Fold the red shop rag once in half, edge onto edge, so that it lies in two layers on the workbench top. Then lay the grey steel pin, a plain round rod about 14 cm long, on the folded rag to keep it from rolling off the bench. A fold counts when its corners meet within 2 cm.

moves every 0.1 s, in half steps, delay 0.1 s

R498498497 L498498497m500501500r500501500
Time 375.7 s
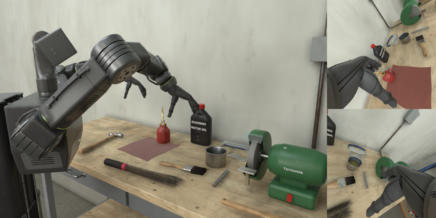C514 R518563488500600500599500512080t513490603i518589604m503590605r489590602l476588586e471508413 L463563585500600500401500488080t513510603i518411604m503410605r489410602l476412586e366535586

L512506499506500501500t500494501i500506501m500506500r500506500l500504502
L534518503513502501500t500489501i500511501m500512500r500512500l500509504
L563534507524504500500t500492501i500512501m500512500r500512500
L589548511533504501500t500495500i500504500m500505500r500505500l500505502
R499500498 L605558514540504501500t500499500i500499500r500503500l501503502
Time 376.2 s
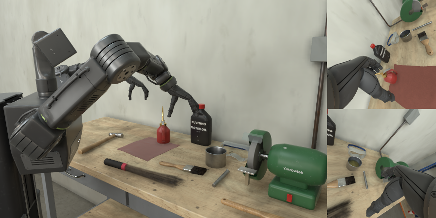C514 R518563488500600500599500511080t513490603i518589604m503590605r489590602l476588586e471508413 L470567587498599510401499490065t513501605i518423606m503423605r490423602l476421590e374535590

L614564515543506502500t500486500i500505500m500503500e632562548
L604564515542506500500t500498500i500502500m500502500e624576540
L585562516536504499500t500487500i500507500m500505500e603578528
L565558520532502500500t500504500i500499500m499500500e574542514
L555556522529502499500m500499500e554490501
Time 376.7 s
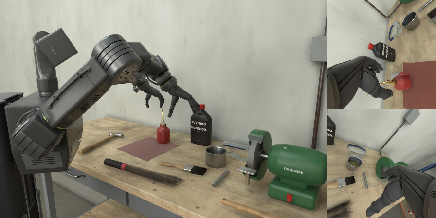C514 R518563489500600500599500512080t513490603i518589604m503590605r489590602l476588586e471508413 L490579592497594535400499493051t513491605i518427606m503426605r490424602l477423591e396547598

L550566529529502499500
L546578531529504499500
L536582533522504499500
L523576533
L510552525
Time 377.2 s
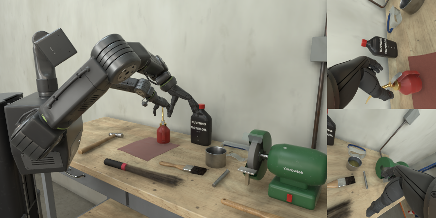C514 R518563488500600500599500511080t513490603i518589604m503590605r489590602l476588586e471508413 L498594599497587549400500494060t513497605i518425606m503424605r490424602l477423591e405541597

hold
hold
hold
hold
hold
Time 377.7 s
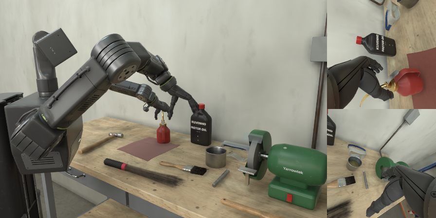C514 R518563488500600500599500512080t513490603i518589604m503590605r489590602l476588586e471508413 L498597601497587550400500494060t513497605i518425606m503424605r490424602l477423591e405542597

hold
hold
L495496496
hold
L495496496
hold
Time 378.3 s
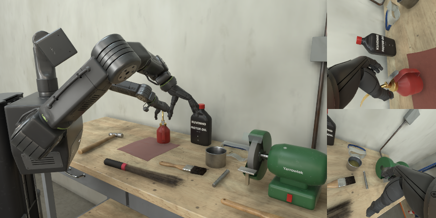C514 R518563488500600500599500512080t513490603i518589604m503590605r489590602l476588586e471508413 L498597601497587550400500494060t513497605i518425606m503424605r490424602l477423591e405542597

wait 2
L497516510500502500500
L495532521
L495548531
L496554532
L496550530
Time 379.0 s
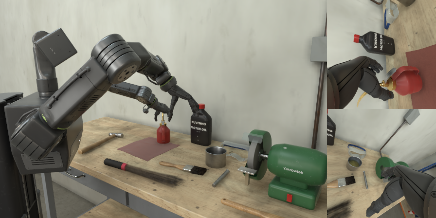C514 R518563488500600500599500512080t513490603i518589604m503590605r489590602l476588586e471508413 L498602604498587550400500495060t513497605i518425606m503424605r490424602l477423591e404546598

L496540522
L498524514
L497512507
hold
Lt500499500i500501500m500503500r500503500l500504501
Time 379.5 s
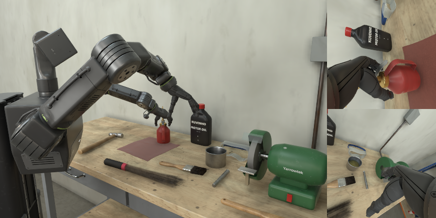C514 R518563488500600500599500512080t513490603i518589604m503590605r489590602l476588586e471508413 L498609608498587550400500495060t513497605i518425606m503424605r490424602l477423591e405548598

L496498498t500497500i500503500m500505500r500505500l500507501
Lm500505500r500505500
Lt500497500i500503500m500505500r500505500l500504500
Lt500497500i500503500m500505500r500505500l500504500
Lt500497500i500503500m500505500r500505500l500504500
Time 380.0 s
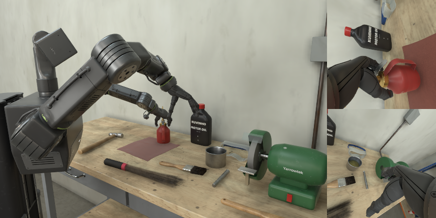C514 R518563488500600500599500512080t513490603i518589604m503590605r489590602l476588586e471508413 L498609608498587550400500495052t513494605i518428606m503431605r490430602l477431592e404548598

Lt500497500i500504500m500505500r500505500l500503500
Lt500497500i500504500m500505500r500505500l500503500
Lt500496500i500504500m500505500r500505500l500504500
Lt500496500i500505500m500501500r500505500
Lt500496500i500505500m500499500r500505500l500504500
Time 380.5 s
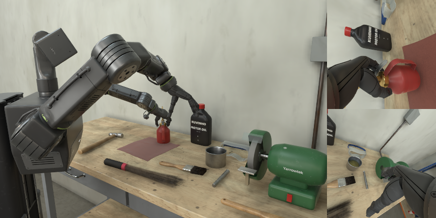C514 R518563488500600500599500512080t513490603i518589604m503590605r489590602l476588586e471508413 L498609608498587550400500495040t513489605i518434606m503437606r490438602l477437592e405548598

Lt500495500i500506500r500505500l500504500
Lt500494500i500501500r500505500l500504500
Lt500499500i500502500m500501500r500503500l500502500
Lt501490498i500508498m500504499r500499500
Lt502480495i500514497m500506498
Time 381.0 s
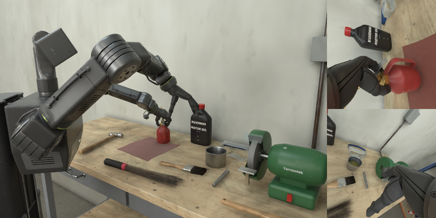C514 R518563488500600500599500512080t513490603i518589604m503590605r489590602l476588586e471508413 L498609608498587550400500495036t513485605i518436606m503437606r490445602l477442592e404548598

Lt502473492i499518496m500508498r500499500
Li499517496
Lt502474492i499519495m500508498r500502500l500502500
hold
hold
L496484498
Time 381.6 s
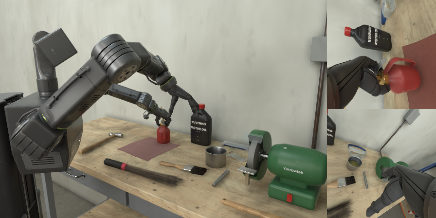C514 R518563488500600500599500512080t513490603i518589604m503590605r489590602l476588586e471508413 L498609608498587550400500495032t513482604i518437606m503438605r490445602l477443592e404548598

L497472500
L506462508
L516458516
L526466526
L533478533
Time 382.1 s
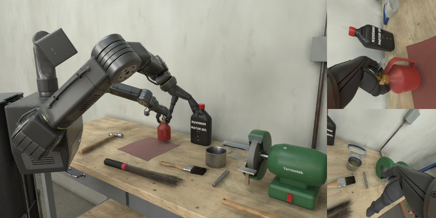C514 R518563489500600500599500512080t513490603i518589604m503590605r489590602l476588586e471508413 L500604611497587550400500495032t513482604i518437606m503438605r490445602l477444592e406545597

L538486539
L539494541
L531508534
L525522524
L512530514
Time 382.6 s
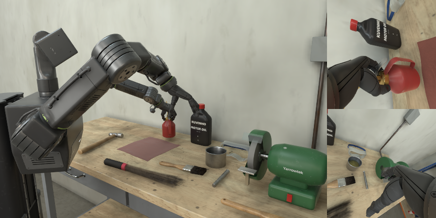C514 R518563489500600500599500512080t513490603i518589604m503590605r489590602l476588586e471508413 L507605618497587550400500495032t513482604i518437606m503438605r490445602l477444592e414539595

L506528505
L500516500
hold
hold
hold
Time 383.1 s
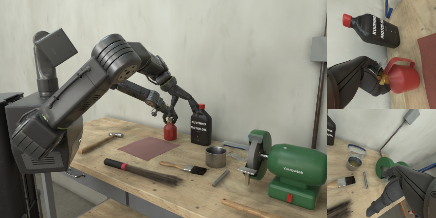C514 R518563489500600500599500512080t513490603i518589604m503590605r489590602l476588586e471508413 L508609620498587550400500495032t513482604i518437606m503438605r490445602l477444592e416540595

hold
L498500497
L498504497t501480495i500515497m501506499
Lt500493499i500505500m500502500
Lt500501500i500499500m500499500r500499500l500499500
L496500498t501501500i500499500r500498500l500498500
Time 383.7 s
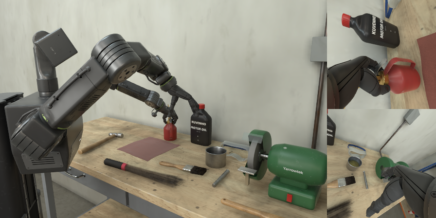C514 R518563488500600500599500512080t513490603i518589604m503590605r489590602l476588586e471508413 L508609619498587550400500495034t512483605i518436606m503437606r490445602l477443592e417540595

Lt501502500i500498500m500499500r500497500l500497500
Lt501502500i500498500m500498500r500497500l500497500
Lt501507500i500495500m500495500r500493500l500493500
Lt500511499i500490499m500489499r500487500l500484500
Lt500511500i500490500m501489500r500486500
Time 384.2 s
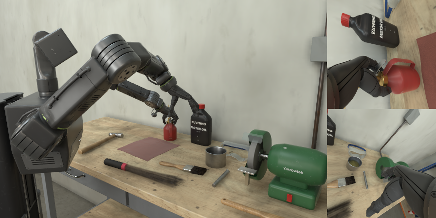C514 R518563488500600500599500512080t513490603i518589604m503590605r489590602l476588586e471508413 L508610620498587550400500495048t513491605i518429606m503430606r490436602l477433593e417540595

Lt500507500i500495500m501494500r500488500
Lt500503500i500499500l500496499
Ll500497499
L498494497
L498478487
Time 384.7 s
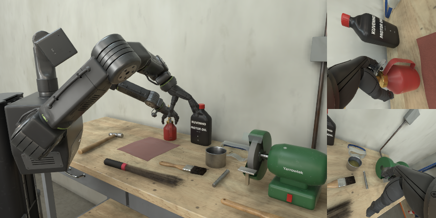C514 R518563488500600500599500512080t513490603i518589604m503590605r489590602l476588586e471508413 L508610620498587550400500495060t513497604i518424606m504424606r489424602l477423591e417540595

L499458474
L497434458
L496416442500498500500t500496500i500502500m500503500r500502500l500503501
L487418423496492498500t500491500i500507500m500508500r500508500l500508501
L477432406489484495500t500487500i500511500m500512500r500512500l500512501
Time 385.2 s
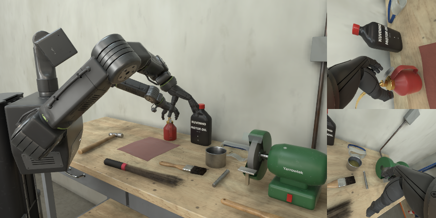C514 R518563488500600500599500512080t513490603i518589604m503590605r489590602l476588586e471508413 L508598612498587550400500494054t513494604i518427606m504428606r490427602l477427592e414536594

L465470395484476492500t500488500i500511500m500512500r500512500l500511500
L456504394479468491500t500490500i500512500m500511500r500510500l500509499
L450532395476462487500t500495499i500503499m500502499r500505500l500504499
L447546398475460489500t500501500i500502500m500502500l500500499
L444552397474460487500t500498500i500502500m500502500r500502500l500501500
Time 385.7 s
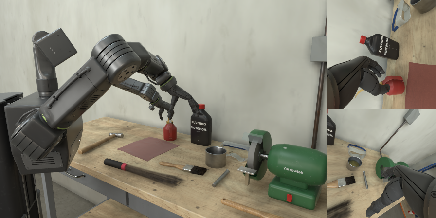C514 R518563488500600500599500512080t513490603i518589604m503590605r489590602l476588586e471508413 L500598591495593537404505474029t513481604i518439605m504440605r490440602l477439591e412536595

L444554397474460487500t500492499i500506499m500504499
L444554397474460487500t500499500i500502500m500502500
L446554399474460487500t500496500i500503500m500502500e544488486
L446554399474460487500t500502501i500499501m500499501e562468473
L446556399474460487500i500499500m500499500e579450459
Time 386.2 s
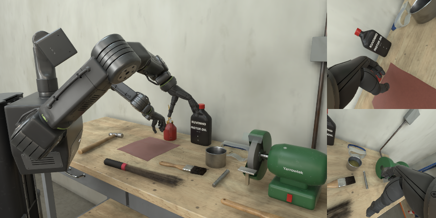C514 R518563488500600500599500512080t513490603i518589604m503590605r489590602l476588586e471508413 L491609571497598520415508448021t513477604i518444605m504443605r490442602l477440591e418535593

L447560401474458487500e595446447
L447566405475460489500e609454435
L452568411479466491500e612476433
L456568421483476493500e603504442
L463562433
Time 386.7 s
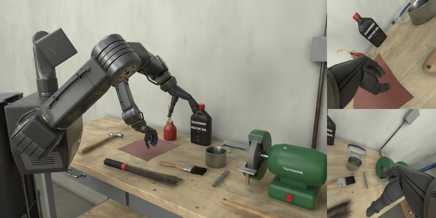C514 R518563488500600500599500512080t513490603i518589604m503590605r489590602l476588586e471508413 L482622553501600505431505428024t513479605i518442605m504442605r490442602l477440591e438528582

L470552448
L480534465
L489518481
hold
hold
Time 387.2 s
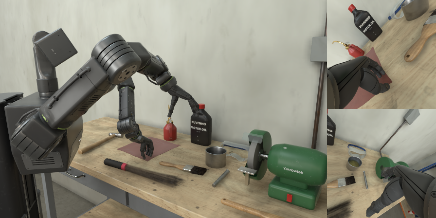C514 R518563488500600500599500512080t513490603i518589604m503590605r489590602l476588586e471508413 L478629546503600503432504426024t513479605i518442605m504442605r490442602l477440591e447533578

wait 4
L500500500
hold
hold
L499498498
hold
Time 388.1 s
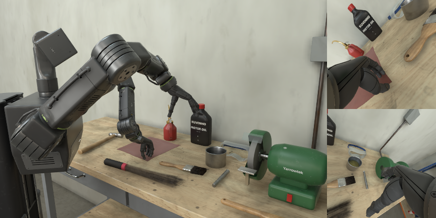C514 R518563488500600500599500512080t513490603i518589604m503590605r489590602l476588586e471508413 L479629546502600502432503426024t513479605i518442605m504442605r490442602l477440591e447533578

hold
L498502497500502500500
L497508500500508500500
L497512500500510500500
L497512500
L499510498
L499508498
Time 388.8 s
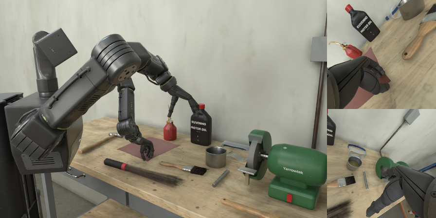C514 R518563488500600500599500512080t513490603i518589604m503590605r489590602l476588586e471508413 L478631546502600502429503429024t513479605i518442605m504442605r490442602l477440591e447534579

L499508498t500497500i500501500r500502500l500502500
L500508500t500493498i500503499m500502499
L501508502t500496500i500505500m500505500r500504500l500504500
L502508503t500496499i500501500m500501500r500504500l500504500
L503506505t501492499i500502500m500501500
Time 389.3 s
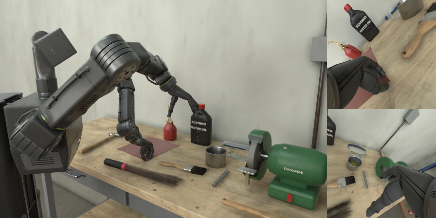C514 R517563488500600500599500512080t513490603i518589604m503590605r489590602l476588586e471508413 L479632546502600502429503430018t512477604i518446605m504445605r490446602l477444592e447535579

L505506507t502486496i500505498m500502499r500503500l500503500
L506506508t501487497i500504499
L505504507t501488497i500505499m500502500l500502500
L502504503r500501500
Li500502500m500501501r500502500l500502500
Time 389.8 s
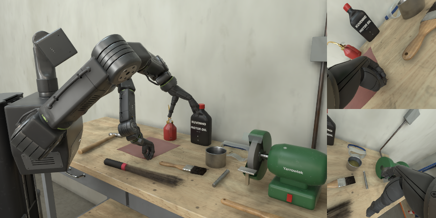C514 R518563488500600500599500512080t513490603i518589604m503590605r489590602l476588586e471508413 L480632547503600502429503430000t514463601i518452603m504449603r490449602l476448591e447535579

Lt500496499i500502500m500501501r500503500l500503500
L498506501i500503500m500501501
Lt500496498m500501500r500502500l501502500
Lt501495498m500501500r500502500l501502500
Li499503499m500501500
Ll500501500
Lr500501500
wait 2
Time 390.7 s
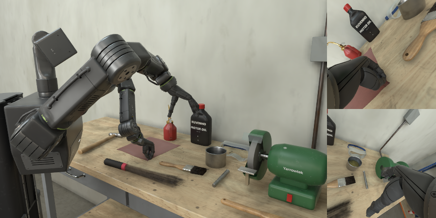C514 R518563488500600500599500512080t513490603i518589604m503590605r489590602l476588586e471508413 L480632547503600502429504430000t513461601i517454603m504452603r490454603l477452592e447535579

L495506486
L494504475
L495504462
L498504455
L498504452
L499504450
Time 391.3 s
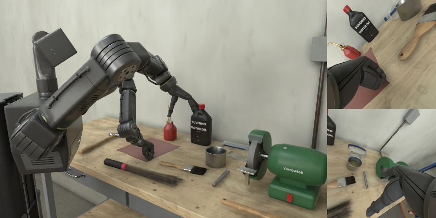C514 R518563488500600500599500512080t513490603i518589604m503590605r489590602l476588586e471508413 L480632543503600503429504429000t513461601i517453603m504452603r490454603l477452592e452536575

L498504452
L498502455
L497496468t501500500i500501500m500499501r500498500l500498500
L497490478t500508502i501497501m500496501r500495500l500495500
L488484484t500517504i501490502m500491502r500492499l500491500e505486487
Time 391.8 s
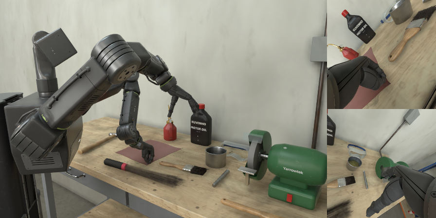C514 R518563488500600500599500511080t513490603i518589604m503590605r489590602l476588586e471508413 L480632535503600502429504429000t513462601i517453604m504452604r490453602l477451592e457537570

L482480486501498502500t500516502i501490501m500491501r500492499l500492500e506482484
L482484488t500511502i500493501r500492500l500493500e505484487
Lt500505500
hold
L498498497
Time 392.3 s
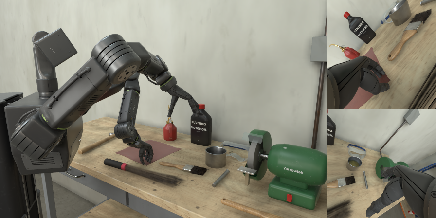C514 R518563488500600500599500512080t513490603i518589604m503590605r489590602l476588586e471508413 L478630533502600503430503429024t513479605i518443606m504442605r490442602l477441592e458535568

hold
hold
L497500500
L499508506500500497500
L501516512501502494500
L503518510
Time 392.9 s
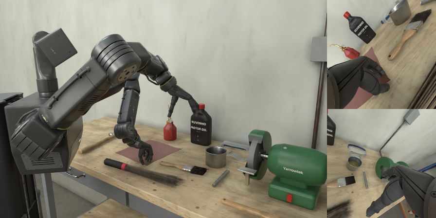C514 R518563488500600500599500512080t513490603i518589604m503590605r489590602l476588586e471508413 L478631533503600503430504429024t513479604i518442606m504442605r490442602l477440592e458535568

L500514507
L500512503
L498510501
hold
L501508502t500498501i500502500m500502501r500503500l500502500
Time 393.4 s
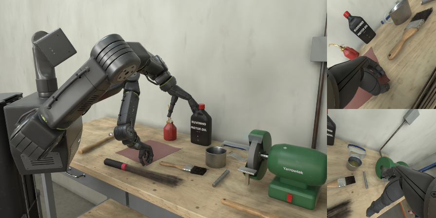C514 R517563488500600500599500512080t513490603i518589604m503590605r489590602l476588586e471508413 L478632534504600503429505430024t513479604i518442606m504442605r490442602l477440592e458537569

L501506502t500498500i500503499m499500500r500506500l500506500
L501506502t500493499i500505499m500502499r500506500l500506500
L502506503t501487497i500507498m500503499r500505500l500505500
L503506505503500498500t501489497i500505499
L503504505t501489497i500505499m500503499
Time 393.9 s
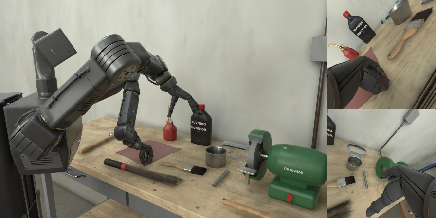C514 R518563488500600500599500512080t513490603i518589604m503590605r489590602l476588586e471508413 L479632534504600503429505429010t513470602i518450604m504446604r490449602l477447592e458537569

L502502503t501492498i500504499m500502500r500501500l500501500
L501504502r500502500l500502500
L501504502t500496499i500502500m500501501
L501504502t500496499i500503500m500501501r500502500l500502500
Lt500495499r500502500
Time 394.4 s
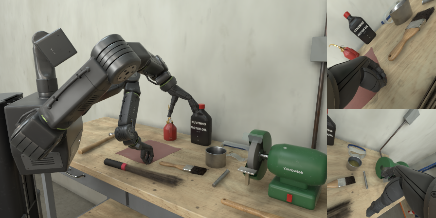C514 R517563488500600500599500512080t513490603i518589604m503590605r489590602l476588586e471508413 L480632535505600504429506430002t514466602i518453603m504449604r490451602l476450592e458537569

L501506502t500494498i500503499m500502500r500502500l500502500
Li499504499r500502500l501502500
Lt500493498m500502500r500502500
hold
Li500504499l500501500
Lm500502500r500501500
Li500505499l500501500
Lt501492498r500501500l500501500
Lt501491497
L498504501i500505498m500502499r500502500l500501500
L498500501m500503499l500501500
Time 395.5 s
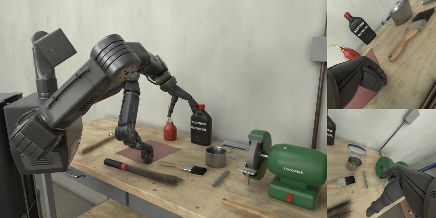C514 R518563488500600500599500512080t513490603i518589604m503590605r489590602l476588586e471508413 L480632535505600504429507430001t513466603i517454604m504451604r489455603l477454592e458537569

L498494501
L498486501500498503500
L499474508497488502500t501491497i500506498l500501500
L500462517491474501500
L502458530487464502500e456460528
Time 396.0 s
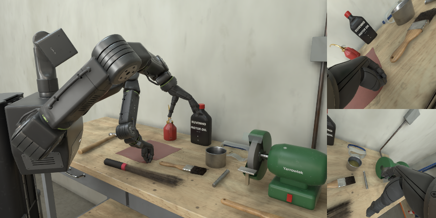C514 R518563488500600500599500512080t513490603i518589604m503590605r489590602l476588586e471508413 L480629537504600503433504426000t513464602i518453605m504454603r489456602l477455592e455534571

L503458542485458503500t501492497i499507498m500501500r500501500e450452526
L504462551485456503500l500501500e445456529
L507464554485454503500i499508497
L506468557485454503500m500501500r500501500
L506472557485454503500l500501500e445482534
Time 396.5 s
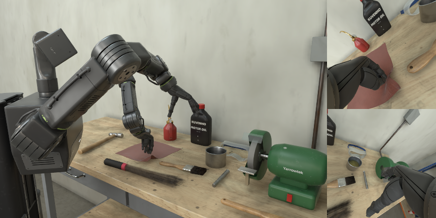C514 R518563488500600500599500512080t513490603i518589604m503590605r489590602l476588586e471508413 L481622546503600493457495410000t512461601i518456604m504454604r489457603l477456592e444527578

L504474558483454504500e449478524
L503478549485462503500t501504503i500502501m500502501r500504500l500504500e458482517
L502486530491474501500r500500499l500501500
L500492514t501502502i500503500m500503501r500499499l501499500
Lt501500500i499503499m500499500r500498500
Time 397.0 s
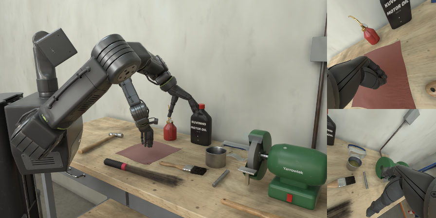C514 R518563488500600500599500512080t513490603i518589604m503590605r489590602l476588586e471508413 L482618555504599485479486403000t512464604i518456606m503456605r489459602l477458592e436524581

Lt501497499i499504499m500501500l500498500
hold
L497500492502504499500m500501500r500499500
L494504475506516498500t501503500i500498500m500495500r500494500l499495501
L492508457510530497500t501511501i500489501m500490500r500487500l499489501
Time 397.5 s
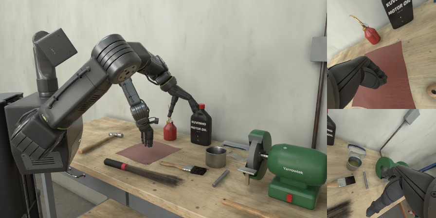C514 R518563489500600500599500512080t513490603i518589604m503590605r489590602l476588586e471508413 L482619554504599486478487403000t512465604i517457606m503455605r489456602l476455592e437524581

L490512444515540497500t501515500i500484500m500486500r500485500l500487500
L488514438516544498500t500512500i500485500
L488514438516546498500t500507500i500489499l501493499
L488516438516546498500i500497499
L487520440517546496500
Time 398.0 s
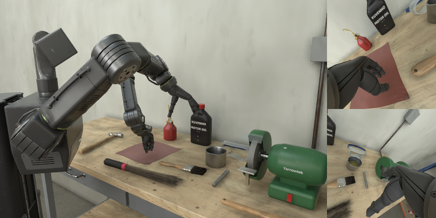C514 R518563488500600500599500512080t513490603i518589604m503590605r489590602l476588586e471508413 L480621543502600496451497413026t512480604i517440606m503442605r489441602l477440592e447523573

L486528446515544497500e558530457
L488536455512536496500e551548476
L491538467509526499500e539558492
L493530480504516499500
hold
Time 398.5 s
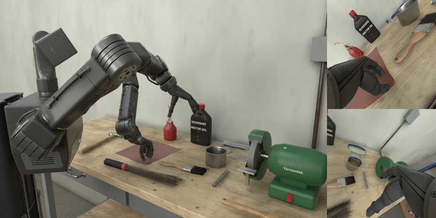C514 R518563488500600500599500512080t513490603i518589604m503590605r489590602l476588586e471508413 L479628535503600504433505426026t513480604i517442606m503441605r489441602l477439592e457531568

hold
hold
hold
hold
L500502500
L502512503502500499500
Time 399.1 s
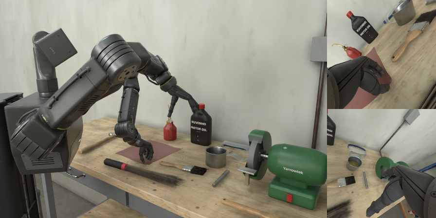C514 R518563488500600500599500512080t513490603i518589604m503590605r489590602l476588586e471508413 L479629535503600503432505427026t513480604i517442606m503441605r489441602l477439592e457532568

L503520505
L502520503
L500514503
L497510500
L497508500
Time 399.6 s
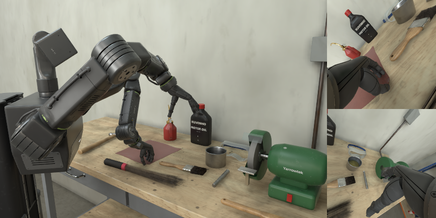C514 R518563488500600500599500512080t513490603i518589604m503590605r489590602l476588586e471508413 L479632536504600504431505427026t513480604i517442606m503441605r489441602l477439592e459535568

hold
L500506500t500498500i500503500m500503500r500503500l500503500
L501504502t500495499i500504499m500501499r500506500l500506500
L503504505t501488498i500507498m500503499r500506500l500506500
Lt502482495i500509497m500504499
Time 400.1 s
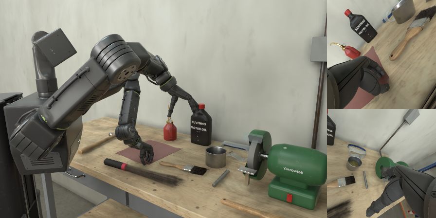C514 R518563488500600500599500512080t513490603i518589604m503590605r489590602l476588586e471508413 L479632536503600504431505427019t513476603i517446605m503443604r489446602l477445592e458535568

L505504507
Lt501491497i500505499m500503500r500502500l500502500
L502500503m500502500r500502500l500502500
L502502503t501493498i500505499m500502500r500502500l500503500
L505504504i500506499m500502500r500503500
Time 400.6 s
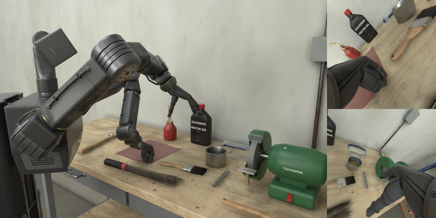C514 R518563488500600500599500512080t513490603i518589604m503590605r489590602l476588586e471508413 L480632537504600504431506427004t513466601i518451604m504448604r489449602l477448592e458535568

Lt501492498m500502500l500502500
Li499505499m500502500r500502500l500502500
Lt502492497i499505499m500502500r500502500l500502500
Lt502491497m500503500r500502500l500502500
L498504501r500502500
Li500506498r500502500l500502500
Lt503490496i500507498m500503499r500503499
hold
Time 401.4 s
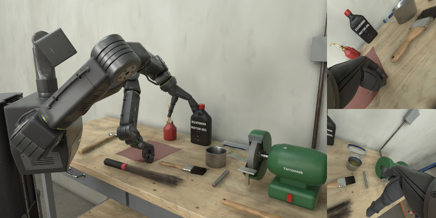C514 R518563488500600500599500512080t513490603i518589604m503590605r489590602l476588586e471508413 L481632537504600504431506427001t512465602i517453604m503451604r489453603l476453592e458535568

Lm500503499
Lt502489496
Lm500503499l501501500
hold
Li500507497m500504499
L497504500t502488496
L497502500
L499500498
L499498498i499508497r500502500
L499494498l500501500
L497492500i499509497
L497488500
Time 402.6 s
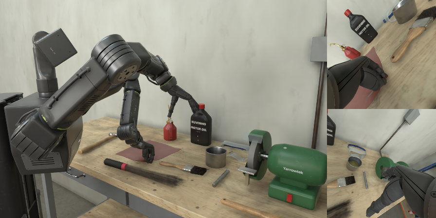C514 R518563488500600500599500512080t513490603i518589604m503590605r489590602l476588586e471508413 L481632537504600504431506427000t512465603i517452605m503451605r489456602l477455592e458534569

L498482501498496501500t502488495
L500472510496486501500m501505499
L501462519491472501500r501501500
L502458530487464502500i500510497m500505498
L503460539484458502500r500501500l500501500e446474538
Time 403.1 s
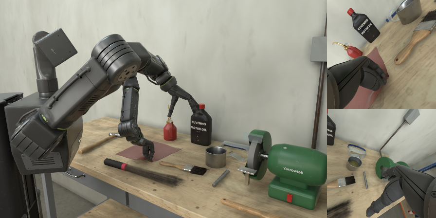C514 R518563488500600500599500512080t513490603i518589604m503590605r489590602l476588586e471508413 L481627539503600502438503422000t512465603i517453605m504452605r489456602l477455592e452531572

L504464547484456502500t502487495e447468533
L503468549484456502500t502486495i499510496r500501500l500501500e450466523
L504470551485454503500m501505498r500501500
L504472554485454503500l500501500
L504474554485454503500t503486494r500501500
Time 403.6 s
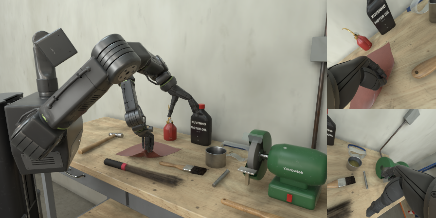C514 R518563488500600500599500512080t513490603i518589604m503590605r489590602l476588586e471508413 L482621547503600492461494408000t512465603i518453606m503451605r489457602l477456592e444526577

L503478557485456503500i499511496r500501500e454488525
L503480557484456502500e460484516
L503482557485456503500
L503484557485456503500m500506498
L504486558485456503500t503486494e469496512
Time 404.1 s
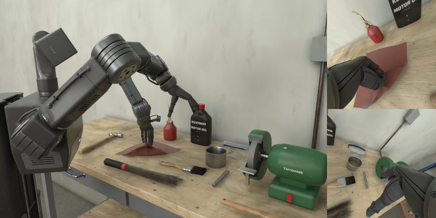C514 R518563489500600500599500512080t513490603i518589604m503590605r489590602l476588586e471507413 L483617558505598482490483402000t512465603i517453606m504452605r489458602l477457592e434523582

L503488559485454503500r500501500e474494508
L503490559485454503500l500501500e479498508
L503494559487454502500t503485494
L503502557486456500500
L503514552486456500500
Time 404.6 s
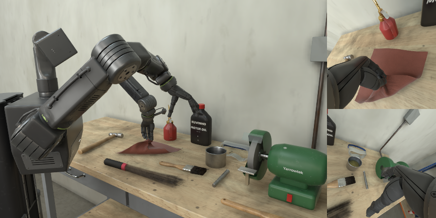C514 R518563488500600500599500512080t513490603i518589604m503590605r489590602l476588586e471508413 L484615570509596474520473406000t512465603i517453606m504452606r489459603l477458592e428523585

L506522547487464502500m500506497
L519518538491490501500i500512496
L532510528496518501500
L542502522498538501500
L549500517500548500500r500501500
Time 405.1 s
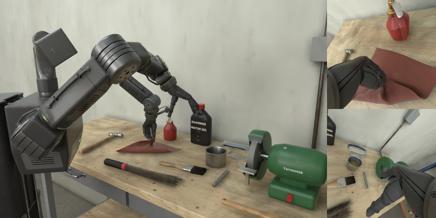C514 R518563489500600500599500512080t513490603i518589604m503590605r489590602l476588586e471508413 L487618580512594467533465412000t512465604i517454606m504453605r489459603l477458592e428528588

L551498513500550500500
L552500512502552499500
L552500507502552499500
L554502503502552499500
L553504499500552497500
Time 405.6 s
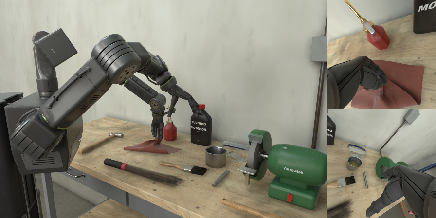C514 R518563488500600500599500512080t513490603i518589604m503590605r489590602l476588586e471508413 L497619582500594465502465406000t512465604i517454606m504453605r489460603l477458592e433530586

L554506496500552497500
L554508493500552497500
L555512491500552500500
L554518486500552500500
L553524485500550500500
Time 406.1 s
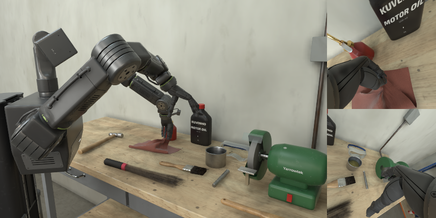C514 R518563488500600500599500512080t513490603i518589604m503590605r489590602l476588586e471508413 L508621582488594467469465411000t512465604i517454606m504453605r489460603l477458592e440533583

L549528483500548497500l500501500
L545530480500544497500
L538530481500538497500
L531528481500532497500
L523524484502526499500
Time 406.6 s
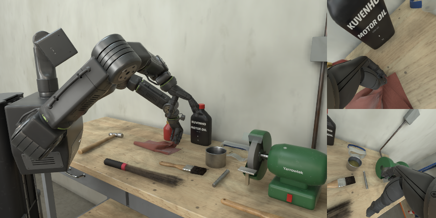C514 R518563488500600500599500512080t513490603i518589604m503590605r489590602l476588586e471508413 L516626580479594472446465424000t513465604i517454606m504453605r489460603l477459592e446538581

L516520484500520500500
hold
hold
Lm500506498
hold
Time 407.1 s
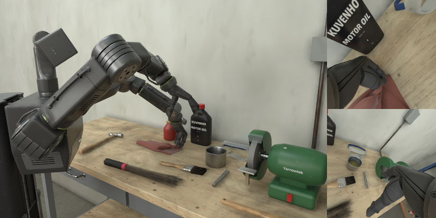C514 R518563488500600500599500512080t513490603i518589604m503590605r489590602l476588586e471508413 L520630578476594475436465432000t513465604i517454606m504453605r489460602l477459592e450541579

hold
Lt502484493
L499500498
L501500494505502504500e516496484
L504500492507504507500e528494473
L506500488511506509500e533490464
L508500487513506511500e537492459
L508500487513506511500e538492456
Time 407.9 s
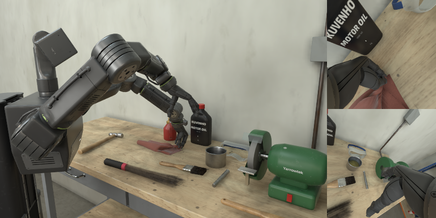C514 R518563488500600500599500512080t513490603i518589604m503590605r489590602l476588586e471508413 L520630577472594479436465432000t513465604i517454606m503454606r489460602l477459592e454539575

L506500488510506510500e534492459
hold
L501498494
hold
hold
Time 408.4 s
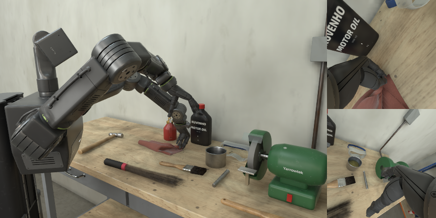C514 R518563488500600500599500512080t513490603i518589604m503590605r489590602l476588586e471507413 L522630576466593484436465432000t513465604i517454606m503454606r489460602l477459592e458538570

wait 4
L498498497
hold
hold
Lt502485494l500499500
Lt501494497i500504497m500500498r500494500l498494501
Lt500507500i500494499m500492499r499484501l499486501
Lt500515501i500489499m500489500r499483500l500485500
Lt500517501i500488500m500489500r501488499
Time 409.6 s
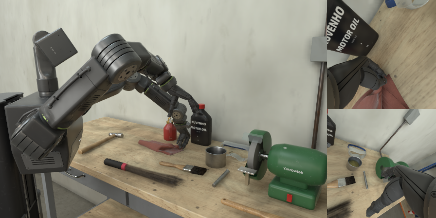C514 R518563488500600500599500512080t513490603i518589604m503590605r489590602l476588586e471507413 L522630575466593484436465432005t513467603i517451605m503449605r489451603l475449593e458538570

Lt500510501m500494501r501493499l501493499
Li500497500m500498500l501496500
hold
R498498494 L500492497
R498498487 L504474499e498502504
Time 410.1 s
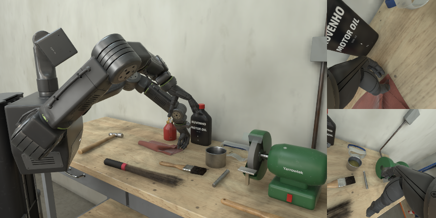C514 R518563488500600500599500512080t513490603i518589604m503590605r489590602l476588586e471507413 L522630575466593484436465432026t513480605i517441605m503441605r489441602l477440592e458538570

R496498473 L512450499e491496509
R494498453 L515420494502502499500
R491498433 L513394481501506494500
R490500414 L502378462504518488500
R490500399 L493374441503530480500e445438522
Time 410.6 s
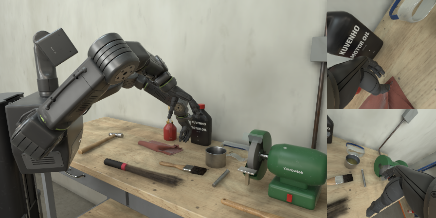C514 R517563480500600500599500512080t513490603i518589604m503590605r489590602l476588586e470507404 L524616574468594486433467434027t513480605i517441605m503441605r489440602l477440592e454532571

R489500390 L481378421504538475500e437440525
R488498386 L473392404505540472500e437444522
R488498386 L468412385504542470500e447458518
R489500390 L464430373504542470500e460470513
R491500401 L463448365504542470500e472476505
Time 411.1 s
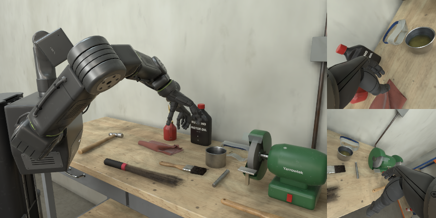C514 R516563458500600500599500512080t513490603i518589604m503590605r489590602l476588586e464510385 L521596556484599496413484453027t513480605i517441605m503441605r489440602l477440592e442521576

R492500415 L461460366503540473500e483480497
R493500434 L464468376503536476500e494494499
R494498453 L469476397501530480500e502500499
L479484432500520486500e504504499
hold
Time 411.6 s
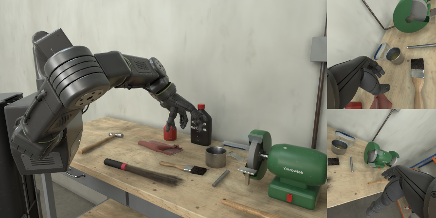C514 R515563445500600500599500512080t513490603i518589604m503590605r489590602l476588586e459514374 L516590533499600501403499474027t513480605i517441605m503441605r489440602l477440592e440519575

R498500497
hold
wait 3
R497498500
R496496498 L498500501
hold
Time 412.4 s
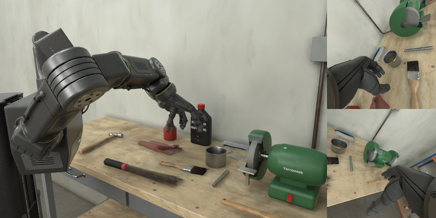C514 R515563445500600500599500512080t513490603i518589604m503590605r489590602l476588586e459514373 L516589532501600500403501476027t513480605i517441605m503441605r489440602l477440592e440519575

hold
hold
L482508520500494503500i500499500m500499500l500499500
L468516542500486503500t500506500i500494500m500494500r500494500l500493500
L451528569498478504500t500507500i500493500m500493500r500493500
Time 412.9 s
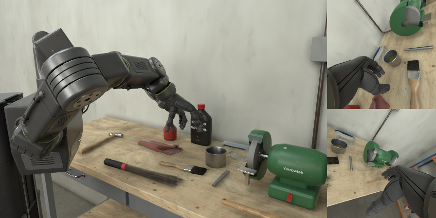C514 R515563445500600500599500512080t513490603i518589604m503590605r489590602l476588586e459515373 L514591534500600500404500473029t513482605i517439605m503439605r489439602l477437592e439520577

L438534586496472505500i500495500m500495500r500495500
L429540597496468508500
L425542602496464508500
R497500500 L423546606497464510500
L423546606496462508500e417572559
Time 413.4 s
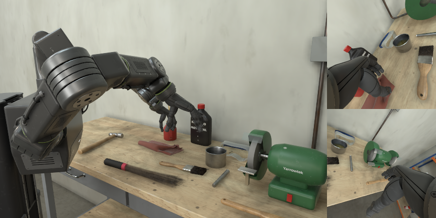C514 R515563445500600500599500512080t513490603i518589604m503590605r489590602l476588586e459515373 L501598552496600497411495454040t513487605i517434605m503434605r489434602l477433592e425528588

L424546608496462508500e410584556
L423546609496462508500e404588548
L423546609497464510500e406586537
L425544602497466510500e411582526
L434542586499472508500e436506506
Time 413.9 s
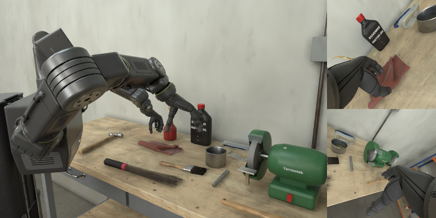C514 R515563445500600500599500512080t513490603i518589604m503590605r489590602l476588586e459515373 L487606571493599492424489435040t513487605i517434605m503434605r489434602l477433592e410541596

L440538574499478506500e453458492
L446534570501484504500e462426485
L447538564500488503500
L450548557
L458554542
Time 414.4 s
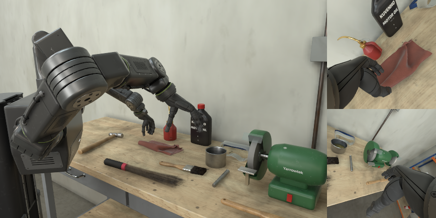C514 R515563445500600500599500512080t513490603i518589604m503590605r489590602l476588586e459514373 L476615586491599489434486426040t513487605i517434605m503434605r489434602l477433592e398536595

L471556525
L480548507
L483540493
L484528484
L482522481
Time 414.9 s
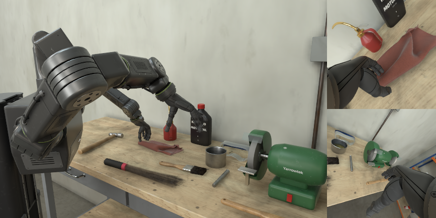C514 R515563445500600500599500512080t513490603i518589604m503590605r489590602l476588586e459514373 L471625589491599489434486426040t513487605i517434605m503434605r489434602l477433592e397539596

L482518481
L482518481
L486518483
L487518485
L490518490
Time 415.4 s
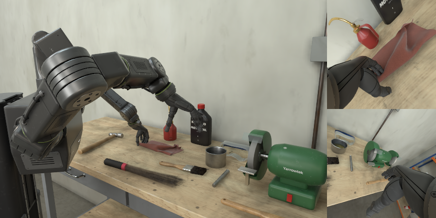C514 R515563445500600500599500512080t513490603i518589604m503590605r489590602l476588586e459514373 L469628585491599490434486426040t513487605i517434605m503434605r489434602l477433592e397541597

L493516493
L495512496
hold
hold
hold
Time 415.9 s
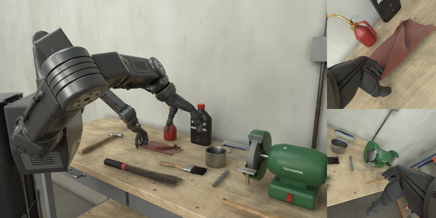C514 R515563445500600500599500512080t513490603i518589604m503590605r489590602l476588586e459514373 L468631585491599490434486426040t513487605i517434605m503434605r489434602l477433592e398542597

L499490498500498500500
L502480499
L499472496
L494470492
L488482486
L484498482
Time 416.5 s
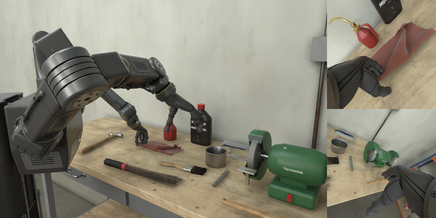C514 R515563445500600500599500512080t513490603i518589604m503590605r489590602l476588586e459514373 L468627584491599489435486426040t513487605i517434605m503434605r489434602l477433592e397539596

L486512483
L487520485
L490522490
L493522493
hold
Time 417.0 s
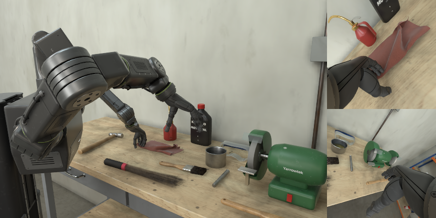C514 R515563445500600500599500512080t513490603i518589604m503590605r489590602l476588586e459514373 L466630581491599489435486426040t513487605i517434605m503434605r489434602l477433592e397541597

L496508498
hold
hold
hold
L497484500
L497468500
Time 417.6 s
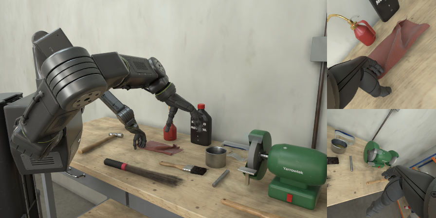C514 R515563445500600500599500512080t513490603i518589604m503590605r489590602l476588586e459515373 L466631581491599490435486426040t513487605i517434605m503434605r489434602l477433592e397542597

L497466500i501500501e506456488
Le514456488
L499484496t500497500i500502500m500502500r500502500l500501500e521460488
L516470491502500499500t500491500i500508500m500508500r500508500l500507500e522466489
L537448486503500498500t500488500i500513500m500512500r500512500l500511500e521476492
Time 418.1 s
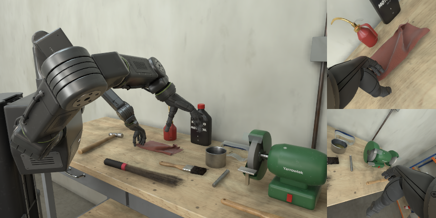C514 R515563445500600500599500512080t513490603i518589604m503590605r489590602l476588586e459515373 L465626581491599490435486425038t513486605i518435606m503436605r489435602l477434592e399534595

L567446477507500495500t500488500i500512500m500512500r500511500l500511500e532520507
L591458470508500494500t500495499i499504499m500501500e552550515
L611476466509500491500t500499500i500503499m500501500r500501500l500502500e599528498
L624488464510498490500t500499500i500502500m500501500r500501500l500502500e635486473
L634494457509500489500t500492498i500506499m500504499e657460448
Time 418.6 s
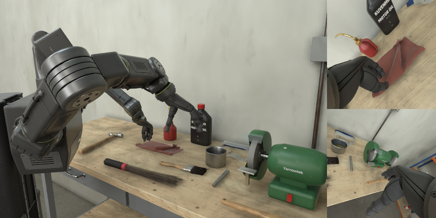C514 R515563445500600500599500511080t513490603i518589604m503590605r489590602l476588586e459514373 L481619578493600495435492425016t513475604i518448605m503445605r489447602l477445592e413535594

L639498448509502489500t500498500i500501500m500502500
L634504447507502490500t500496499i500502499m500501500
L619512453t501492497i500504498m500502499
L595522465t500502500i500498500m500501500
L568534479499502496500i500497501
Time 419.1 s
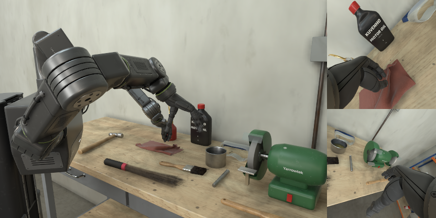C514 R515563445500600500599500511080t513490603i518589604m503590605r489590602l476588586e459515373 L506619570498600500435499424003t513466602i518453604m503449604r489448602l477447592e440531583

L542532490t499506502
L519522496
hold
hold
hold
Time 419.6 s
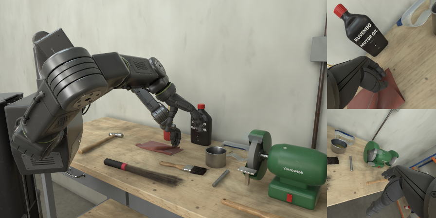C514 R515563445500600500599500512080t513490603i518589604m503590605r489590602l476588586e459515373 L513624569499600500434500425011t513473604i518449605m503449605r489448602l477447592e445533580

L500500500
L506506505
L513514511
L514520512
L514522512
L514522512
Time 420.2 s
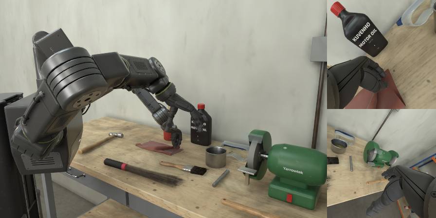C514 R515563445500600500599500512080t513490603i518589604m503590605r489590602l476588586e459515373 L515626570499600500434500425011t513473604i518449605m503449605r489448602l477447592e447535579

L514522512
L513520511
L510518507
L508516504
L504512502
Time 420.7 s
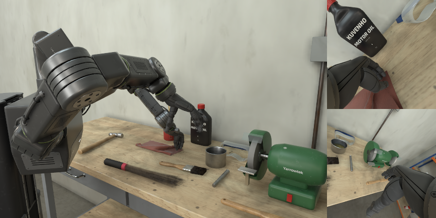C514 R515563445500600500599500512080t513490603i518589604m503590605r489590602l476588586e459515373 L518631572499600500434500425011t513473604i518449605m503449605r489448602l477447592e450538578

L501508502
hold
Lm500499501
Lm500498501
L497502500499500498500
hold
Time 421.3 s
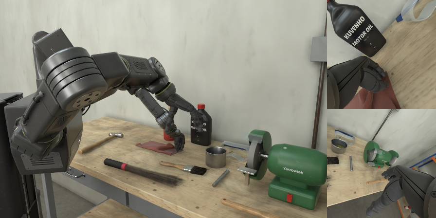C514 R515563445500600500599500512080t513490603i518589604m503590605r489590602l476588586e459515373 L519632573500600500434500425010t513473604i518449605m503450604r489448602l477447592e450539578

Lm500497502
hold
L499498498
L499484498m500497502
L499464498t500503500i500496500m500493502r500497500l500496500
L498434494t500504500i500495500m500491501r500496500l500495500
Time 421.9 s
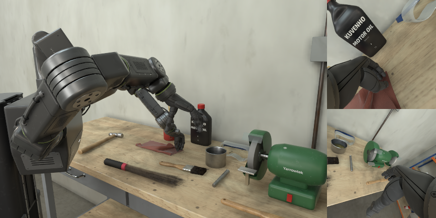C514 R515563445500600500599500512080t513490603i518589604m503590605r489590602l476588586e459515373 L519631573500600500434500425011t513473604i518449605m503449605r489448602l477447592e450538578

L496410488500502500500t500504500m500496499
L496394473500514500500m500500499
L495390455500528500500m500502499
L495398435500540500500
L497408419500546500500
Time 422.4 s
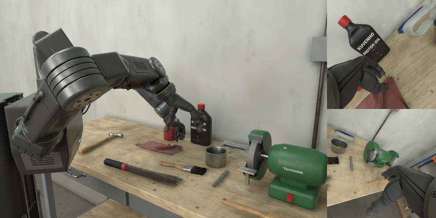C514 R515563445500600500599500512080t513490603i518589604m503590605r489590602l476588586e459515373 L519613568501600500428500431020t512477604i518444605m503444605r489444602l477442592e442528580

L497420406500550500500
L497428399501552502500
L496432395500552500500
L496434395500552500500e499484491
L496438400500550500500e501490494
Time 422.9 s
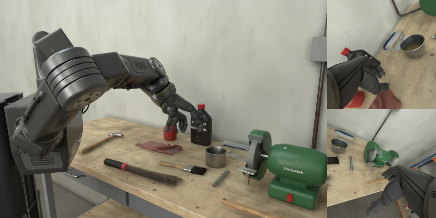C514 R515563445500600500599500512080t513490603i518589604m503590605r489590602l476588586e459515373 L519598550500600500409500458020t512477604i518444605m503444605r489444602l477442592e440521577

L495444410500544500500e504492492
L497460436498532501500e505492489
hold
L497490482
hold
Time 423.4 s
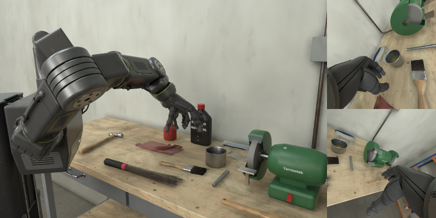C514 R515563445500600500599500512080t513490603i518589604m503590605r489590602l476588586e459515373 L519590536500600500402500481020t512477604i518444605m503444605r489444602l477442592e440519576

hold
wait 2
Lt500504501i499495502m500503498
Lt500514502i498484502m501514488r501510494l501505498
Lt500525501i496474500m501519473r501519480l504517490
Lt500528498i496474497m501514468r502521464l506525474
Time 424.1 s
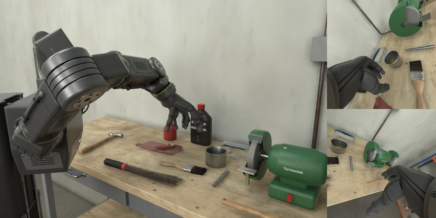C514 R515563445500600500599500512080t513490603i518589604m503590605r489590602l476588586e459515373 L519590536500600500402499481029t512486606i516433607m504454597r490451598l477446591e440519576

Lt500520497m501505472r500510465l504517466
Lr501503478l502507472
Ll500501487
Lm500500498
Lr500500498l500500498
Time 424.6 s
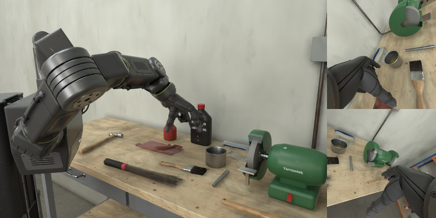C514 R515563445500600500599500512080t513490603i518589604m503590605r489590602l476588586e459515373 L519590536500600500402499481060t512510603i513412604m505463563r491467559l482468553e440519576

L498496504499496498500
L497490517490488497500r500500498
L497482534479474495500l501500498e474496516
L494470553465458493500e457494526
L490460573451440490500r500499499l500500499e438494534
L488450590436424486500e420500542
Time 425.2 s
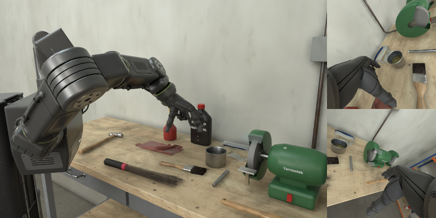C514 R515563445500600500599500512080t513490603i518589604m503590605r489590602l476588586e459514373 L519587541503599488406499467060t512510603i513412604m505463563r492467556l483468551e433519579

L482444603418410485500e405512550
L479440613400400480500e392526555
L477442617382394478500e385546559
L473450617372394478500e385568559
L472466613369406478500e390598559
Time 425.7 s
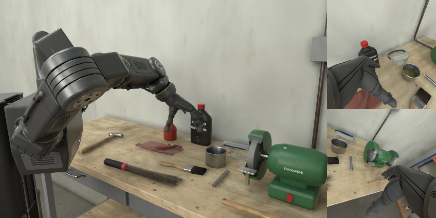C514 R515563445500600500599500512080t513490603i518589604m503590605r489590602l476588586e459515373 L516576560537574444440473424060t512510603i513412604m505463563r492466556l482468550e412525590

L474494599382430476500e406632554
L486530571412464472500e435666546
L506568525452502467500e473692534
L529594465493536463500e518706514
L550606401528562456500e560706492
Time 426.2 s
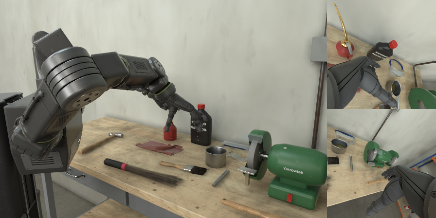C514 R515563445500600500599500512080t513490603i518589604m503590605r489590602l476588586e459514373 L514577575567522429455436438060t512510603i513412604m505463563r492466556l482468550e399556599

L570598333553580450500e606692466
L581580276573596448500e647660445
L579558248592604447500e673616426
L567538249609606450500e682568415
L552520272620604452500e681522409
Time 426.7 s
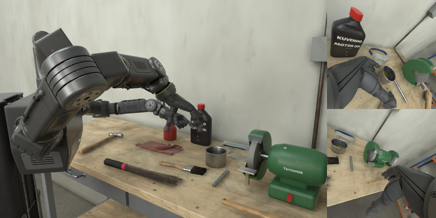C514 R515563445500600500599500511080t513490603i518589604m503590605r489590602l476588586e459514373 L527595541529540413411479461060t512510603i513412604m505463563r492466556l482468550e425586590

L538506309627598454500e669482410
L531492346628590459500
L524480382624580461500
L522468411615570465500
L517460434605560468500
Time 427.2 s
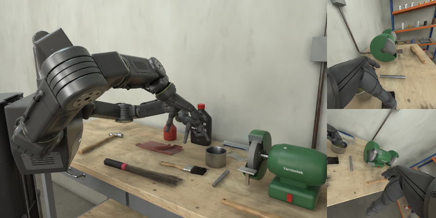C514 R515563445500600500599500512080t513490603i518589604m503590605r489590602l476588586e459514373 L535598509504592462404513523060t512510603i513412604m505463563r492466556l482468550e455580573

L514458451589548474500
L510460466573536478500
L507466478554526483500
L504476488536516489500
L501486494
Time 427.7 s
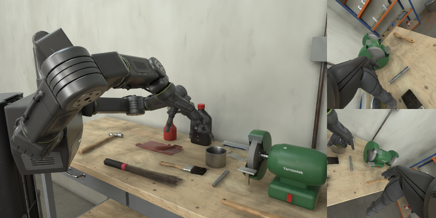C514 R515563445500600500599500512080t513490603i518589604m503590605r489590602l476588586e458514373 L538591502515598513417506555060t512510603i513412604m505463563r492466556l482468550e465569564

hold
hold
hold
L511516495497502502500t501497501i500502501e506498491
L527534490493502505500t501492501i500508501e508504484
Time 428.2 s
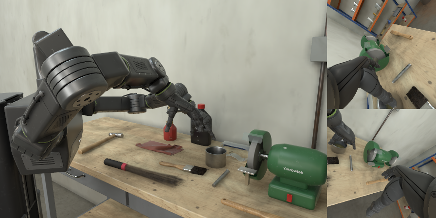C514 R515563445500600500599500512080t513490603i518589604m503590605r489590602l476588586e458514373 L539590502516597518418503557060t512510603i513412604m505463563r492466556l482468550e466568563

L543554484490502507500t500490497i499511496
L552564483487500509500t500489492i500511491
L553570482487500509500t500488487i500508488
L550574484486500508500t500489489i501508489
L546578485486500508500t501489493i501510494
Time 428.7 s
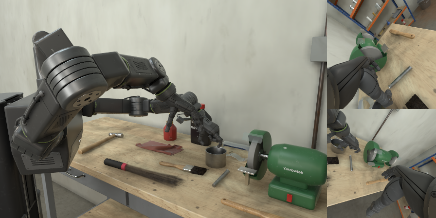C514 R515563445500600500599500512080t513490603i518589604m503590605r489590602l476588586e458514373 L549602498510599510418503558032t513491593i513430594m505463563r492466556l482468550e469572556

L542582487486500508500t500499500i500501499
L536584489486500508500t500494499i500505499m500500498r500500499l500499499
L530588491486500508500t500496499m500500499r501500500l500499500
L523588494489500508500t500497498r500500499l500500499
L515586497490500507500t500501500i500501500m500500501r500500501l501500500
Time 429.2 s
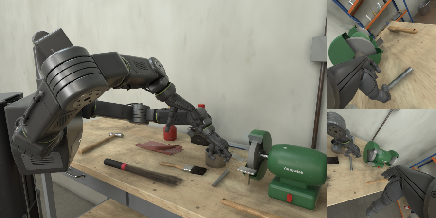C514 R515563445500600500599500512080t513490603i518589604m503590605r489590602l476588586e458514373 L556619496504600501418503558020t514483590i514438591m505463562r492466555l482467550e471579547

L506576498t500502500i500502500
L503562500t500497500i501506499m500500499r500500499l500500499
L500540500t499500500i500501500m500501500r499500500l500500501
Lt500499500i499498500m500500501r499500500
Li499497501m500500501r500500501l500500501
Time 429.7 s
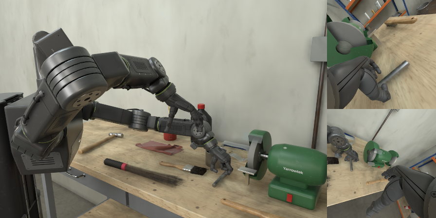C514 R515563445500600500599500512080t513490603i518589604m503590605r489590602l476588586e458514373 L557631495502600498418503558019t513484590i514440591m505464562r491466555l482467550e471584543

hold
hold
L496508501
L494516499499500498500
L494522499
L496522501
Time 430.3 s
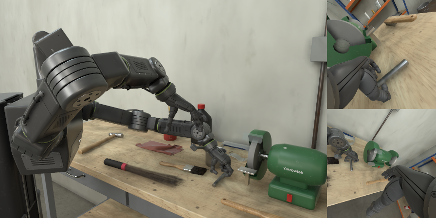C514 R515563445500600500599500512080t513490603i518589604m503590605r489590602l476588586e458514373 L557632495503600498418504558019t513483590i514439592m505463563r492466556l482467550e470586543

L496518501
L496514501
hold
hold
hold
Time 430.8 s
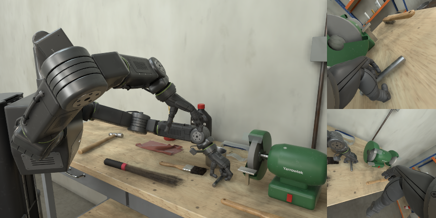C514 R515563445500600500599500512080t513490603i518589604m503590605r489590602l476588586e458514373 L557636495503600498418504558019t513483590i514439592m505463562r492466556l482467550e470587543

Lt501495500i501505500
hold
L498500501i501505500
Lt500498500i500505500
Li500505500
Lt500498500i500505500
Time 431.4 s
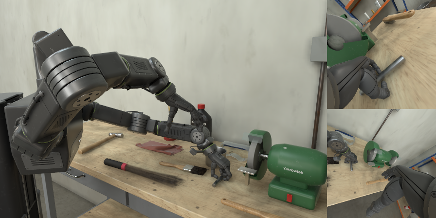C514 R515563445500600500599500512080t513490603i518589604m503590605r489590602l476588586e458514373 L557636495503600498418504558011t514478590i514445592m505464562r492466556l482467550e470587542

Lt500497500i500500499
Lt500496500i500500499
Lt500496500
Lt500497500
Lt500497500
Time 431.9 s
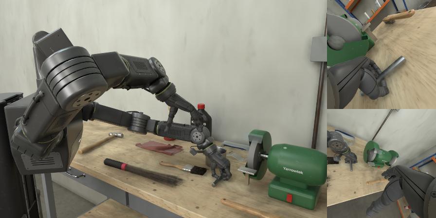C514 R515563445500600500599500512080t513490603i518589604m503590605r489590602l476588586e458514373 L557636495503600498418504558005t514473591i515447591m505464562r492466556l482467550e470587542

Lt501498499i501503499r500500499l500500499
Lt501492495i502510495m500500498r500500498l500500498
Lt502485491i503515491m500500497r500500497l501500498
Lt502485491i503515491l501499498
Lt502484491i503515492m500500497r500500498l501499498
Lr500500498
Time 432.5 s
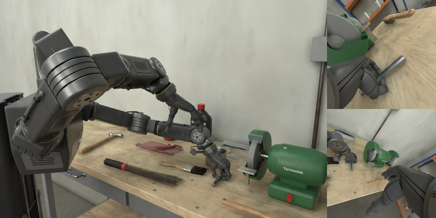C514 R515563445500600500599500512080t513490603i518589604m503590605r489590602l476588586e458514373 L557636495503600498418504558002t515471589i515449590m505463559r492466553l482466548e470587542

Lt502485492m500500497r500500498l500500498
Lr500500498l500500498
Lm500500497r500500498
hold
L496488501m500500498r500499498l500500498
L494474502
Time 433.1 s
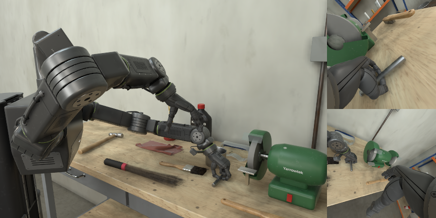C514 R515563445500600500599500512080t513490603i518589604m503590605r489590602l476588586e458514373 L557636495503600498418504558002t515471590i515449591m505463554r492466549l482466545e470587542

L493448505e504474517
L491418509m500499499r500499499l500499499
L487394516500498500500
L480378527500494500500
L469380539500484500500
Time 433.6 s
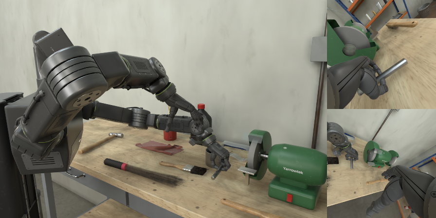C514 R515563445500600500599500512080t513490603i518589604m503590605r489590602l476588586e458514373 L556624497503600498418504557002t515471590i515449591m505463553r492465548l482465543e470582547

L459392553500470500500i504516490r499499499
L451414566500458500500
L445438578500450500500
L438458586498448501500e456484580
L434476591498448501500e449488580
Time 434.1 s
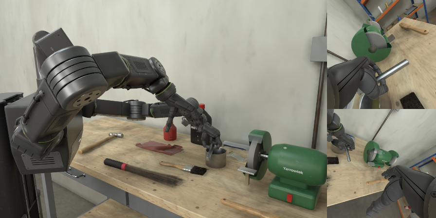C514 R515563445500600500599500512080t513490603i518589604m503590605r489590602l476588586e458514373 L547605510504600499406504534002t515471590i515449591m505462553r491464547l482465543e464576563

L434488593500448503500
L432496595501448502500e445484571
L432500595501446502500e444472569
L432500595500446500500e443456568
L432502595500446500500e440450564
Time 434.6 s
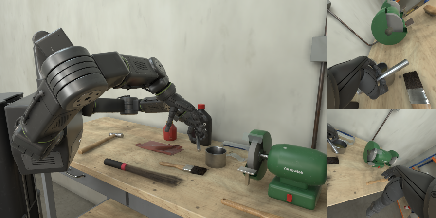C514 R515563445500600500599500512080t513490603i518589604m503590605r489590602l476588586e458514373 L534604528504600500400504500002t515471590i515449591m505462553r491464547l482465543e452572578

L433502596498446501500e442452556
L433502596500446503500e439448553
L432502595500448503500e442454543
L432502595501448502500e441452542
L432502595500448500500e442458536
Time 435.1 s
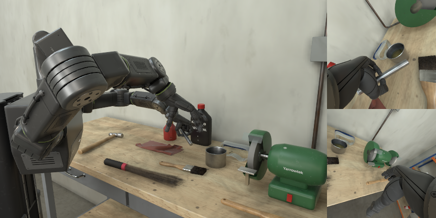C514 R515563445500600500599500512080t513490603i518589604m503590605r489590602l476588586e459514373 L521605546504600501406504465002t515471590i515449591m505462553r491464547l482465543e440562588

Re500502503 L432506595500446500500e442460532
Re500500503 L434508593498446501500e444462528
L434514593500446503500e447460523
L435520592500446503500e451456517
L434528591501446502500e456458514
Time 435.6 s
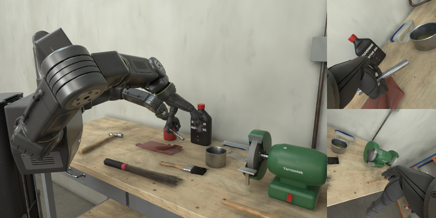C514 R515563445500600500599500512080t513490603i518589604m503590605r489590602l476588586e458514373 L509607564503600502424504435002t515471590i515449591m505462553r491464547l482465543e429554594

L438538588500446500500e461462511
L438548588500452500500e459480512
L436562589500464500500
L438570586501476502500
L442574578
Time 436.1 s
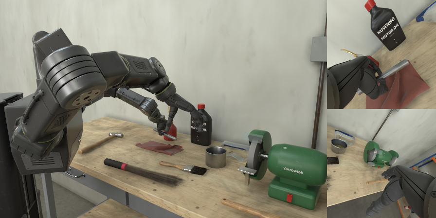C514 R515563445500600500599500512080t513490603i518589604m503590605r489590602l476588586e458514373 L496617581502600503446504416002t515471590i515449591m505462553r491464547l482465543e419552597

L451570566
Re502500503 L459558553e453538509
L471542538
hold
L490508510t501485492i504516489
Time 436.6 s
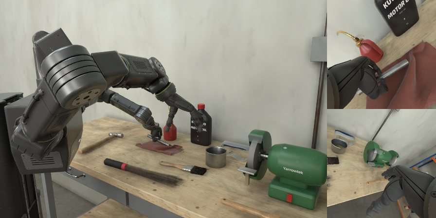C514 R515563445500600500599500512080t513490603i518589604m503590605r489590602l476588586e458514373 L489628591502600503448503415002t515471590i515449591m505462553r491464547l482465543e410558598

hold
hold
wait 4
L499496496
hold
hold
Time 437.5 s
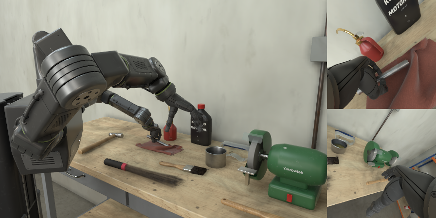C514 R515563445500600500599500512080t513490603i518589604m503590605r489590602l476588586e458514373 L489629592502600503448504415002t515471590i515449591m505462553r491464547l482465543e410559598

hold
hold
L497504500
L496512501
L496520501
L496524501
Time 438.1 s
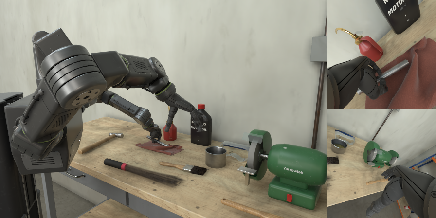C514 R515563445500600500599500512080t513490603i518589604m503590605r489590602l476588586e458514373 L489631592502600503448504415002t514471590i515449591m505462553r491464547l482465543e410559598

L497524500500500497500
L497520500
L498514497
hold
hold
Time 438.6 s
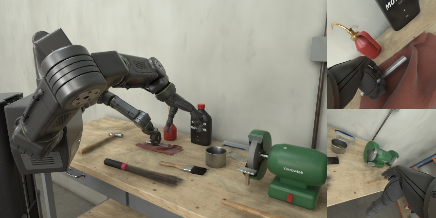C514 R515563445500600500599500512080t513490603i518589604m503590605r489590602l476588586e458514373 L488635592503600503448504415002t514471590i515449591m505462553r491464547l482465543e411560598

hold
L497500500t501489495i503513492
Lt500496499i501505498
Lt500501500i500499500
Lt500501500
L499500498t500501500i500498500
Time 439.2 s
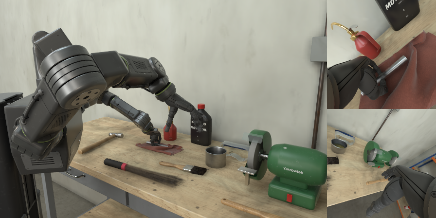C514 R515563445500600500599500512080t513490603i518589604m503590605r489590602l476588586e458514373 L488635592503600503448504415005t514473590i515448591m505462553r491464547l482465543e411560598

Lt500502500i500498500
Lt499505500i499494500m500500501r500501501l500500501
Lt499511501i499492500m500501505r500500503l501502502
Lt500508501m500500505r500501503l501502504
Lt500504500m500500505r500501506l500501503
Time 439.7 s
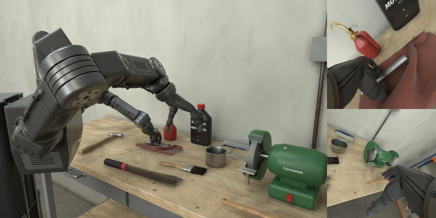C514 R515563445500600500599500512080t513490603i518589604m503590605r489590602l476588586e458514373 L489635592503600503448504415018t513482591i514439591m505463557r491465550l482467545e412560598

L499494498m500500505l500500502
L496480498r500501504l500500501
L495458496t500502500i500499500m500500503r500500502l501500501
L494430495r500500501l500500501
L494406495501502502500t500503500i500497500l500500501
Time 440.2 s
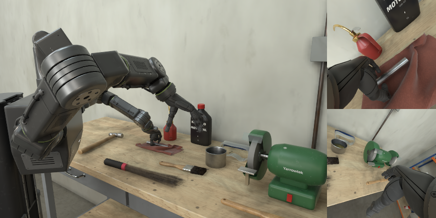C514 R515563445500600500599500512080t513490603i518589604m503590605r489590602l476588586e458514373 L488630592503600503448504415021t513484591i514438591m505463562r491466555l482467548e409559598

L495400493506514505500l500500501
L497404492511526509500t500502500l501500501
L499414496518534512500i500498500l501500501
L503420498521540512500t499502500i499498500l501500501
L508424501522542514500i499498500l500500501
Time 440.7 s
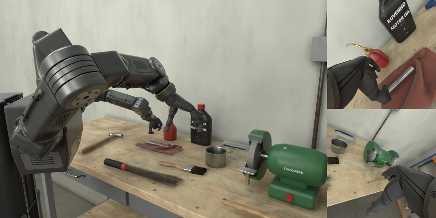C514 R515563445500600500599500512080t513490603i518589604m503590605r489590602l476588586e458514373 L488612591498599511435507424025t513487591i514434591m505463562r491466555l482467549e404558599

L513426505522544514500t499503500i499498500
L521430512522544514500t500502500i500498500
L527434518522544514500t500503500i500498500
L533440523522544514500i500498500
L540446528522544514500t500502501i500498501
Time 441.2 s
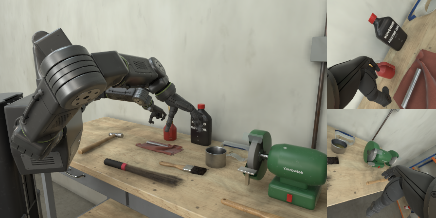C514 R515563445500600500599500512080t513490603i518589604m503590605r489590602l476588586e458514373 L492599594494596526415509448030t513490591i513431591m505463562r491466555l482467550e404557599

L544454530522544514500t501502501i500498501
L546460534522544514500t500502501i500497502
L548466537522544514500t501502502i500498502
L551470537522544514500t500503503i500498503
L552472539522544514500i500498502
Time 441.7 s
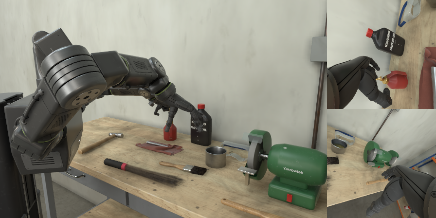C514 R515563445500600500599500512080t513490603i518589604m503590605r489590602l476588586e458514373 L502591602494591541403504476035t513493593i513428594m505463562r491466555l482467550e408554598

L550476536521542512500
L536482526516530508500
L520488515510518503500
L506494505
hold
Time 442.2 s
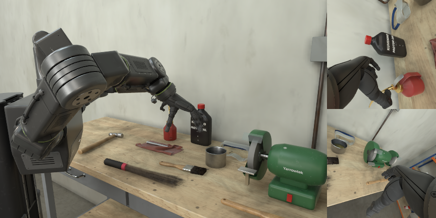C514 R515563445500600500599500512080t513490603i518589604m503590605r489590602l476588586e458514373 L509588607497587550400500495037t513495595i513426596m505463562r491466555l482467550e412553598

hold
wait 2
Lt500501502i500498503m500500503r500501501
Lt500506507i501493508m499497519r500502511l501502505
Lt500511508i503488508m498478536r499492532l501499522
Lt502513506i505489505m498456537r498462545l498479538
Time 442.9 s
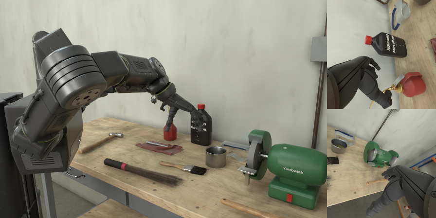C514 R515563445500600500599500512080t513490603i518589604m503590605r489590602l476588586e458514373 L509588608498586550400500496045t513499600i513420602m504463575r491468563l483469553e412553598

Lt500509502m499456522r498448534l493450531
Li502498500m500469506r499457513l494449513
Lm500485500r500476500l497469498
Lt499501500r500489498l500489496
Ll500494497
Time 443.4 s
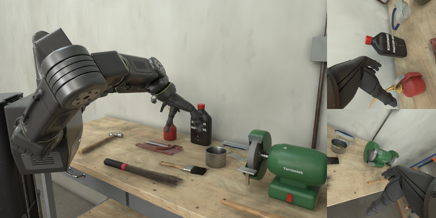C514 R515563445500600500599500512080t513490603i518589604m503590605r489590602l476588586e458514373 L509588608498586550400500496080t513510603i518411604m503412606r489413603l476417588e412553598

L497502500t500493501i500502501m500502500r500501499l500499500
L497518510t500488501i500508501m500508500r500508500l500505503
L496540522t500492501i500512501m500511500r500512500l500508504
L497564537t500495500i500507500m500510500r500510500l501507503e497506500
L495578545t500496500i500503500m500504500r500504500l501503501
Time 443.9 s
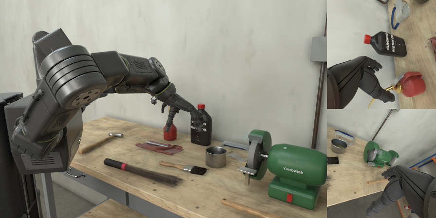C514 R515563445500600500599500512080t513490603i518589604m503590605r489590602l476588586e458514373 L508592609498586550400500496067t513501605i518421606m503420606r489420602l476420590e412554598

L496580547500500500500t500497500m500500499r500502500l500502501
L494576543t500488500i500506500m500502499
L495562535t500498500i500500499m500501500
L497550527t500489500i500505500m500504500
L497530517t500505500i500499500m500501501
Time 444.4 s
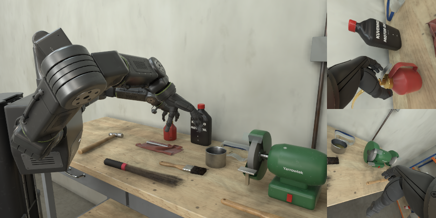C514 R515563445500600500599500512080t513490603i518589604m503590605r489590602l476588586e458514373 L508607618497587550400499496055t513492605i518425605m503424605r489424602l476422591e412556598

hold
Lm500499500
L497500500t500498500i500503500m500503500r500503500l500503501
Li500505500m500505500r500505500l500505501
Lm500505500r500505500
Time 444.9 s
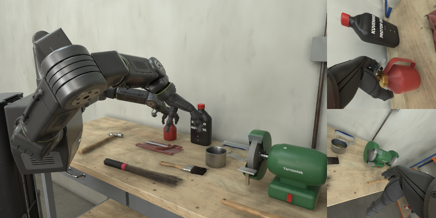C514 R515563445500600500599500512080t513490603i518589604m503590605r489590602l476588586e458514373 L508610620498587550400500496055t513495605i518427605m503426605r489425602l476424592e412556598

Lt500497500i500505500m500505500r500505500l500504500
Lt500497500i500505500m500505500r500505500l500504500
Lt500497500i500505500m500505500r500505500l500504500
Lt500496500i500505500m500505500r500505500l500504500
Li500505500m500506500r500505500l500504500
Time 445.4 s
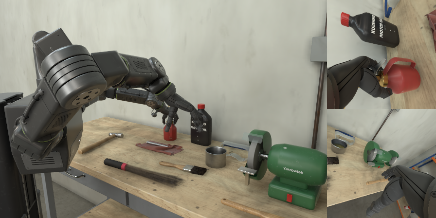C514 R515563445500600500599500512080t513490603i518589604m503590605r489590602l476588586e458514373 L508610620498587550400500496043t513490605i517434605m503434606r489433602l477432592e412556598

Lt500496500i500499500m500506500r500505500l500504500
Lt500495500i500499500m500506500r500505500l500504500
Lm500500499r500505500l500504500
Lt500495500m500500499r500505500l500504500
Lt500491498i500506499m500505498r500503500l500504500
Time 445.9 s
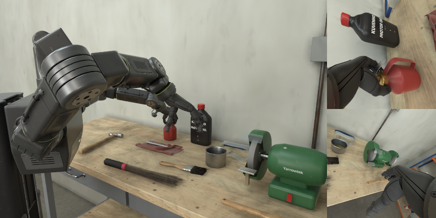C514 R515563445500600500599500512080t513490603i518589604m503590605r489590602l476588586e458514373 L508610620498587550400500496036t513485605i517434606m503438606r489441602l476438592e412556598

Lt501482495i500511498m500509498
Lt501479494i500513498m501511498
Lt501483496i500510499m501508498
Lt501483496m501509498r500501500l501501500
hold
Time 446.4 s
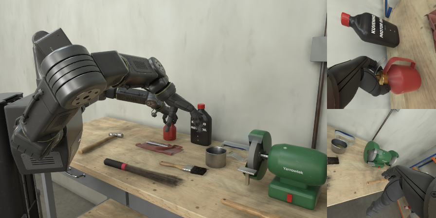C514 R515563445500600500599500512080t513490603i518589604m503590605r489590602l476588586e458514373 L508610620498587550400500496032t513482604i518436605m503439606r489443602l476442592e412556598

hold
Lt501478494i499512498m500510497
L502500499t501476492i499513497m500511496
Lt502475492i500514497
hold
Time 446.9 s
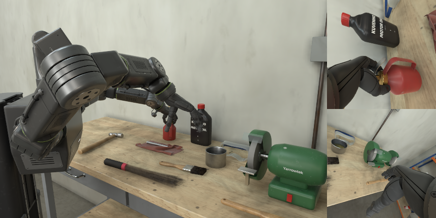C514 R515563445500600500599500512080t513490603i518589604m503590605r489590602l476588586e458514373 L508610620498587550400500496031t512482604i517437605m503439606r490444602l477442592e412556598

L500500497i500513497
hold
hold
L499488498
L498478497
L491466491
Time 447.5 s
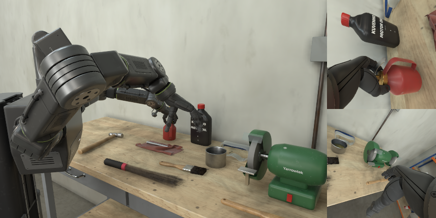C514 R515563445500600500599500512080t513490603i518589604m503590605r489590602l476588586e458514373 L508609620497587550400499496031t513482604i518437605m503439606r490444602l477442592e412556598

L483462480
L472470468499498498500
L467482460
L470506465
L478522472
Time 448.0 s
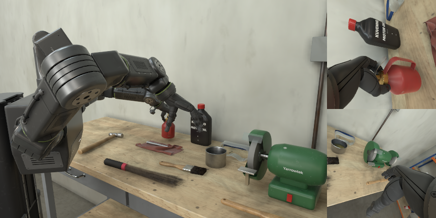C514 R515563445500600500599500512080t513490603i518589604m503590605r489590602l476588586e458514373 L504605616498587550400500495031t514482604i518437605m503439606r490444602l477442592e407557599

L486530483
L493526490
L497516495
L497508495
hold
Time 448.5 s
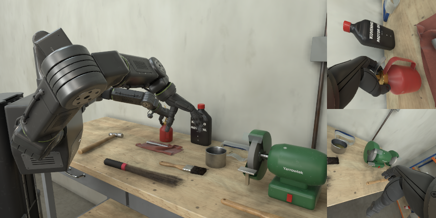C514 R515563445500600500599500512080t513490603i518589604m503590605r489590602l476588586e458514373 L503610613498587550400500495031t514482604i517437605m503439606r490444602l477442592e407558599

hold
hold
L499498498500500500500
hold
Lt500476492i500514497
hold
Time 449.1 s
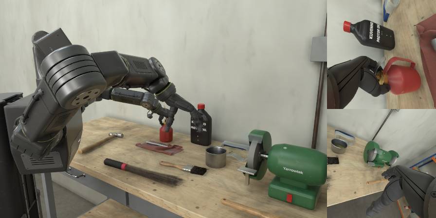C514 R515563445500600500599500512080t513490603i518589604m503590605r489590602l476588586e458514373 L502610613498587550400501495031t513482604i517437605m503439606r490444602l477442592e406558599

L498496497
hold
hold
hold
L498496497
hold
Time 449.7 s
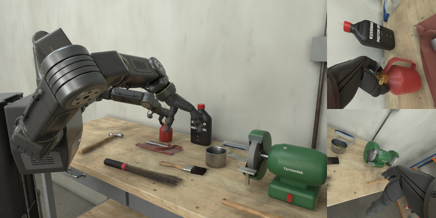C514 R515563445500600500599500512080t513490603i518589604m503590605r489590602l476588586e458514373 L502609613498587549400501495031t512482604i517437605m503439606r490444602l477442592e406558599

hold
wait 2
L499498498t501486497i500508499m501507498
Lt500499500i500501500m500501500
Lt500501500i500499500m500499500r500499500l500499500
Lt500501500i500498500m500498500r500498500l500498500
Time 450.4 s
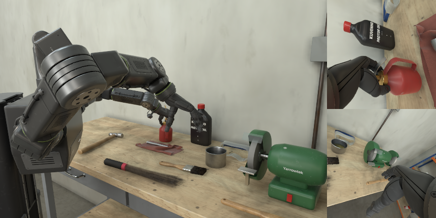C514 R515563445500600500599500512080t513490603i518589604m503590605r489590602l476588586e458514373 L502609613498587550400501495035t512485604i518436605m503438606r489444602l477442592e406558599

Lt500501500i500497500m500498500r500497500l500497500
Lt500501500i500497500m500497500r500497500l500496500
Lt500507500i500493500m500492500r500489500l500488500
Lt501513499i500488500m500488499r500486501l500484499
Lt501513499i500491500r500486500
Lt501508500i500497500r500491499l500494499
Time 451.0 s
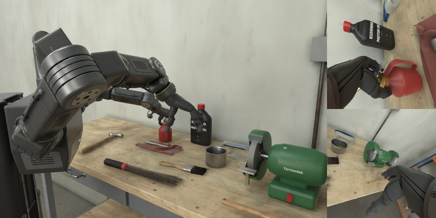C514 R515563445500600500599500512080t513490603i518589604m503590605r489590602l476588586e458514373 L502609613498587549400500495056t512495604i518425606m503427606r489430603l477426592e406558599

Lt500501501l500498499
Lt500497501
L498492494
L498476484t500498500
L499454471501500502500
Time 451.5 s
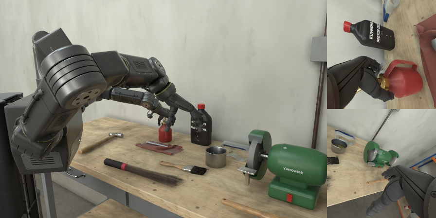C514 R515563445500600500599500512080t513490603i518589604m503590605r489590602l476588586e458514373 L502609613498587550400500495061t513498605i518424606m503424605r489424602l478426592e406558599

L500428456
L494406443
L485388437
L466384438
L446390448
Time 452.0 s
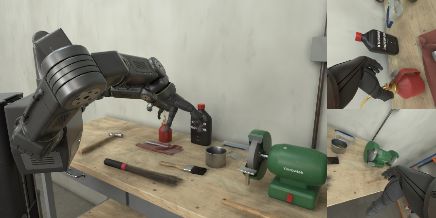C514 R515563445500600500599500512080t513490603i518589604m503590605r489590602l476588586e458514373 L502594604497587550400500495060t513497605i518424606m503424605r489424602l478426592e406555599

L438410461
L445436475
L460460484
L470472489
L476480490
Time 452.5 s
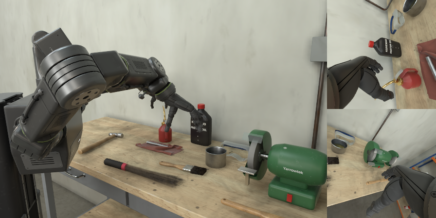C514 R515563445500600500599500512080t513490603i518589604m503590605r489590602l476588586e458514373 L493579598498587550400500495060t513497605i518424606m503424605r489424602l478426592e401556599

L477480492
L481484494
hold
L493492497
L496496498
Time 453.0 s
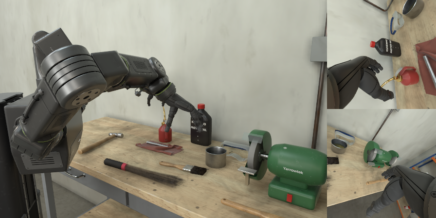C514 R515563445500600500599500512080t513490603i518589604m503590605r489590602l476588586e458514373 L489576597497587550400500495060t513497605i518424606m503424605r489424602l478426592e399556599

hold
hold
hold
hold
hold
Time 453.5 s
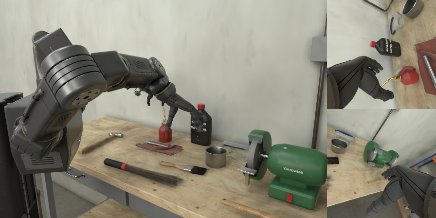C514 R515563445500600500599500512080t513490603i518589604m503590605r489590602l476588586e458514373 L489576597497587550400500495060t513497605i518424606m503424605r489424602l478426592e399556599

hold
hold
hold
hold
hold
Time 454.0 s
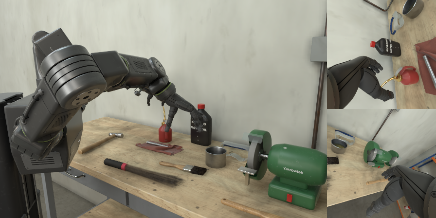C514 R515563445500600500599500512080t513490603i518589604m503590605r489590602l476588586e458514373 L489576597497587550400500495060t513497605i518424606m503424605r489424602l478426592e399556599

done
